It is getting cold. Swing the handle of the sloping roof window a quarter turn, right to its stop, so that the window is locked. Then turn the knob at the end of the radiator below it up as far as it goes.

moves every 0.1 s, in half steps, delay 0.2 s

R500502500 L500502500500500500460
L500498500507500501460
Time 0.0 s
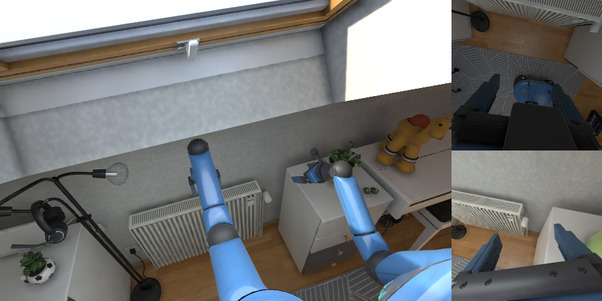C541 R569697429465570562580487559094e603687320 L464687403500600500596500527094e485654330

L501492497519500505460
L503480492534500510500
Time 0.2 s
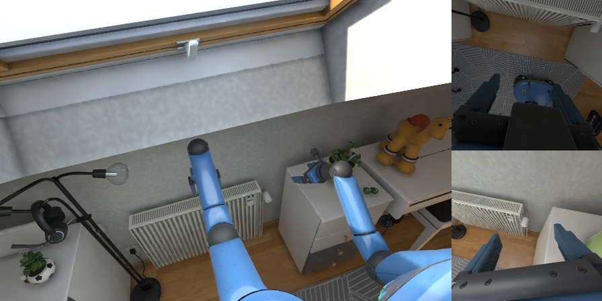C541 R569697429465570562580487559094e603687320 L464687403500600501596500527094e485654330

L506462487546500514463
L508448482553500515500
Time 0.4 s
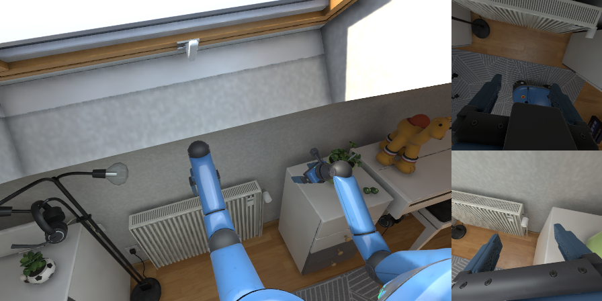C541 R569698429465570562580488559094e603687320 L464685403497599510596500527081e485658327

L510436477558500516500
L512424471561500517500
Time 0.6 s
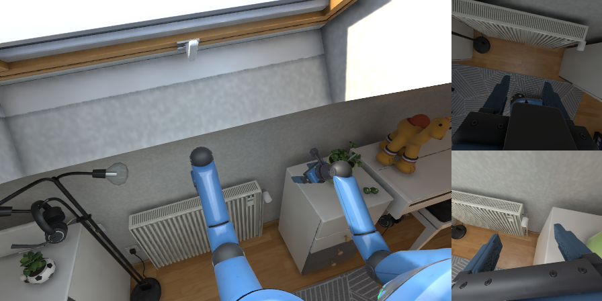C541 R569697429465570562580488559094e603687320 L465679401490594534596500527051e489669317

L513414469563500518500
L513406469563500518500
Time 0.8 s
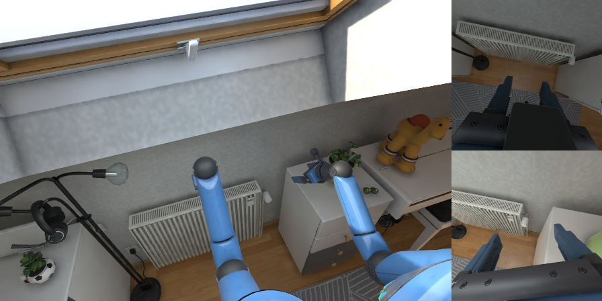C541 R569697429465570562580488559094e603687320 L466670397484582554596500527051e491676309

L513400469561500517500
L513394469559500517500
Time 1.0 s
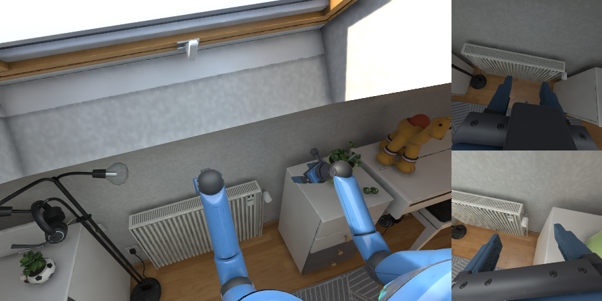C541 R569697429465570562580488559094e603687320 L468660394479566572596500527051e494682300

L512390471558500516500
L513386473558500516500
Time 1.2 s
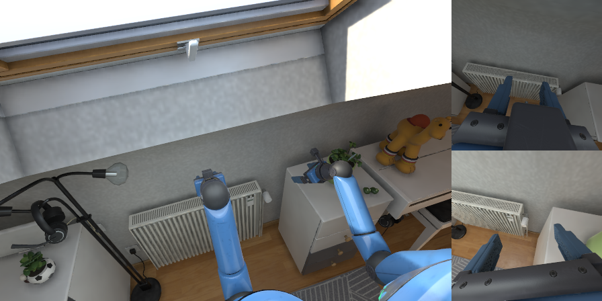C541 R569697429465570562580488559094e603687320 L469648390476547585596500528051e496685294

L514382475556500516500
L513378478556500516500
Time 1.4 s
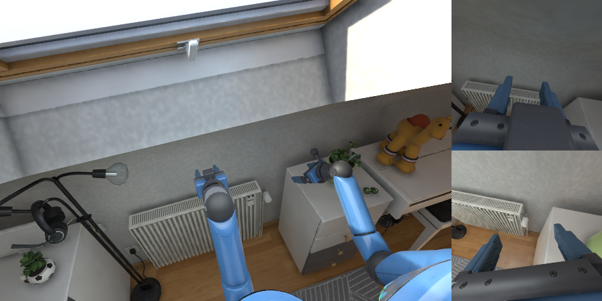C541 R569697429465570562580488559094e603687320 L471635387473527593596500528051e497687290

L510374483553500515500
L509372486551500514500
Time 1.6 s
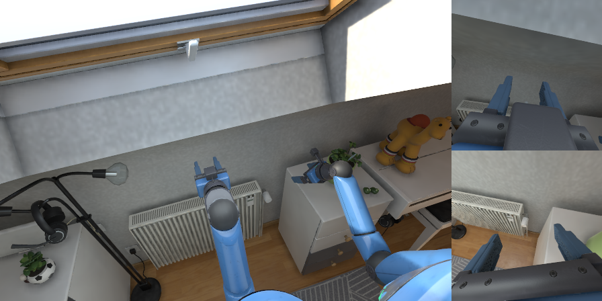C541 R569697429465570562580487559094e603687320 L472622385473505596596500527051e498688288

L509370490551500514500
L509368496548500513500
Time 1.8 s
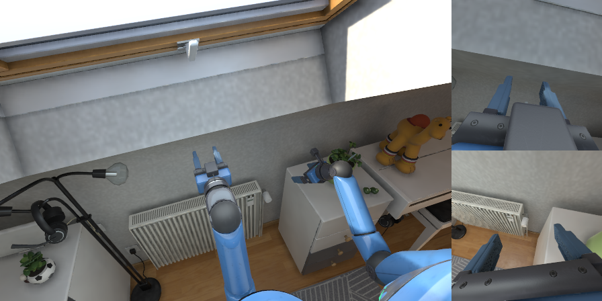C541 R569697429465570562580487559094e603687320 L473611383473491596596500528051e498688288

L506366504544500513500
L506372509539500512500
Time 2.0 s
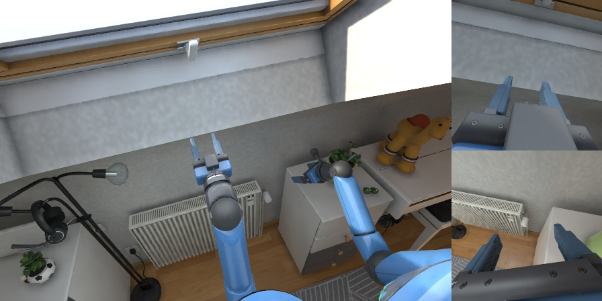C541 R569697429465570562580487559094e603687320 L474597382474472592596500528051e497686292

L503390512532500509500
L501414513522500506500
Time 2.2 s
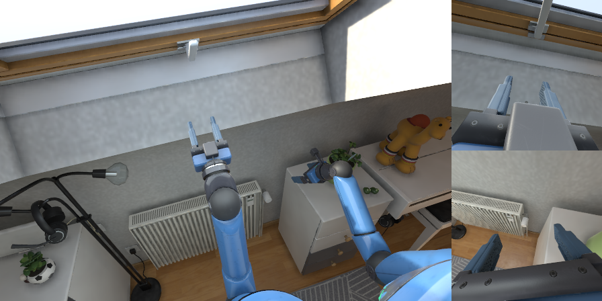C541 R569697429465570562580487559094e603687320 L474582383475457587596500528051e496683299

L499440509515500505500
L500462506
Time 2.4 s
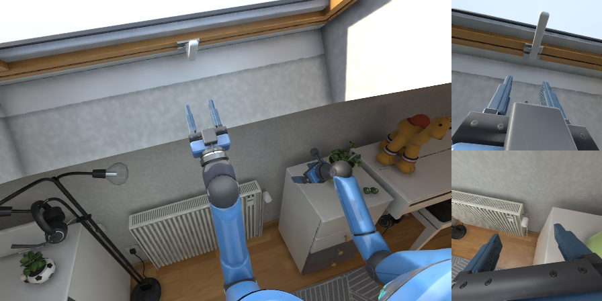C541 R569697429465570562580487559094e603687320 L475571384477447582596500528051e495678306

L499484503503500501500
L500496500
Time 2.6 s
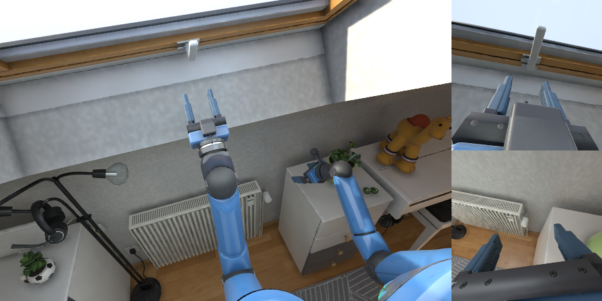C541 R569697429465570562580487559094e603687320 L475564385478443579596500528051e493674313

hold
hold
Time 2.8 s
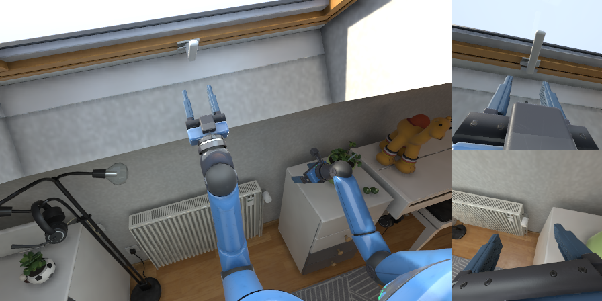C541 R569697429465570562580487559094e603687320 L475563385478443579596500527051e493673313

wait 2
L500504500
L500506500
hold
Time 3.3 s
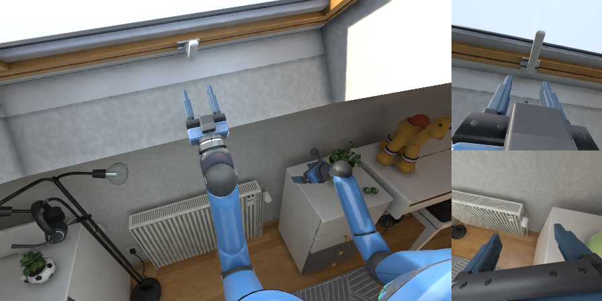C541 R569697429465570562580487559094e603687320 L475563385478443579596500527051e493674313

hold
L503476512
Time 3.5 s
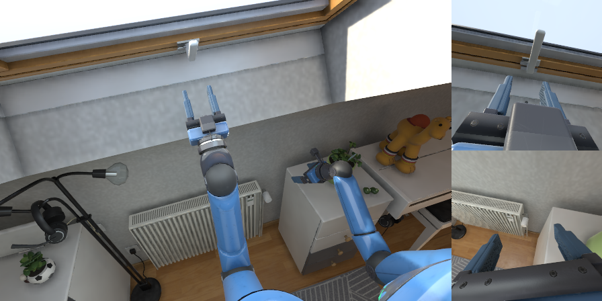C541 R569697429465570562580487559094e603687320 L475564385478443579596500527051e493674313

L505450528
L504428542
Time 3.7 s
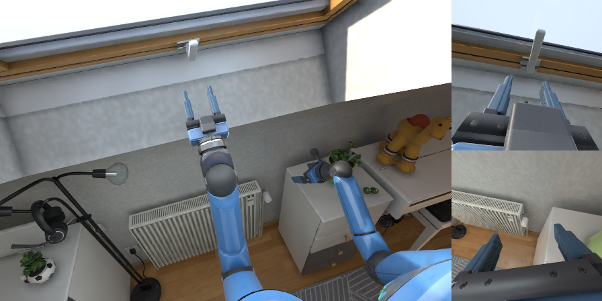C541 R569697429465570562580487559094e603687320 L475563386478443579596500528051e493672315

L501418547
L499422539
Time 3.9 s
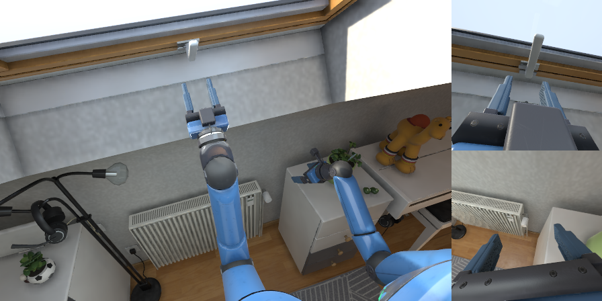C541 R569697429465570562580487559094e603687320 L475556389478443579596500528051e493665322

L494438528500500500460
L494456517500500500460
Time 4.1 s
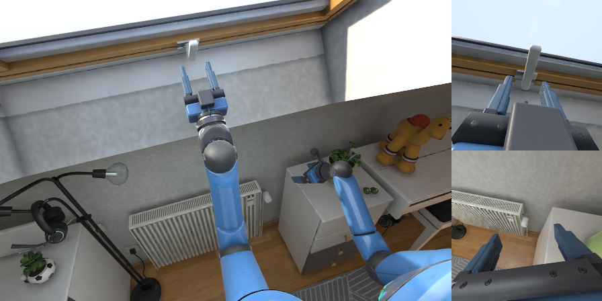C541 R569697429465570562580487559094e603687320 L475547395478443579596500528051e492657329

L496472510500500500460
L498488505
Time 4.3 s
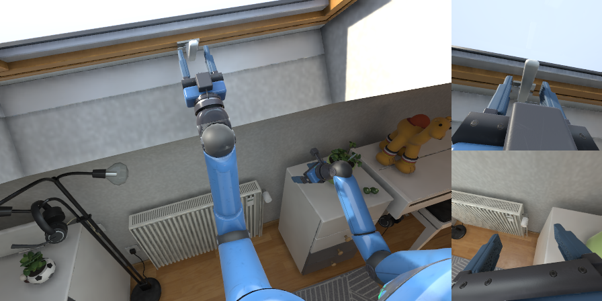C541 R569697429465570562580488559094e603687320 L475542397478443579596500528051e491654332

L501498502500500500463
hold
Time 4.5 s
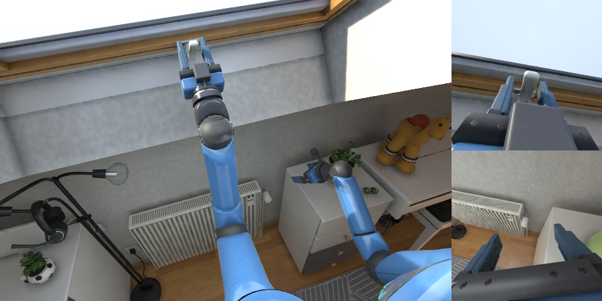C541 R569697429465570562580487559094e603687320 L474538399478443579596500528030e491650334

hold
hold
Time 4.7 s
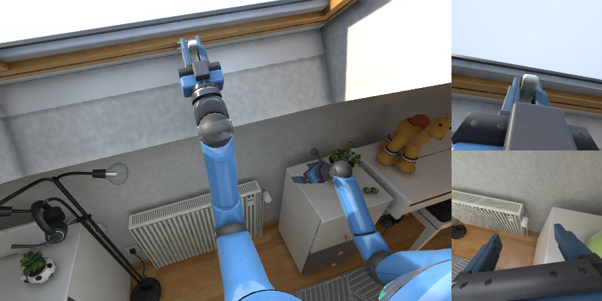C541 R569697429465570562580487559094e603687320 L474538399478443579596500528024e491650334

hold
L494502500501510493500
L487504499505522485500
L475506497507536475500
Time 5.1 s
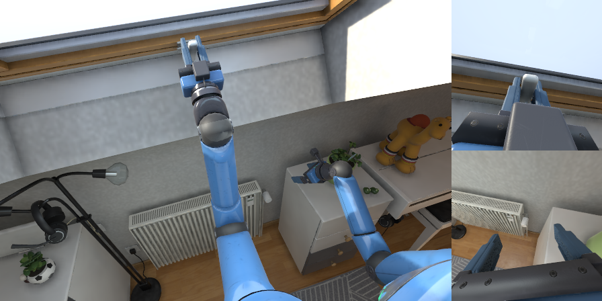C541 R569697429465570562580487559094e603687320 L474538399478443579596500528024e491650334

L467508498509546468500
L464510501510550466500
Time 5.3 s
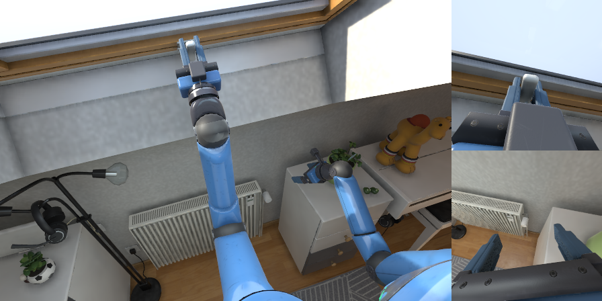C541 R569697429465570562580487559094e603687320 L473538398481443580598495520024e488650333

L463512504510550466500
L465514510508550467500
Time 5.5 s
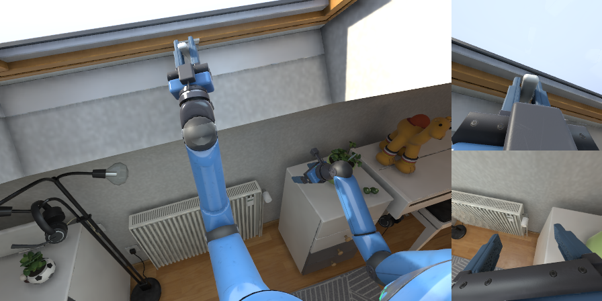C541 R569697429465570562580488559094e603687320 L470538398488442580599483502024e482651332

L468516513508548467500
L470518516507548465500
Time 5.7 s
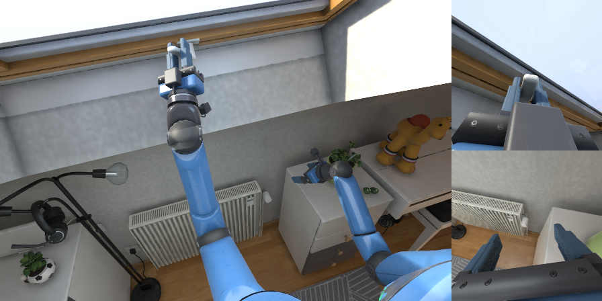C541 R569697429465570562580487559094e603687320 L466539398496439579594471482024e477652329

L473520519509550464500
L477522522507550465500
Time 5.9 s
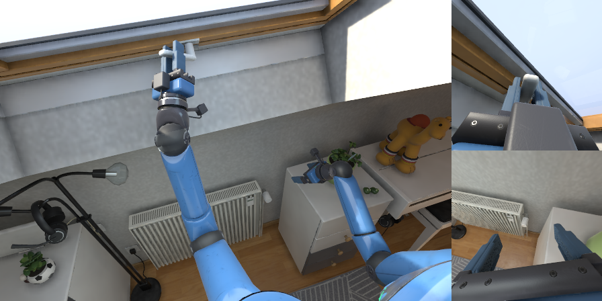C541 R569697429465570562580487559094e603687320 L461540399506436576581458459024e472653326

L479522523507548465500
L484522526506546467500
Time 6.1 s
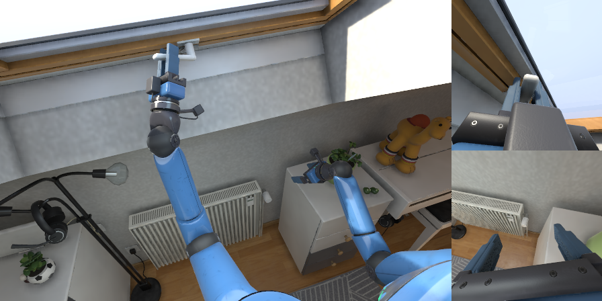C541 R569697429465570562580487559094e603687320 L458542401512432572565450442024e470653324

L488520524505542470500
L494518522503534475500
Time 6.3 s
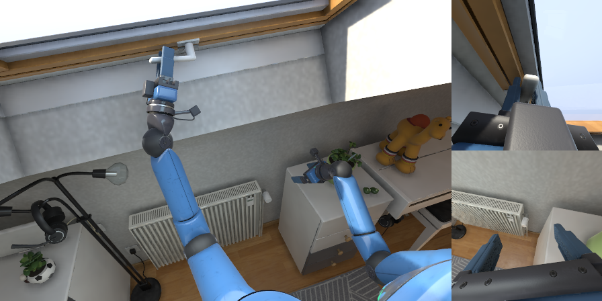C541 R569697429465570562580487559094e603687320 L457544403515428568551447433024e469653324

L497516519503528480500
L500512515500520485500
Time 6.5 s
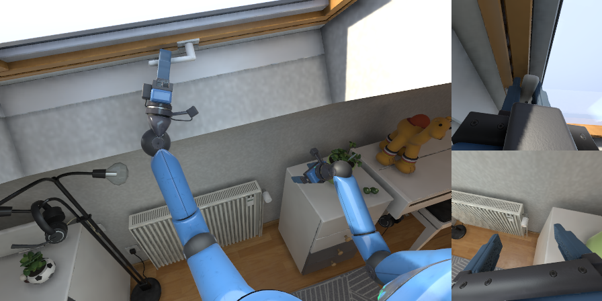C541 R569697429465570562580487559094e603687320 L455546406518424562529444422024e469653324

L500510511500514489500
L498510512
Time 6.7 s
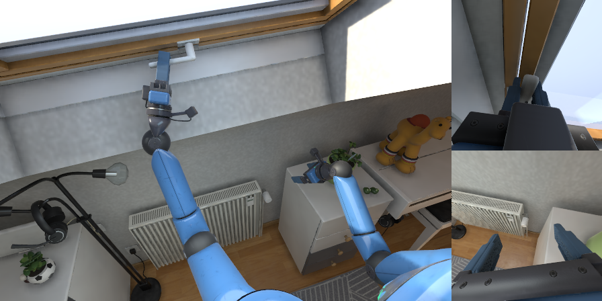C541 R569697429465570562580487559094e603687320 L455547407519422559519444420024e469653325

hold
R498506505
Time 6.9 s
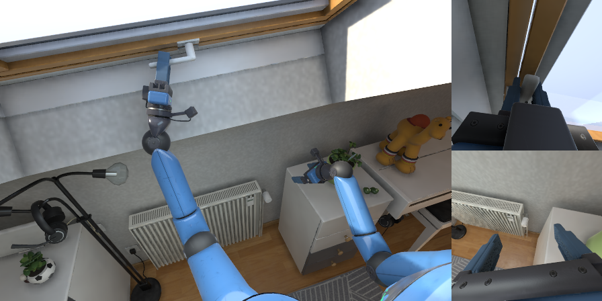C541 R569697428465570562580487559094e603687320 L455547407519422559516443420024e469652325

hold
hold
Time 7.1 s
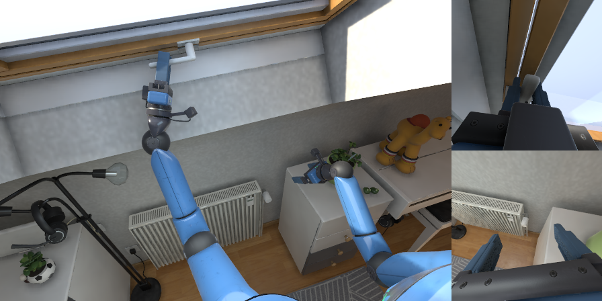C541 R569697428465570562580487559094e603687320 L455547407520422559516443419024e469652325

L497506508500500500500
hold
hold
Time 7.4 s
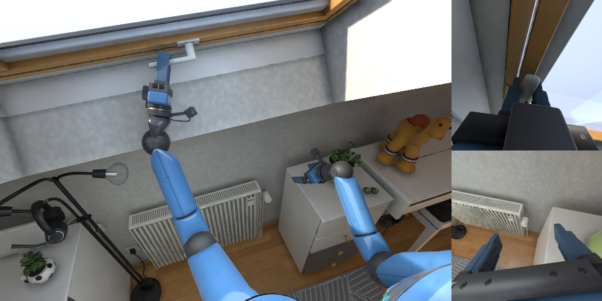C541 R569697428465570562580487559094e603687320 L455547407520422559516443419024e469652325

R499504503 L497506510
R499504503503496497474 L497506510501500497527
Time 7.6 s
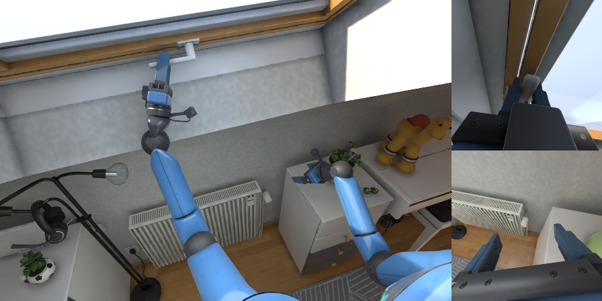C541 R569697429465570562580487559094e603687320 L455547407520422559516443420024e469652325

R498502505511484485500
R497500508523470471500
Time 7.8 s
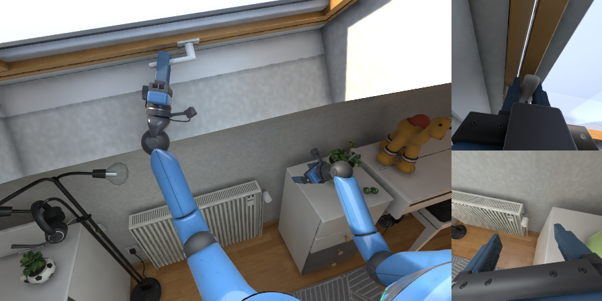C541 R569697429465570562580487559094e603687320 L455547407520422559516443420024e469652325

R493498509536454455500
R492494507544442444500 L500502500500500500500
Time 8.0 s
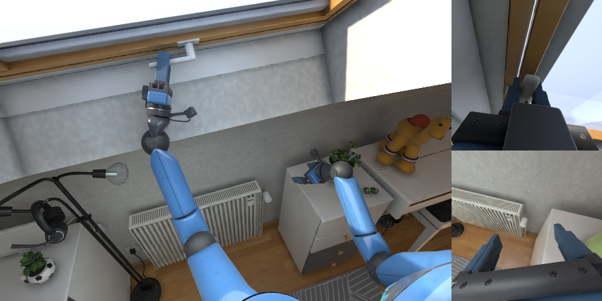C541 R569697429465569564573478565083e603687319 L454547407520422560516443420037e469652325

R492488507548440438500 L502500495
R490486508549442435500 L503504490501502497500
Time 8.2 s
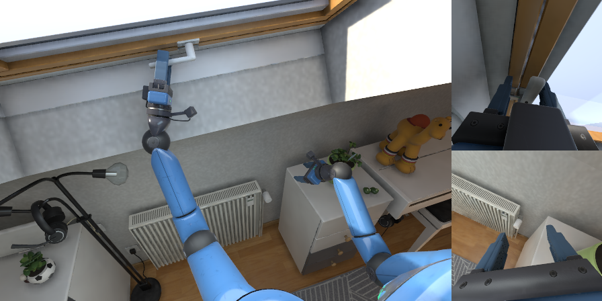C541 R568696431465566567553455572068e603688318 L454548409519422559516443420051e469652325

R488486509549446433500 L504518490502504495500
R487488512548448431500 L507534484502504495500
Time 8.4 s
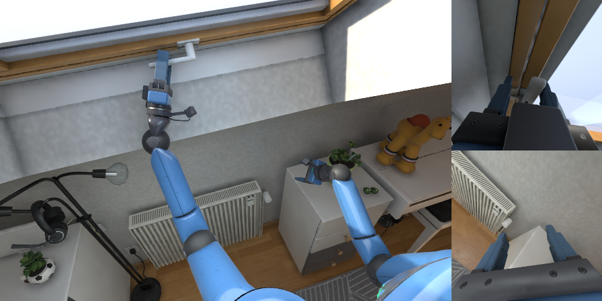C541 R567695431464561571523433570068e603688316 L454548408520422559515443420051e469653325

R488488513547450429500 L510548472
R488486513546450428500 L512560459500500500500
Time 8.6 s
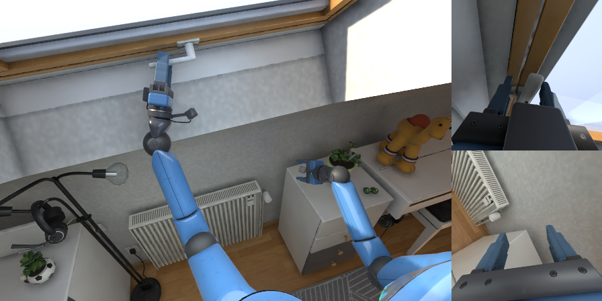C541 R566693432465558574499421561068e603688316 L455549407519421559513443419051e470654324

R487484512546452428500 L515564445
R485482510548456425500 L518566437
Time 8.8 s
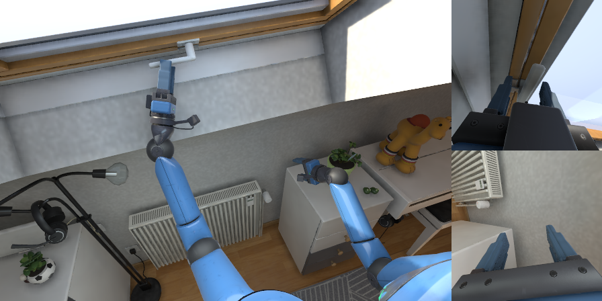C541 R564691434465553578459417538068e602689315 L456556403518421558512443419051e472662318

R485484510547458423500 L519564434
R486484512547460423500 L518562432
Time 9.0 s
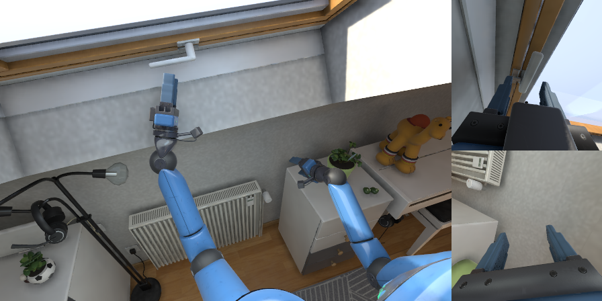C541 R563689436465548580432428514068e602689315 L458563397518421559512443419051e475669312

R484484515548462421500 L520560432
R484482513547466419500 L520556432
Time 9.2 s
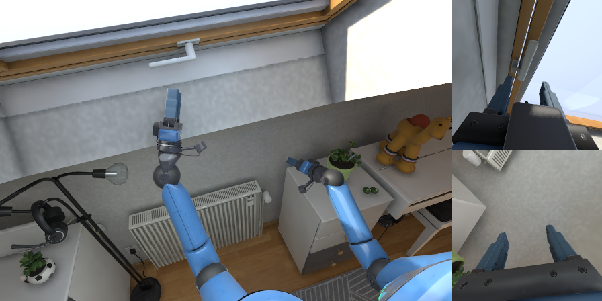C541 R561687437465543583414450490068e601689315 L460570389518421559512443419051e478675305

R484480513547468419500 L520546436
R484482513546470417500 L516538444
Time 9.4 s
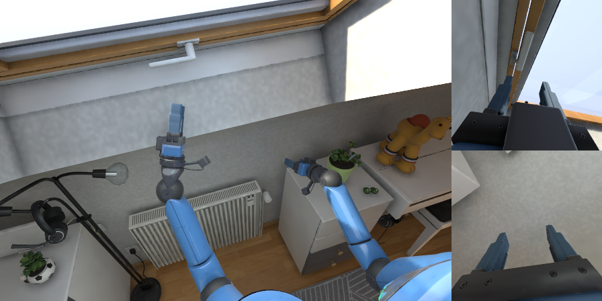C541 R560686438466540585407473475068e601689315 L461575384518421559512443419051e480678301

R484482513545472418500 L512526459
R483480516545476418500 L507516475
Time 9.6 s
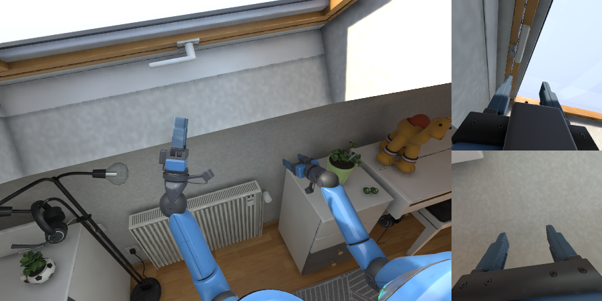C541 R558683440467534588408508462068e600688315 L464580377518421559512443419051e483683294

R483480517546478415500 L503508490
R483480516545480413500
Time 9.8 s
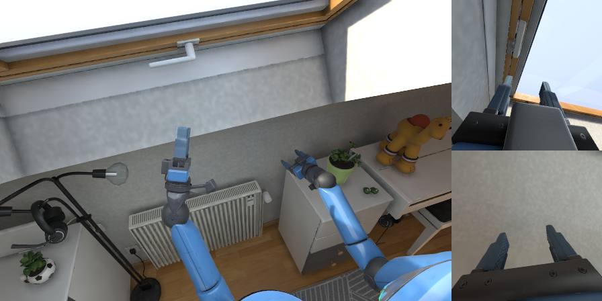C541 R556681441467528590425551457068e599688316 L465583371518421558512443419051e486686288

R482480514545484413500
R482480514542486412500
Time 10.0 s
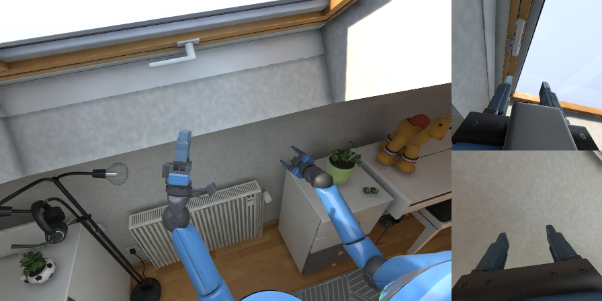C541 R554678443468522592450579463068e598688317 L465583370519421558512443419051e486686288

R482478514542488412500
R480478514542490412500
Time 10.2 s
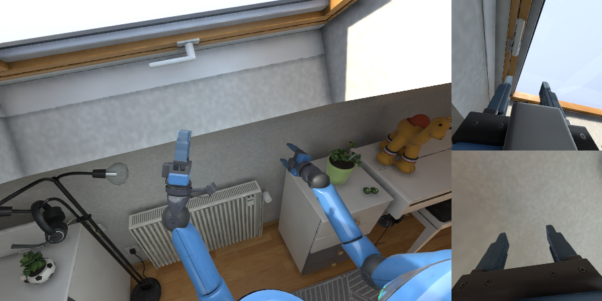C541 R552676445469518593473592473068e598687317 L465583371519421558512443419051e486686288

R481478516542494412500
R483480516539496415500
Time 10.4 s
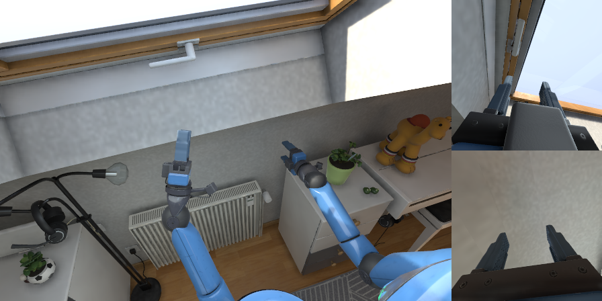C541 R550674446470513594507599488068e596687319 L465583370519421558512443419051e486686288

R484484513534498428500
R488488509525500445500
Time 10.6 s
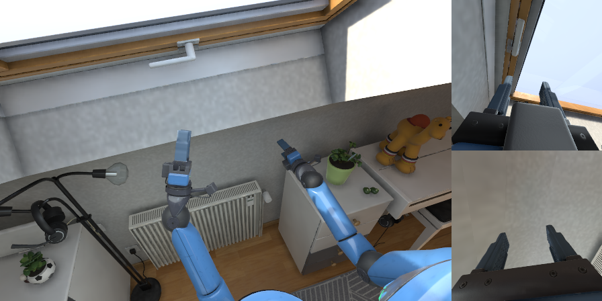C541 R547671448471507596547588508068e594686321 L465583370519421558512443419051e486686288

R491492506517502463500
R494494502511500478500
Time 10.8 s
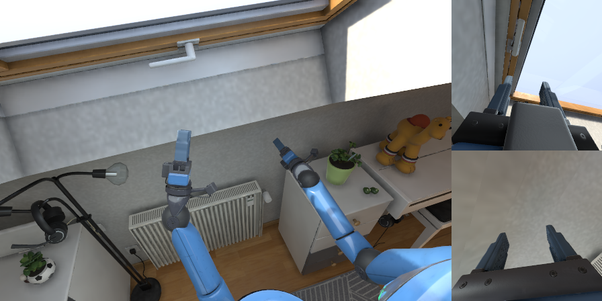C541 R546669450472503596563576516068e594685322 L465583371519421558512443419051e486686288

R498498501504500490500
hold
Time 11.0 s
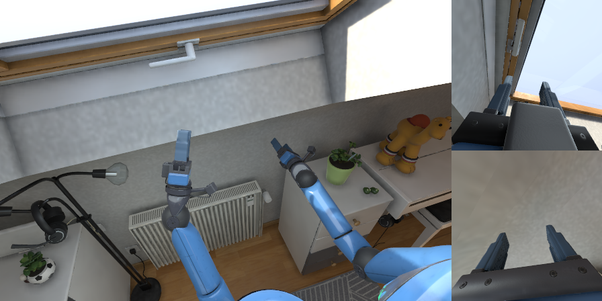C541 R545668450473501596574564521068e593685322 L465583371519421558512443419051e486686288

hold
L500504500
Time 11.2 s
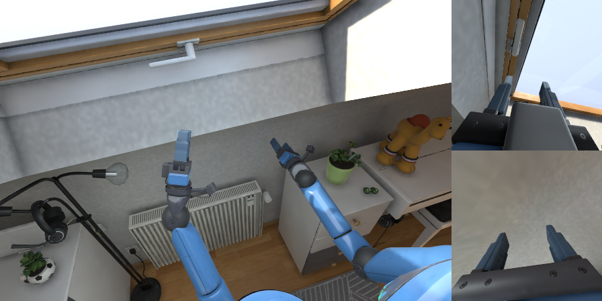C541 R545667450472500596577560522068e593685323 L465583370519421558512443419051e486686288

hold
hold
R500504500
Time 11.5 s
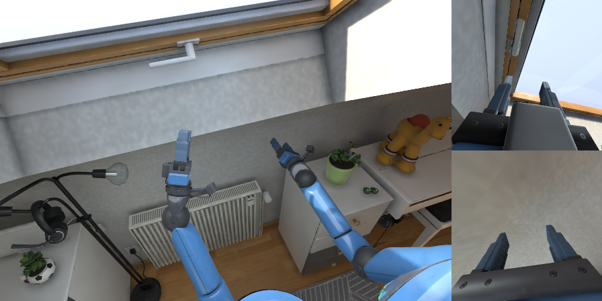C541 R545667450473500596577560522068e593685323 L465584371519421558512443419051e486686288

hold
R499504498
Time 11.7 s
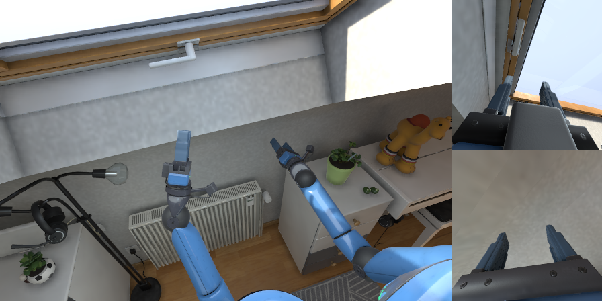C541 R545668450473500596577560522068e593685323 L465584371519421558512443419051e486686288

hold
hold
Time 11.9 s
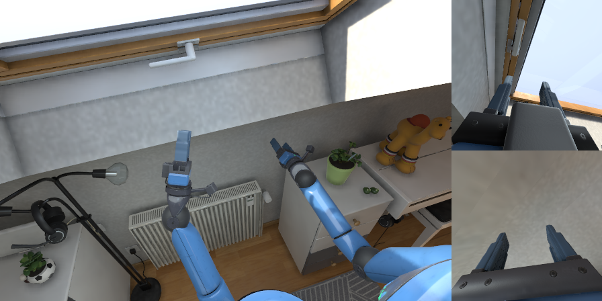C541 R545668450473500596577560522068e593685323 L465584371519421558512443419051e486686288

R500502500
R500506500 L500506500
R500514500e501510502 L500514500e497510503
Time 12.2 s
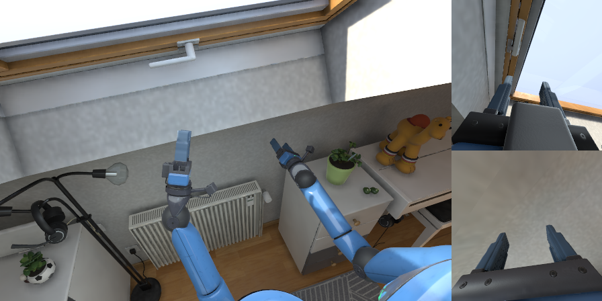C541 R545668450473500596577560522068e593685322 L465584371519421558512443419051e486686288

R500520500e499520503 L502522499e498520505
R500526500e499526503 L500526500e498524505
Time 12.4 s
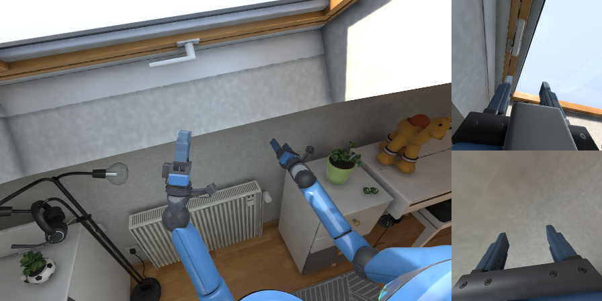C541 R545669450472500596577560522068e593686322 L465585370519421558512443419051e486687287

R500530500e499530503 L500530500e498528505
R500538500e500536500 L500538500e497536503
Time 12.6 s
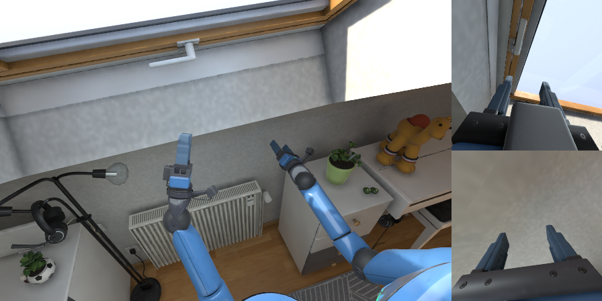C541 R545671450473500596577560522068e593687322 L465587370519421558512443419051e486688287

R500544500e500540500 L500544500e499540503
R500548500e500540500 L500550500e500540500
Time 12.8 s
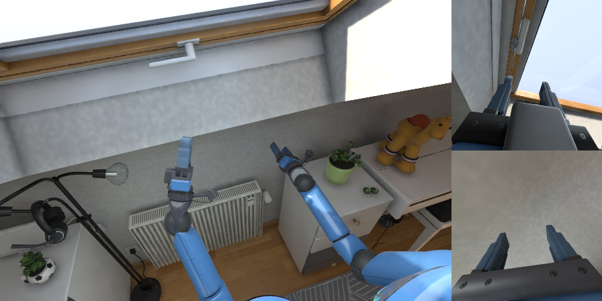C541 R545675450473500596577560522068e593690322 L465590371519421558512443419051e486692288

R500552500e500540500 L500552500e501542497
R500550500e500540500 L500548500e500540500
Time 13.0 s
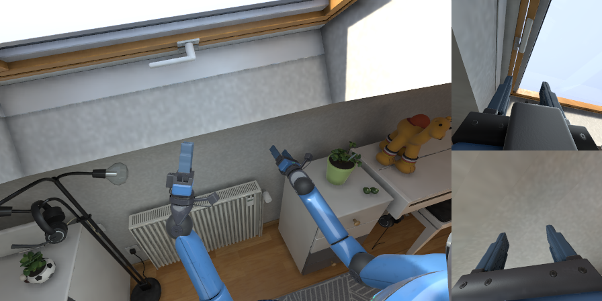C541 R545681450473500596577560522068e593697322 L465597371519421558512443419051e486698287

R500544500e500540500 L500546500e498540501
R500542500e500540500 L502544499e499540503
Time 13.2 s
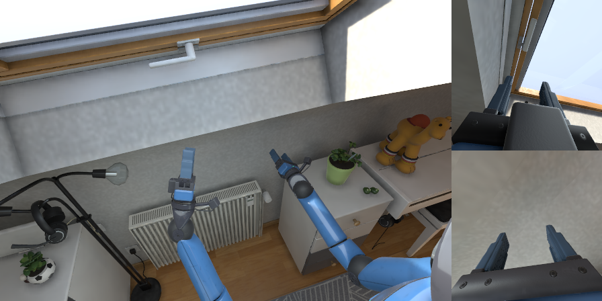C541 R545685450472500596577560522068e593699322 L465601371519421558512443419051e486701287

R499542498e500540500 L500542500e497540503
R499542498e500540500 L500542500e497538503
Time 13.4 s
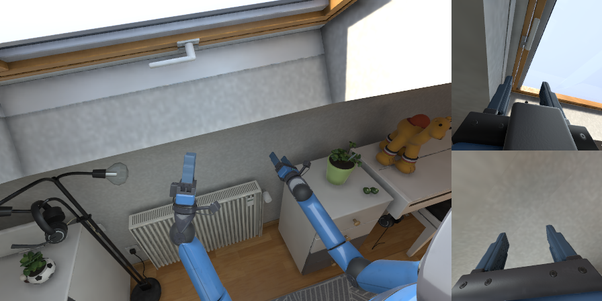C541 R545691450473500596577560522068e593706322 L465607371519421558512443419051e487708287

R500540500e498540501 L500540500e497538503
R500542500e499540503 L500542500e497538503
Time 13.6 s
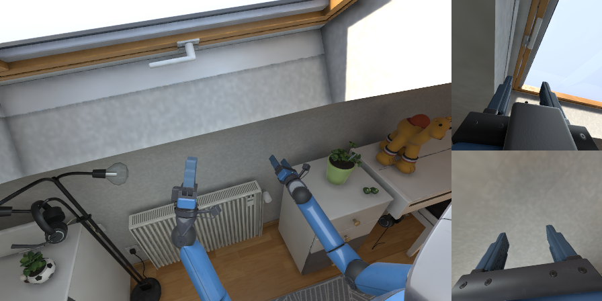C541 R545695450473500596577560522068e593711322 L465611371519421558512443419051e487712287

R500540500e499540503 L501540497e497538503
R500542500e500540500 L500544500e499540503
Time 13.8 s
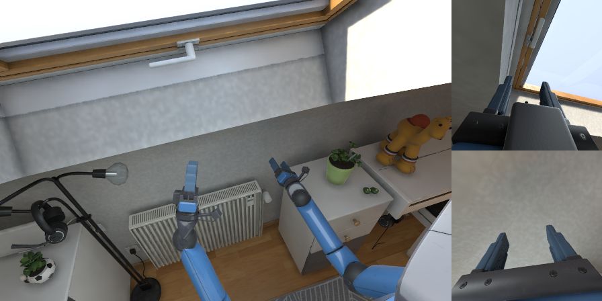C541 R545699450473500596577560522068e593713322 L465614371519421558512443419051e486714287

R500542500e500540500 L500542500e497538503
R500542500e500540500 L500542500e497538503
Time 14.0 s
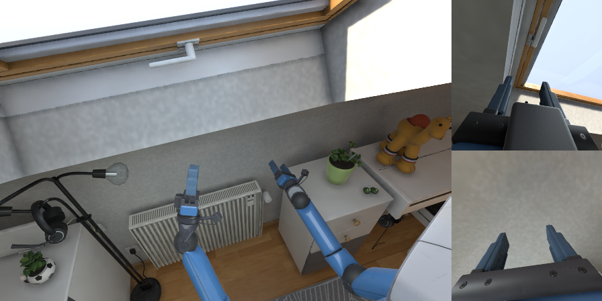C541 R545703450473500596577560522068e593717322 L465619370519421558512443419051e486719287

R500544500e500540500 L500544500e499540503
R500542500e500540500 L500544500e499540503
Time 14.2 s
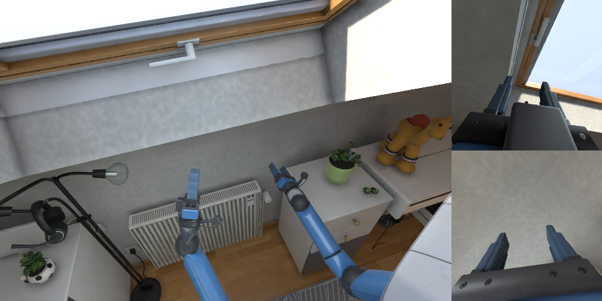C541 R545709450473500596577560522068e593724322 L465624371519421558512443419051e486726287

R500542500e500540500 L500542500e497540503
R500540500e498540501 L502540499e497538503
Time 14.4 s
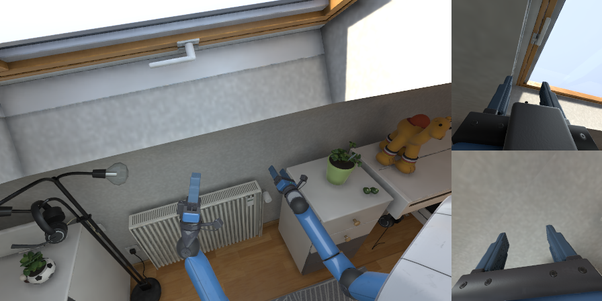C541 R545713450473500596577560522068e593728322 L465629371519421558512443419051e487730287

R499540498e500540500 L501540497e497538503
R499544498e500540500 L499544498e498540501
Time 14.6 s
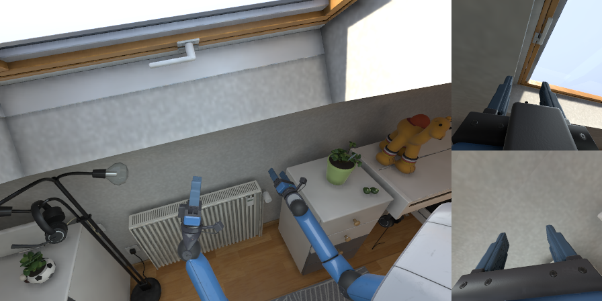C541 R545716450473500596577560522068e593731322 L465632371519421558512443419051e486732287

R500544500e500540500 L500544500e499540503
R500542500e499540503 L500542500e497538503
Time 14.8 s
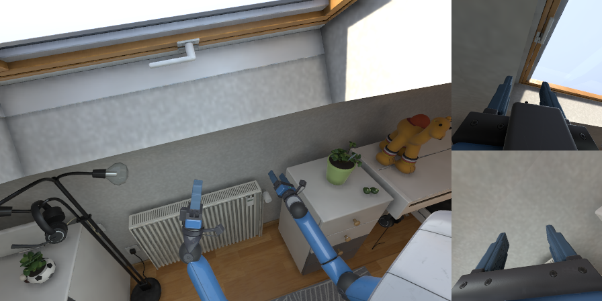C541 R545722450473500596577560522068e593737322 L465638370519421558512443419051e487739287

R500540500e499540503 L500540500e498538505
R500544500e500540500 L500544500e497540503
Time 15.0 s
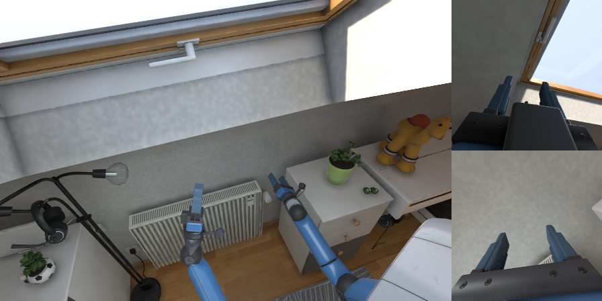C541 R545725450473500596577560522068e593740322 L465641371519421558512443419051e487741287

R500542500e498540501 L500544500e497540503
R500544500e498540501 L500544500e499540503
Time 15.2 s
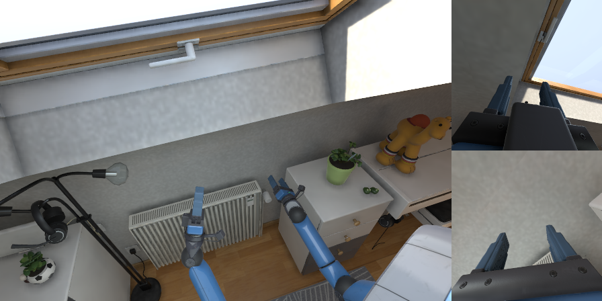C541 R545731450473500596577560522068e593746322 L465647371519421558512443419051e486748287

R500544500e500540500 L500544500e499540503
R500542500e498540501 L500542500e497538503
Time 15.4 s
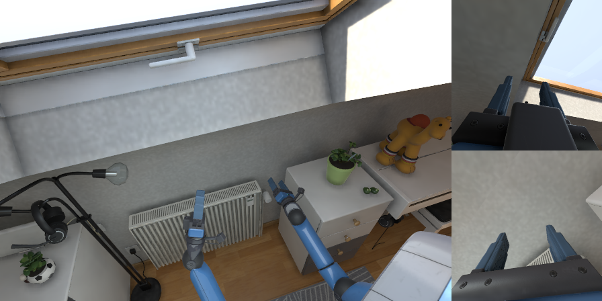C541 R545734450473500596577560522068e593749322 L465650371519421558512443419051e486750287

R500540500e498540501 L500542500e497538503
R500540500e498540501 L500542500e497538503
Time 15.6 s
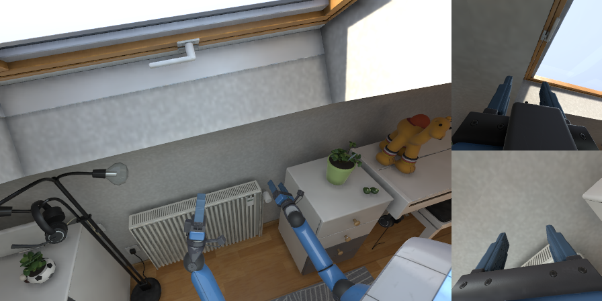C541 R545740450473500596577560522068e593755322 L465656371519421558512443419051e486757287

R499544498e500540500 L500544500e499540503
R499544498e500540500 L502542499e497540503
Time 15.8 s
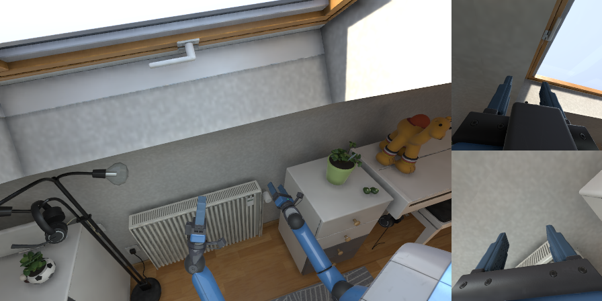C541 R545743450473500596577560522068e593758322 L465659371519421558512443419051e486759287

R498542501e498540501 L502542499e497540503
R498544501e499540503 L500544500e499540503
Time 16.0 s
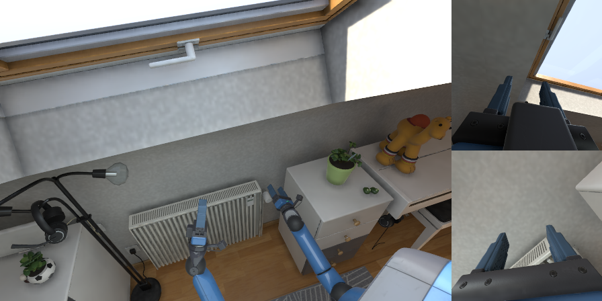C541 R545749450473500596577560522068e593765322 L465665371519421558512443419051e487766287

R500542500e500540500 L500542500e497538503
R500542500e500540500 L500542500e497538503
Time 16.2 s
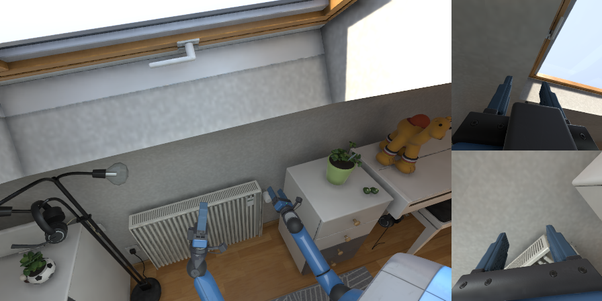C541 R545752450473500596577560522068e593767322 L465668371519421558512443419051e486768287

R500542500e500540500 L499542498e497538503
R500540500e500540500 L500542500e497538503
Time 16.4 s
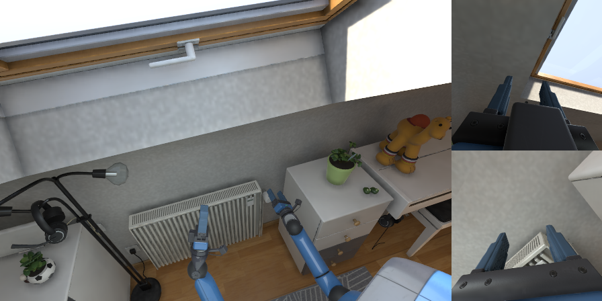C541 R545758450473500596577560522068e593773322 L465674371519421558512443419051e486775287

R500536500e499540503 L500536500e496538506
R500530500e499538503 L500530500e493536509
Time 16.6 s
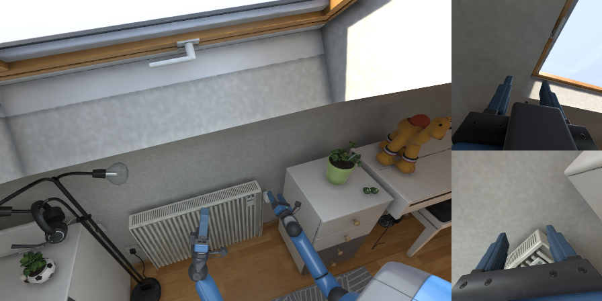C541 R545762450472500596577560522068e593778322 L465678371519421558512443419051e486779287

R500524500e499530503 L500524500e495526509
R500518500e500516500 L500518500e497516503
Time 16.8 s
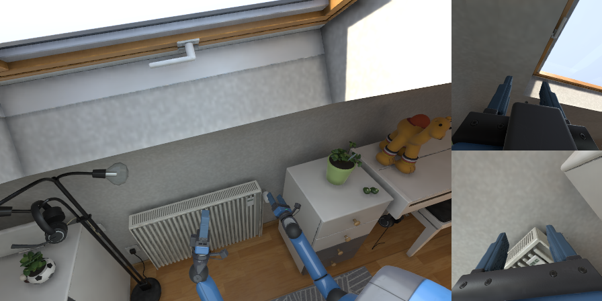C541 R545765450473500596577560522068e593780322 L465681371519421558512443419051e486782287

Re500508500 L501510497e499506503
R499506498
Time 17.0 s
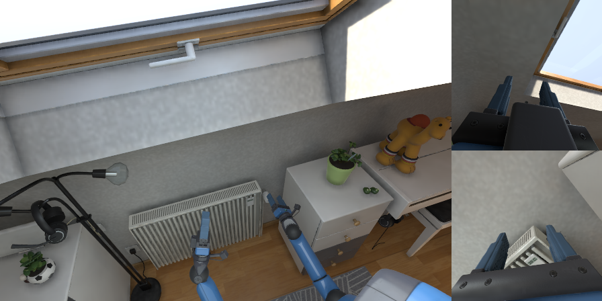C541 R545767450473500596577560522068e593784323 L465683371519421558512443419051e486785288

L500504500
hold
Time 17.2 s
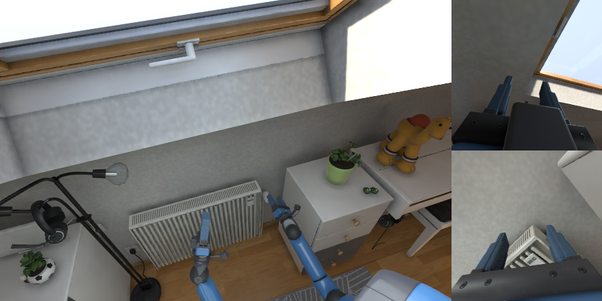C541 R545768450473500596577560522068e593785323 L465683370519421558512443419051e486786288

R500504500
hold
R500506500 L500506500
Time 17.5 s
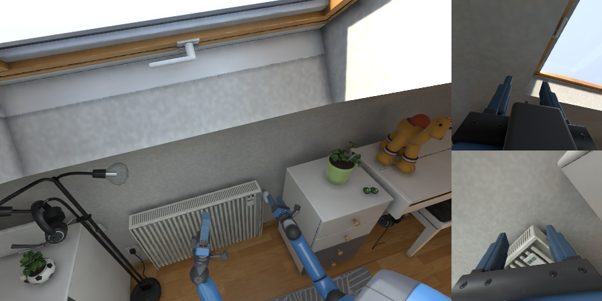C541 R545768450473500596577560522068e593785322 L465683371519421558512443419051e486786288

R500514500e500510500 L500514500e499510503
R500526500e500524500 L500526500e497524503
R500540500e500536500 L500540500e499536503
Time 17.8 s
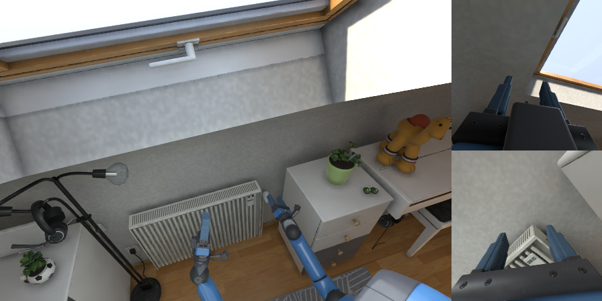C541 R545768450473500596577560522068e593786322 L465684371519421558512443419051e486787288

R500550500e500540500 L500550500e501542497
R500554500e500542500 L500554500e501542497
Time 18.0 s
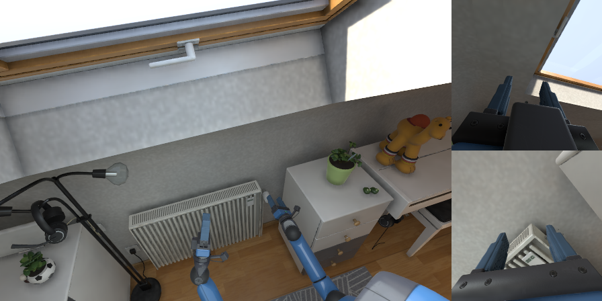C541 R545771450473500596577560522068e593787322 L465686371519421558512443419051e486789288

R500546500e500542500 L500548500e500540500
R500542500e500540500 L500542500e497540503
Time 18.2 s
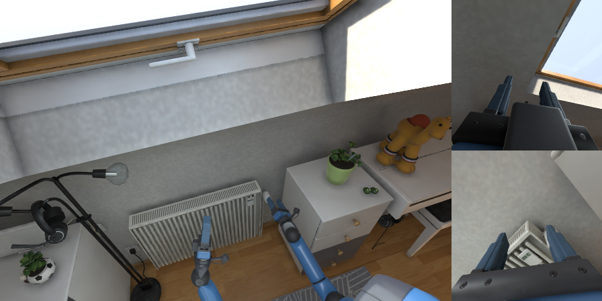C541 R545776450473500596577560522068e593792322 L465691371519421558512443419051e486793287

R500544500e500540500 L500544500e499540503
R500544500e500540500 L500544500e498540501
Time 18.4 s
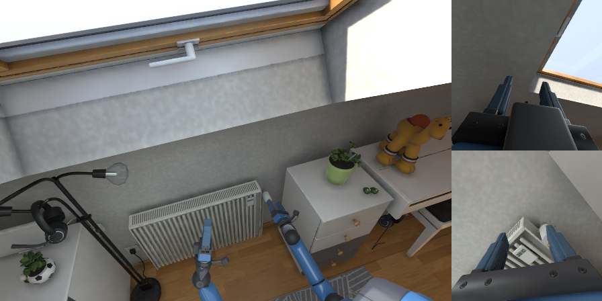C541 R545781450472500596577560522068e593796322 L465697371519421558512443419051e486798287

R500540500e498540501 L500542500e499538503
R500540500e498540501 L500542500e497538503
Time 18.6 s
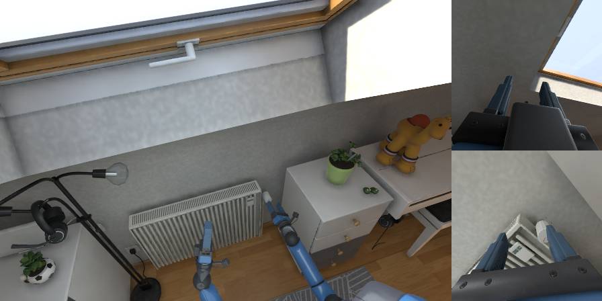C541 R545786450473500596577560522068e593801322 L465701371519421558512443419051e486802287

R500542500e500540500 L499544498e499540503
R500542500e498540501 L500542500e497538503
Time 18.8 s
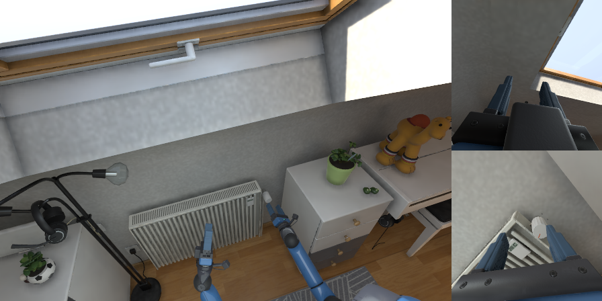C541 R545791450473500596577560522068e593808322 L465707371519421558512443419051e486809287

R500538500e499540503 L502538499e496538506
R500528500e499538503 L502528499e494534511
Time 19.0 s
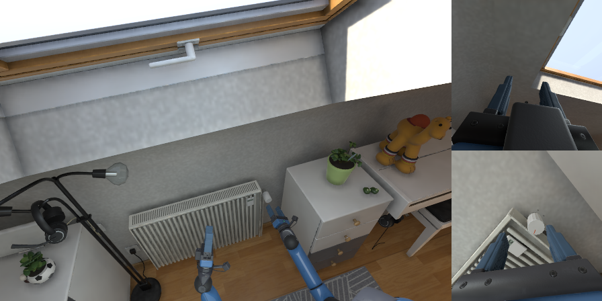C541 R545794450473500596577560522068e593810322 L465710371519421558512443419051e487811287

R500516500e499522503 L500516500e493520509
hold
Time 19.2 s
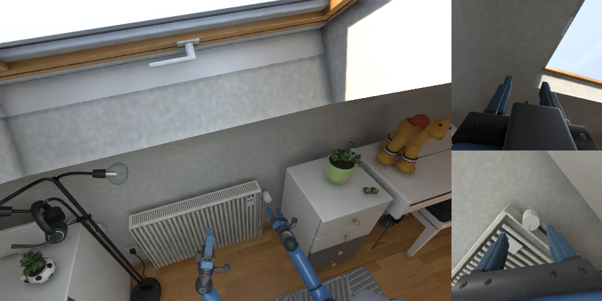C541 R545799450473500596577560522068e593814322 L465714371519421558512443419051e486816287

hold
hold
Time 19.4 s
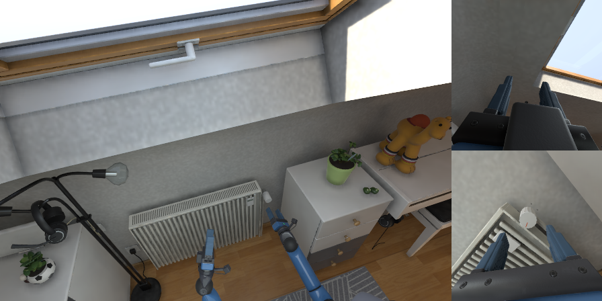C541 R545800450473500596577560522068e593817322 L465716371519421558512443419051e486819288

hold
R496502521
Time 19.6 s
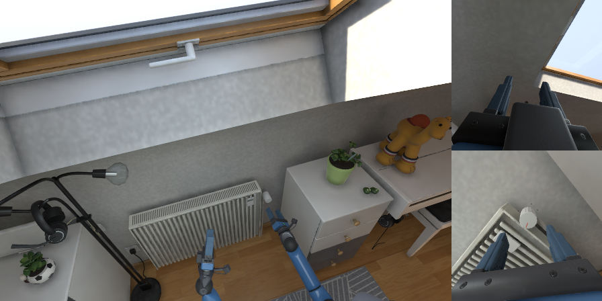C541 R545800450473500596577560522068e593817322 L465716371519421558512443419051e486818288

R493500546
R489500565
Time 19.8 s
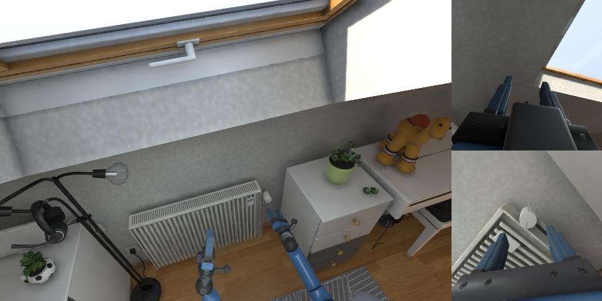C541 R545800451473500596577560522068e593817324 L465716371519421558512443419051e486818288

R488502574
R486502568
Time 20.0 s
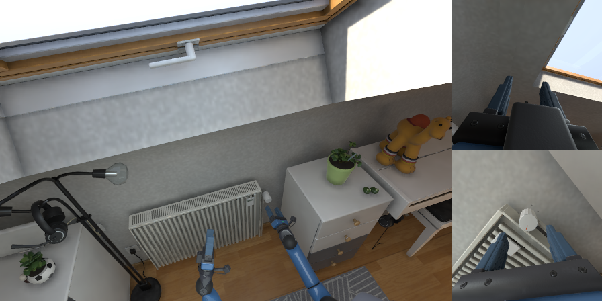C541 R544800457473500596577560522068e591813330 L465716371519421558512443419051e486819288

R485502553500500500460
R489504537500500500460
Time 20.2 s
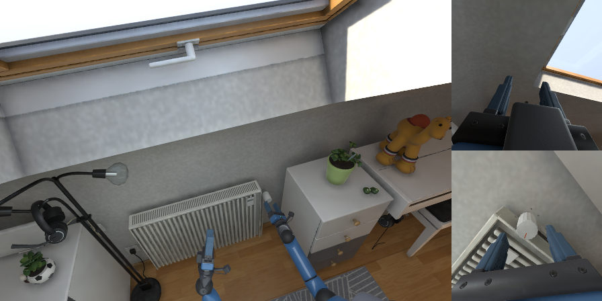C541 R542800465473500596577560522068e588808337 L465716371519421558512443419051e486819288

R493504525500500500460
R496504512
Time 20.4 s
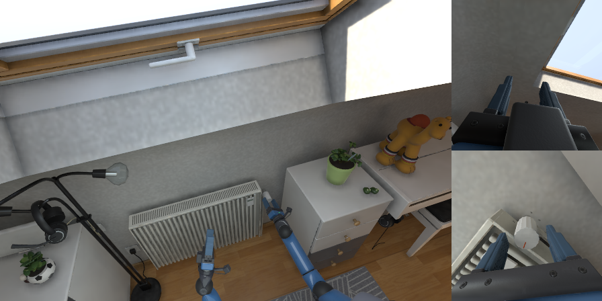C541 R541800471472500596577560522068e587805341 L465716371519421558512443419051e486819288

R497502503500500500460
R500504500500500500460
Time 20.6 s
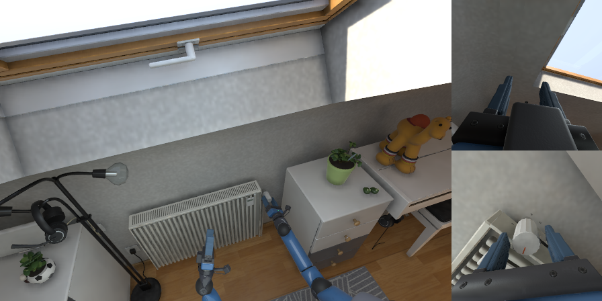C541 R540800473472500596577560522050e587804342 L465716371519421558512443419051e486819288

R500504500500500500490 L500502500
R500504500500500500490
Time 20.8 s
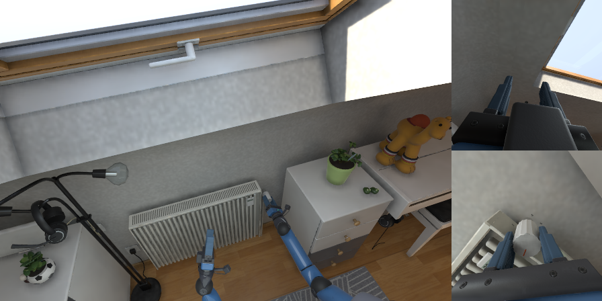C541 R540800473472500596577560522044e587804342 L465716371519421558512443419051e486819288

R500504500500500500490
hold
hold
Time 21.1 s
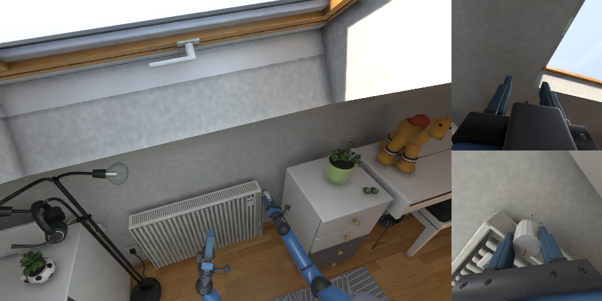C541 R540800473472500596577560522044e586804342 L465716371519421558512443419051e486818288

R498504501494500513500
R498504501490500539500
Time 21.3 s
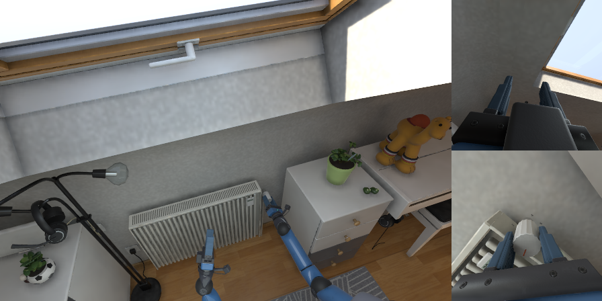C541 R540800473473500596577560522044e586804342 L465716371519421558512443419051e486818288

R498504501483500561500
R500504500480500573500
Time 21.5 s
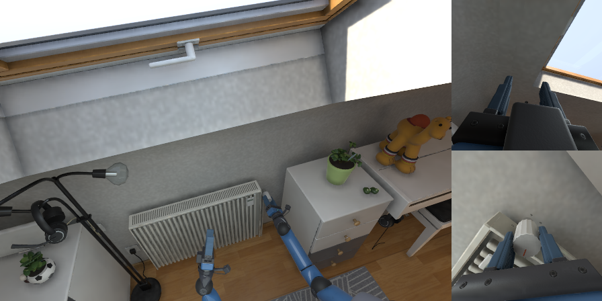C541 R540800473473500596568570520044e586804342 L465716371519421558512443419051e486818288

R500504500477500578500
R498504501478500580500
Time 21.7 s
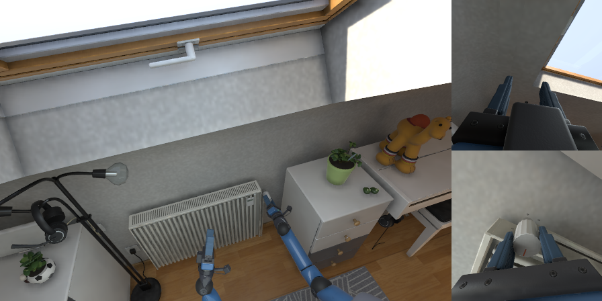C541 R540800473473500596547588513044e586804342 L465716371519421558512443419051e486818288

R498502501478500580500
R498502501478500580500
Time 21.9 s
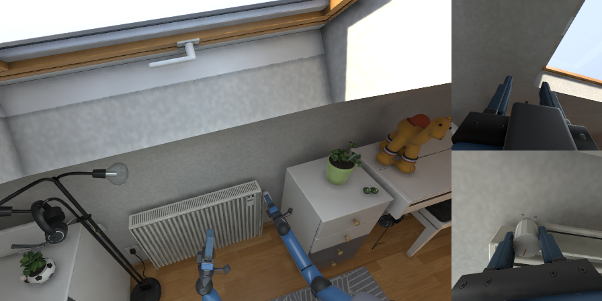C541 R540800473473500596518598505044e586804342 L465716371519421558512443419051e486818288

R498502501479498582500
R498502501479500582500
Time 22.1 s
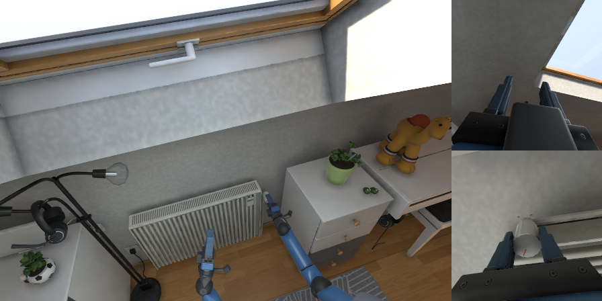C541 R540800473473500596495600499044e586804342 L465716371519421558512443419051e486818288

R498500501478500580500
R498500501478500580500
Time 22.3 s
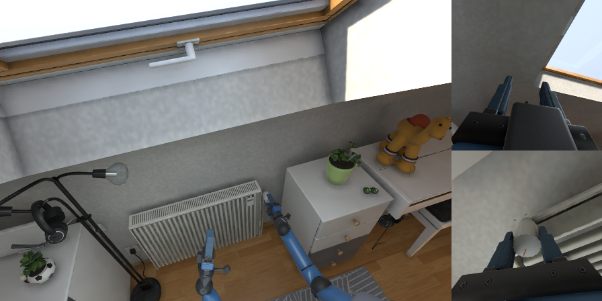C541 R540800473473500596465593490044e587804342 L465716371519421558512443419051e486819288

R498500501478500580500
R498500501478500580500
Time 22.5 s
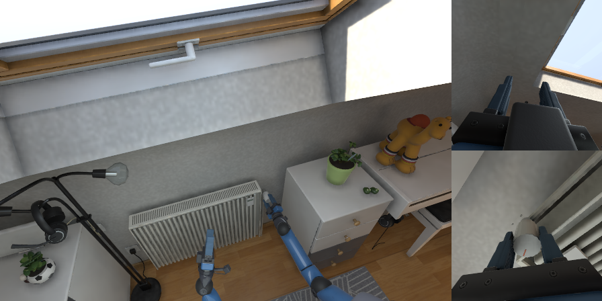C541 R540800473473500596433572481044e587804342 L465716371519421558512443419051e486819288

R498500501479500582500
R498498501479500582500
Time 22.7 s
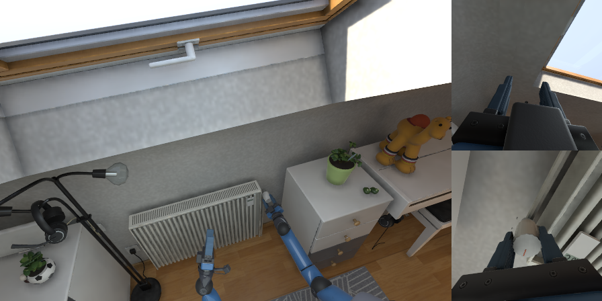C541 R540800473473500596419554477044e586804342 L465716371519421558512443419051e486819288

R500498500478500580500
R500498500478500580500
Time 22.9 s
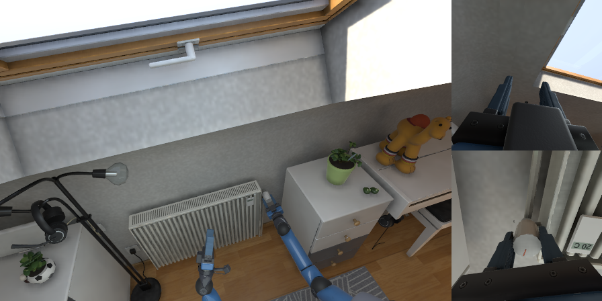C541 R540800473472500596407524473044e586804342 L465716371519421558512443419051e486818288

R500498500479500582500
R500498500479500582500
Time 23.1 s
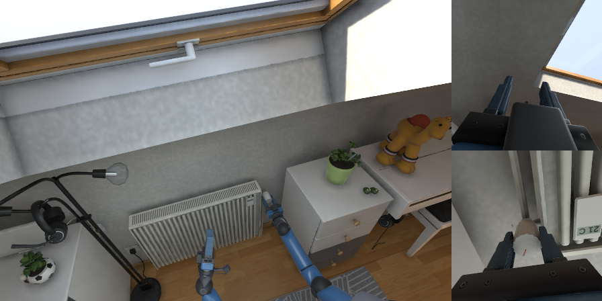C541 R540800473472500596404493472044e587804342 L465716371519421558512443419051e486819288

R500500500478500580500
R500500500478500580500
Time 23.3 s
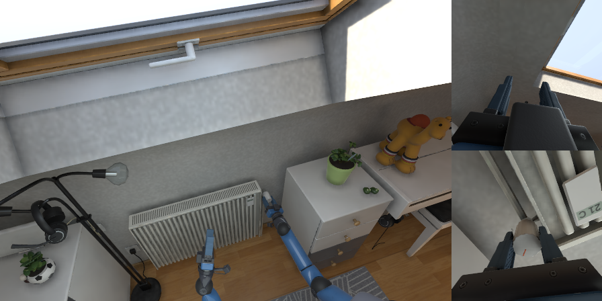C541 R540800473472500596411462474044e586804342 L465716371519421558512443419051e486818288

R500500500476500581500
R500500500476500581500
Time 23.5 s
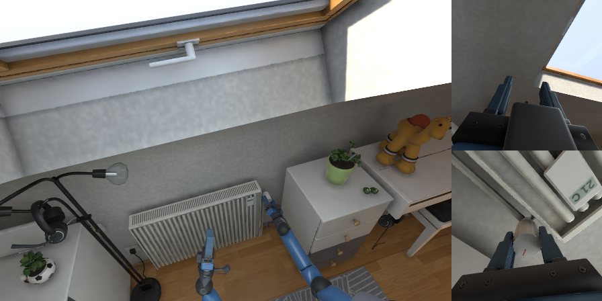C541 R540800473472500596432429480043e586804342 L465716371519421558512443419051e486818288

R503500501478500580500
R503500501480500573500
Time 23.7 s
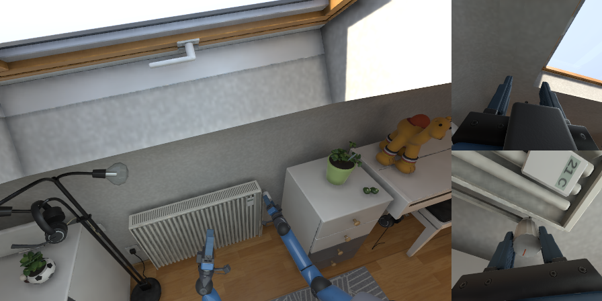C541 R540800473472500596457411487043e586804342 L465716371519421558512443419051e486818288

R503500501482500563500
R503500501487502548500
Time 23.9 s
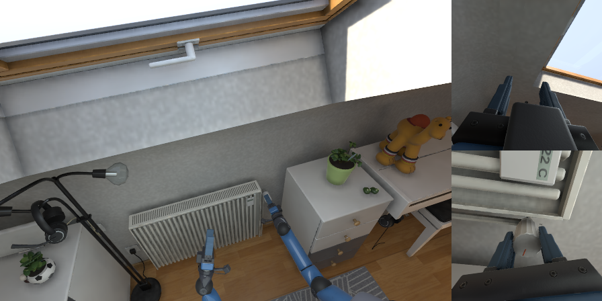C541 R540800473472500596483401495043e587804342 L465716371519421558512443419051e486818288

R500502500490502534500
R502500499494500524500
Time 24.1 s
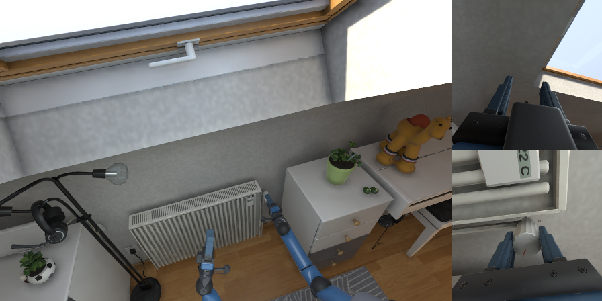C541 R540800473472500596499400500043e586804342 L465716371519421558512443419051e486818288

hold
hold
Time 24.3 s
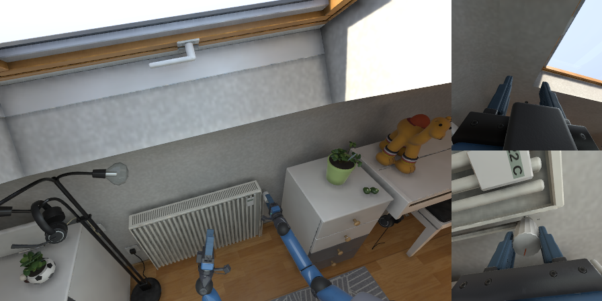C541 R540800473473500596506400502043e586804342 L465716371519421558512443419051e486818288

R500502500
hold
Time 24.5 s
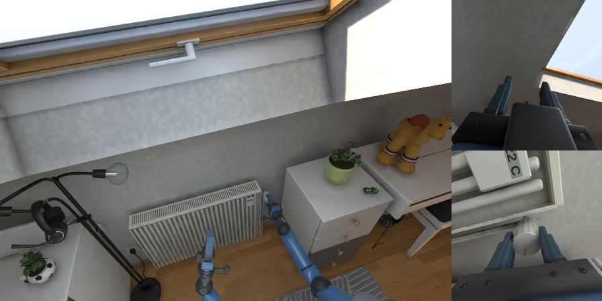C541 R540800473473500596507400502044e586804342 L465716371519421558512443419051e486818288

R500502500499500507500
hold
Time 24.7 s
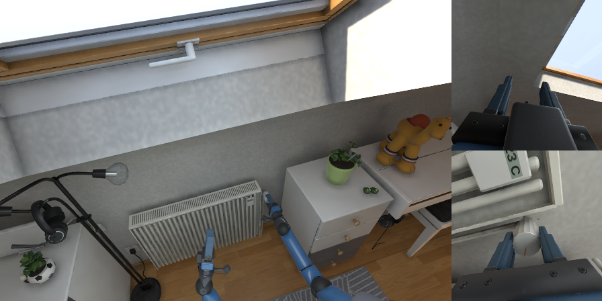C541 R540800473473500596507400502044e586804342 L465716371519421558512443419051e486818288

hold
R500502500499500507520
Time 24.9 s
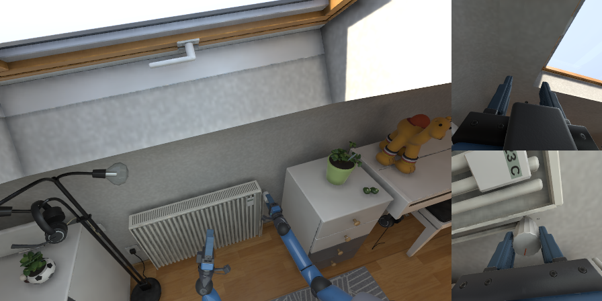C541 R540800473473500596507400502044e586804342 L465716371519421558512443419051e486818288

hold
hold
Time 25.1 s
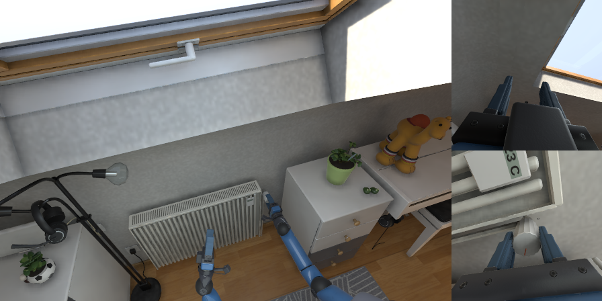C541 R540800473473500596508400502044e586804342 L465716371519421558512443419051e486819288

R500502500
hold
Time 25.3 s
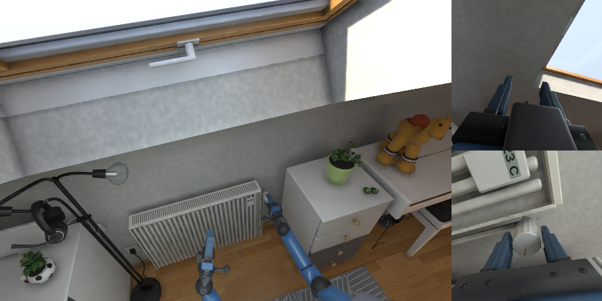C541 R540800473473500596509400502058e586804342 L465716371519421558512443419051e486819288

hold
R499502498
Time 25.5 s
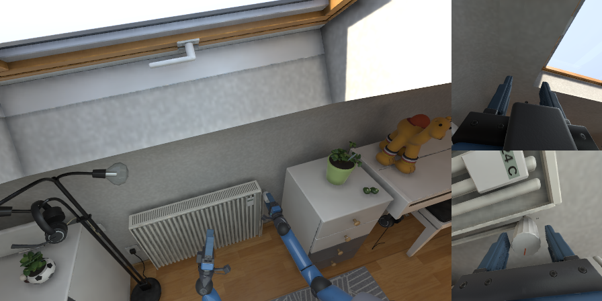C541 R540800473473500596510401503064e586804342 L465716371519421558512443419051e486819288

R503502486
R507504469
R513504447
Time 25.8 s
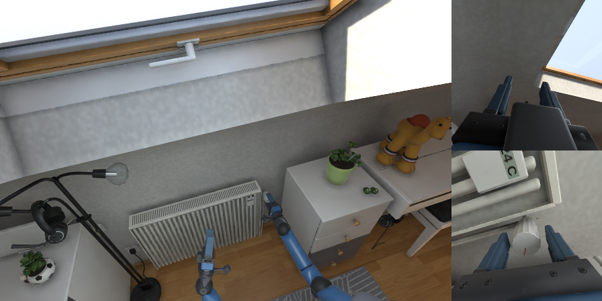C541 R540800472473500596510401503064e587805341 L465716371519421558512443419051e486818288

R518502432
R522502425
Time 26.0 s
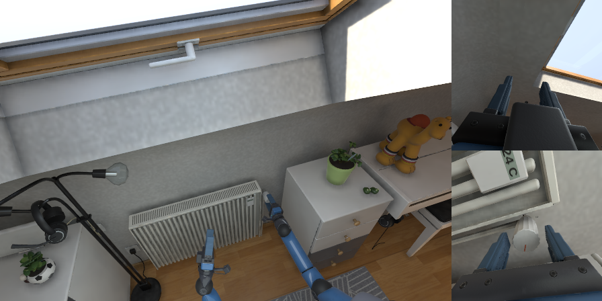C541 R542800468473500596510401503064e589809336 L465716371519421558512443419051e486819288

R520502427
R516502444
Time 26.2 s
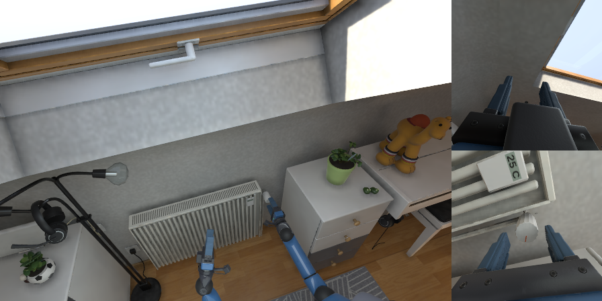C541 R543800462473500596510401503064e590812333 L465716371519421558512443419051e486819288

R509500464
R503502481
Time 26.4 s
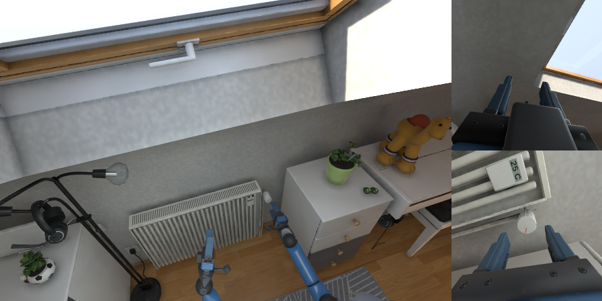C541 R546800452473500596510401503064e594817323 L465716371519421558512443419051e486818288

hold
hold
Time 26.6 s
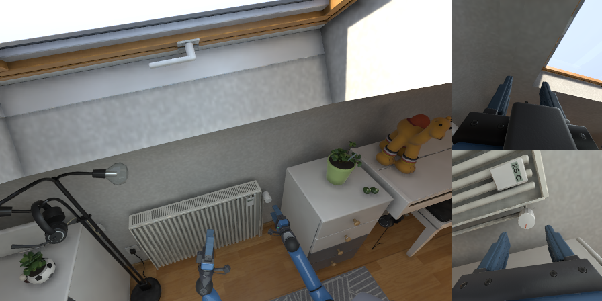C541 R547800450473500596510401503064e594818322 L465716371519421558512443419051e486818288

hold
hold
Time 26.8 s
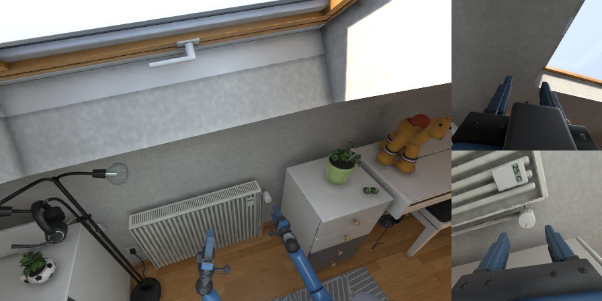C541 R547800449473500596510401503064e594818321 L465716371519421558512443419051e486818288

hold
hold
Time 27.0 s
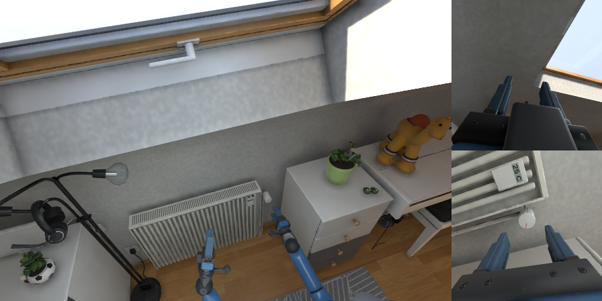C541 R547800449473500596510401503064e594818321 L465716371519421558512443419051e486818288

hold
hold
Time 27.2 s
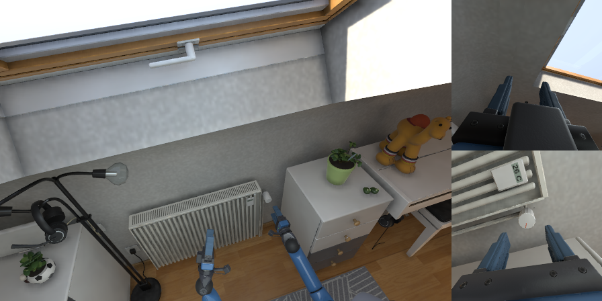C541 R547800449473500596510401503064e594818321 L465716371519421558512443419051e486818288

hold
hold
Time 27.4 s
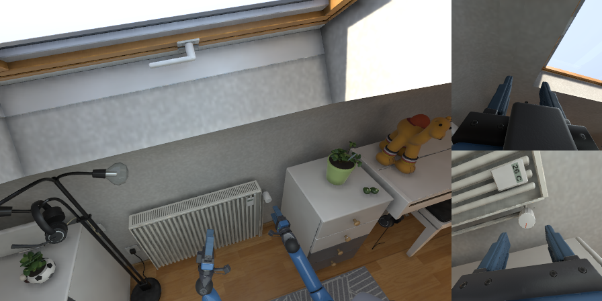C541 R547800449473500596510401503064e594818321 L465716371519421558512443419051e486819288

hold
hold
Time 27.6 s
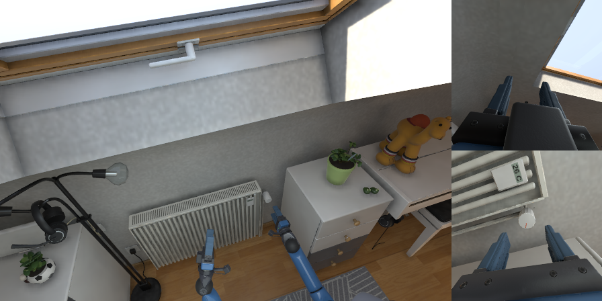C541 R547800449473500596510401503064e594818321 L465716371519421558512443419051e486819288

done
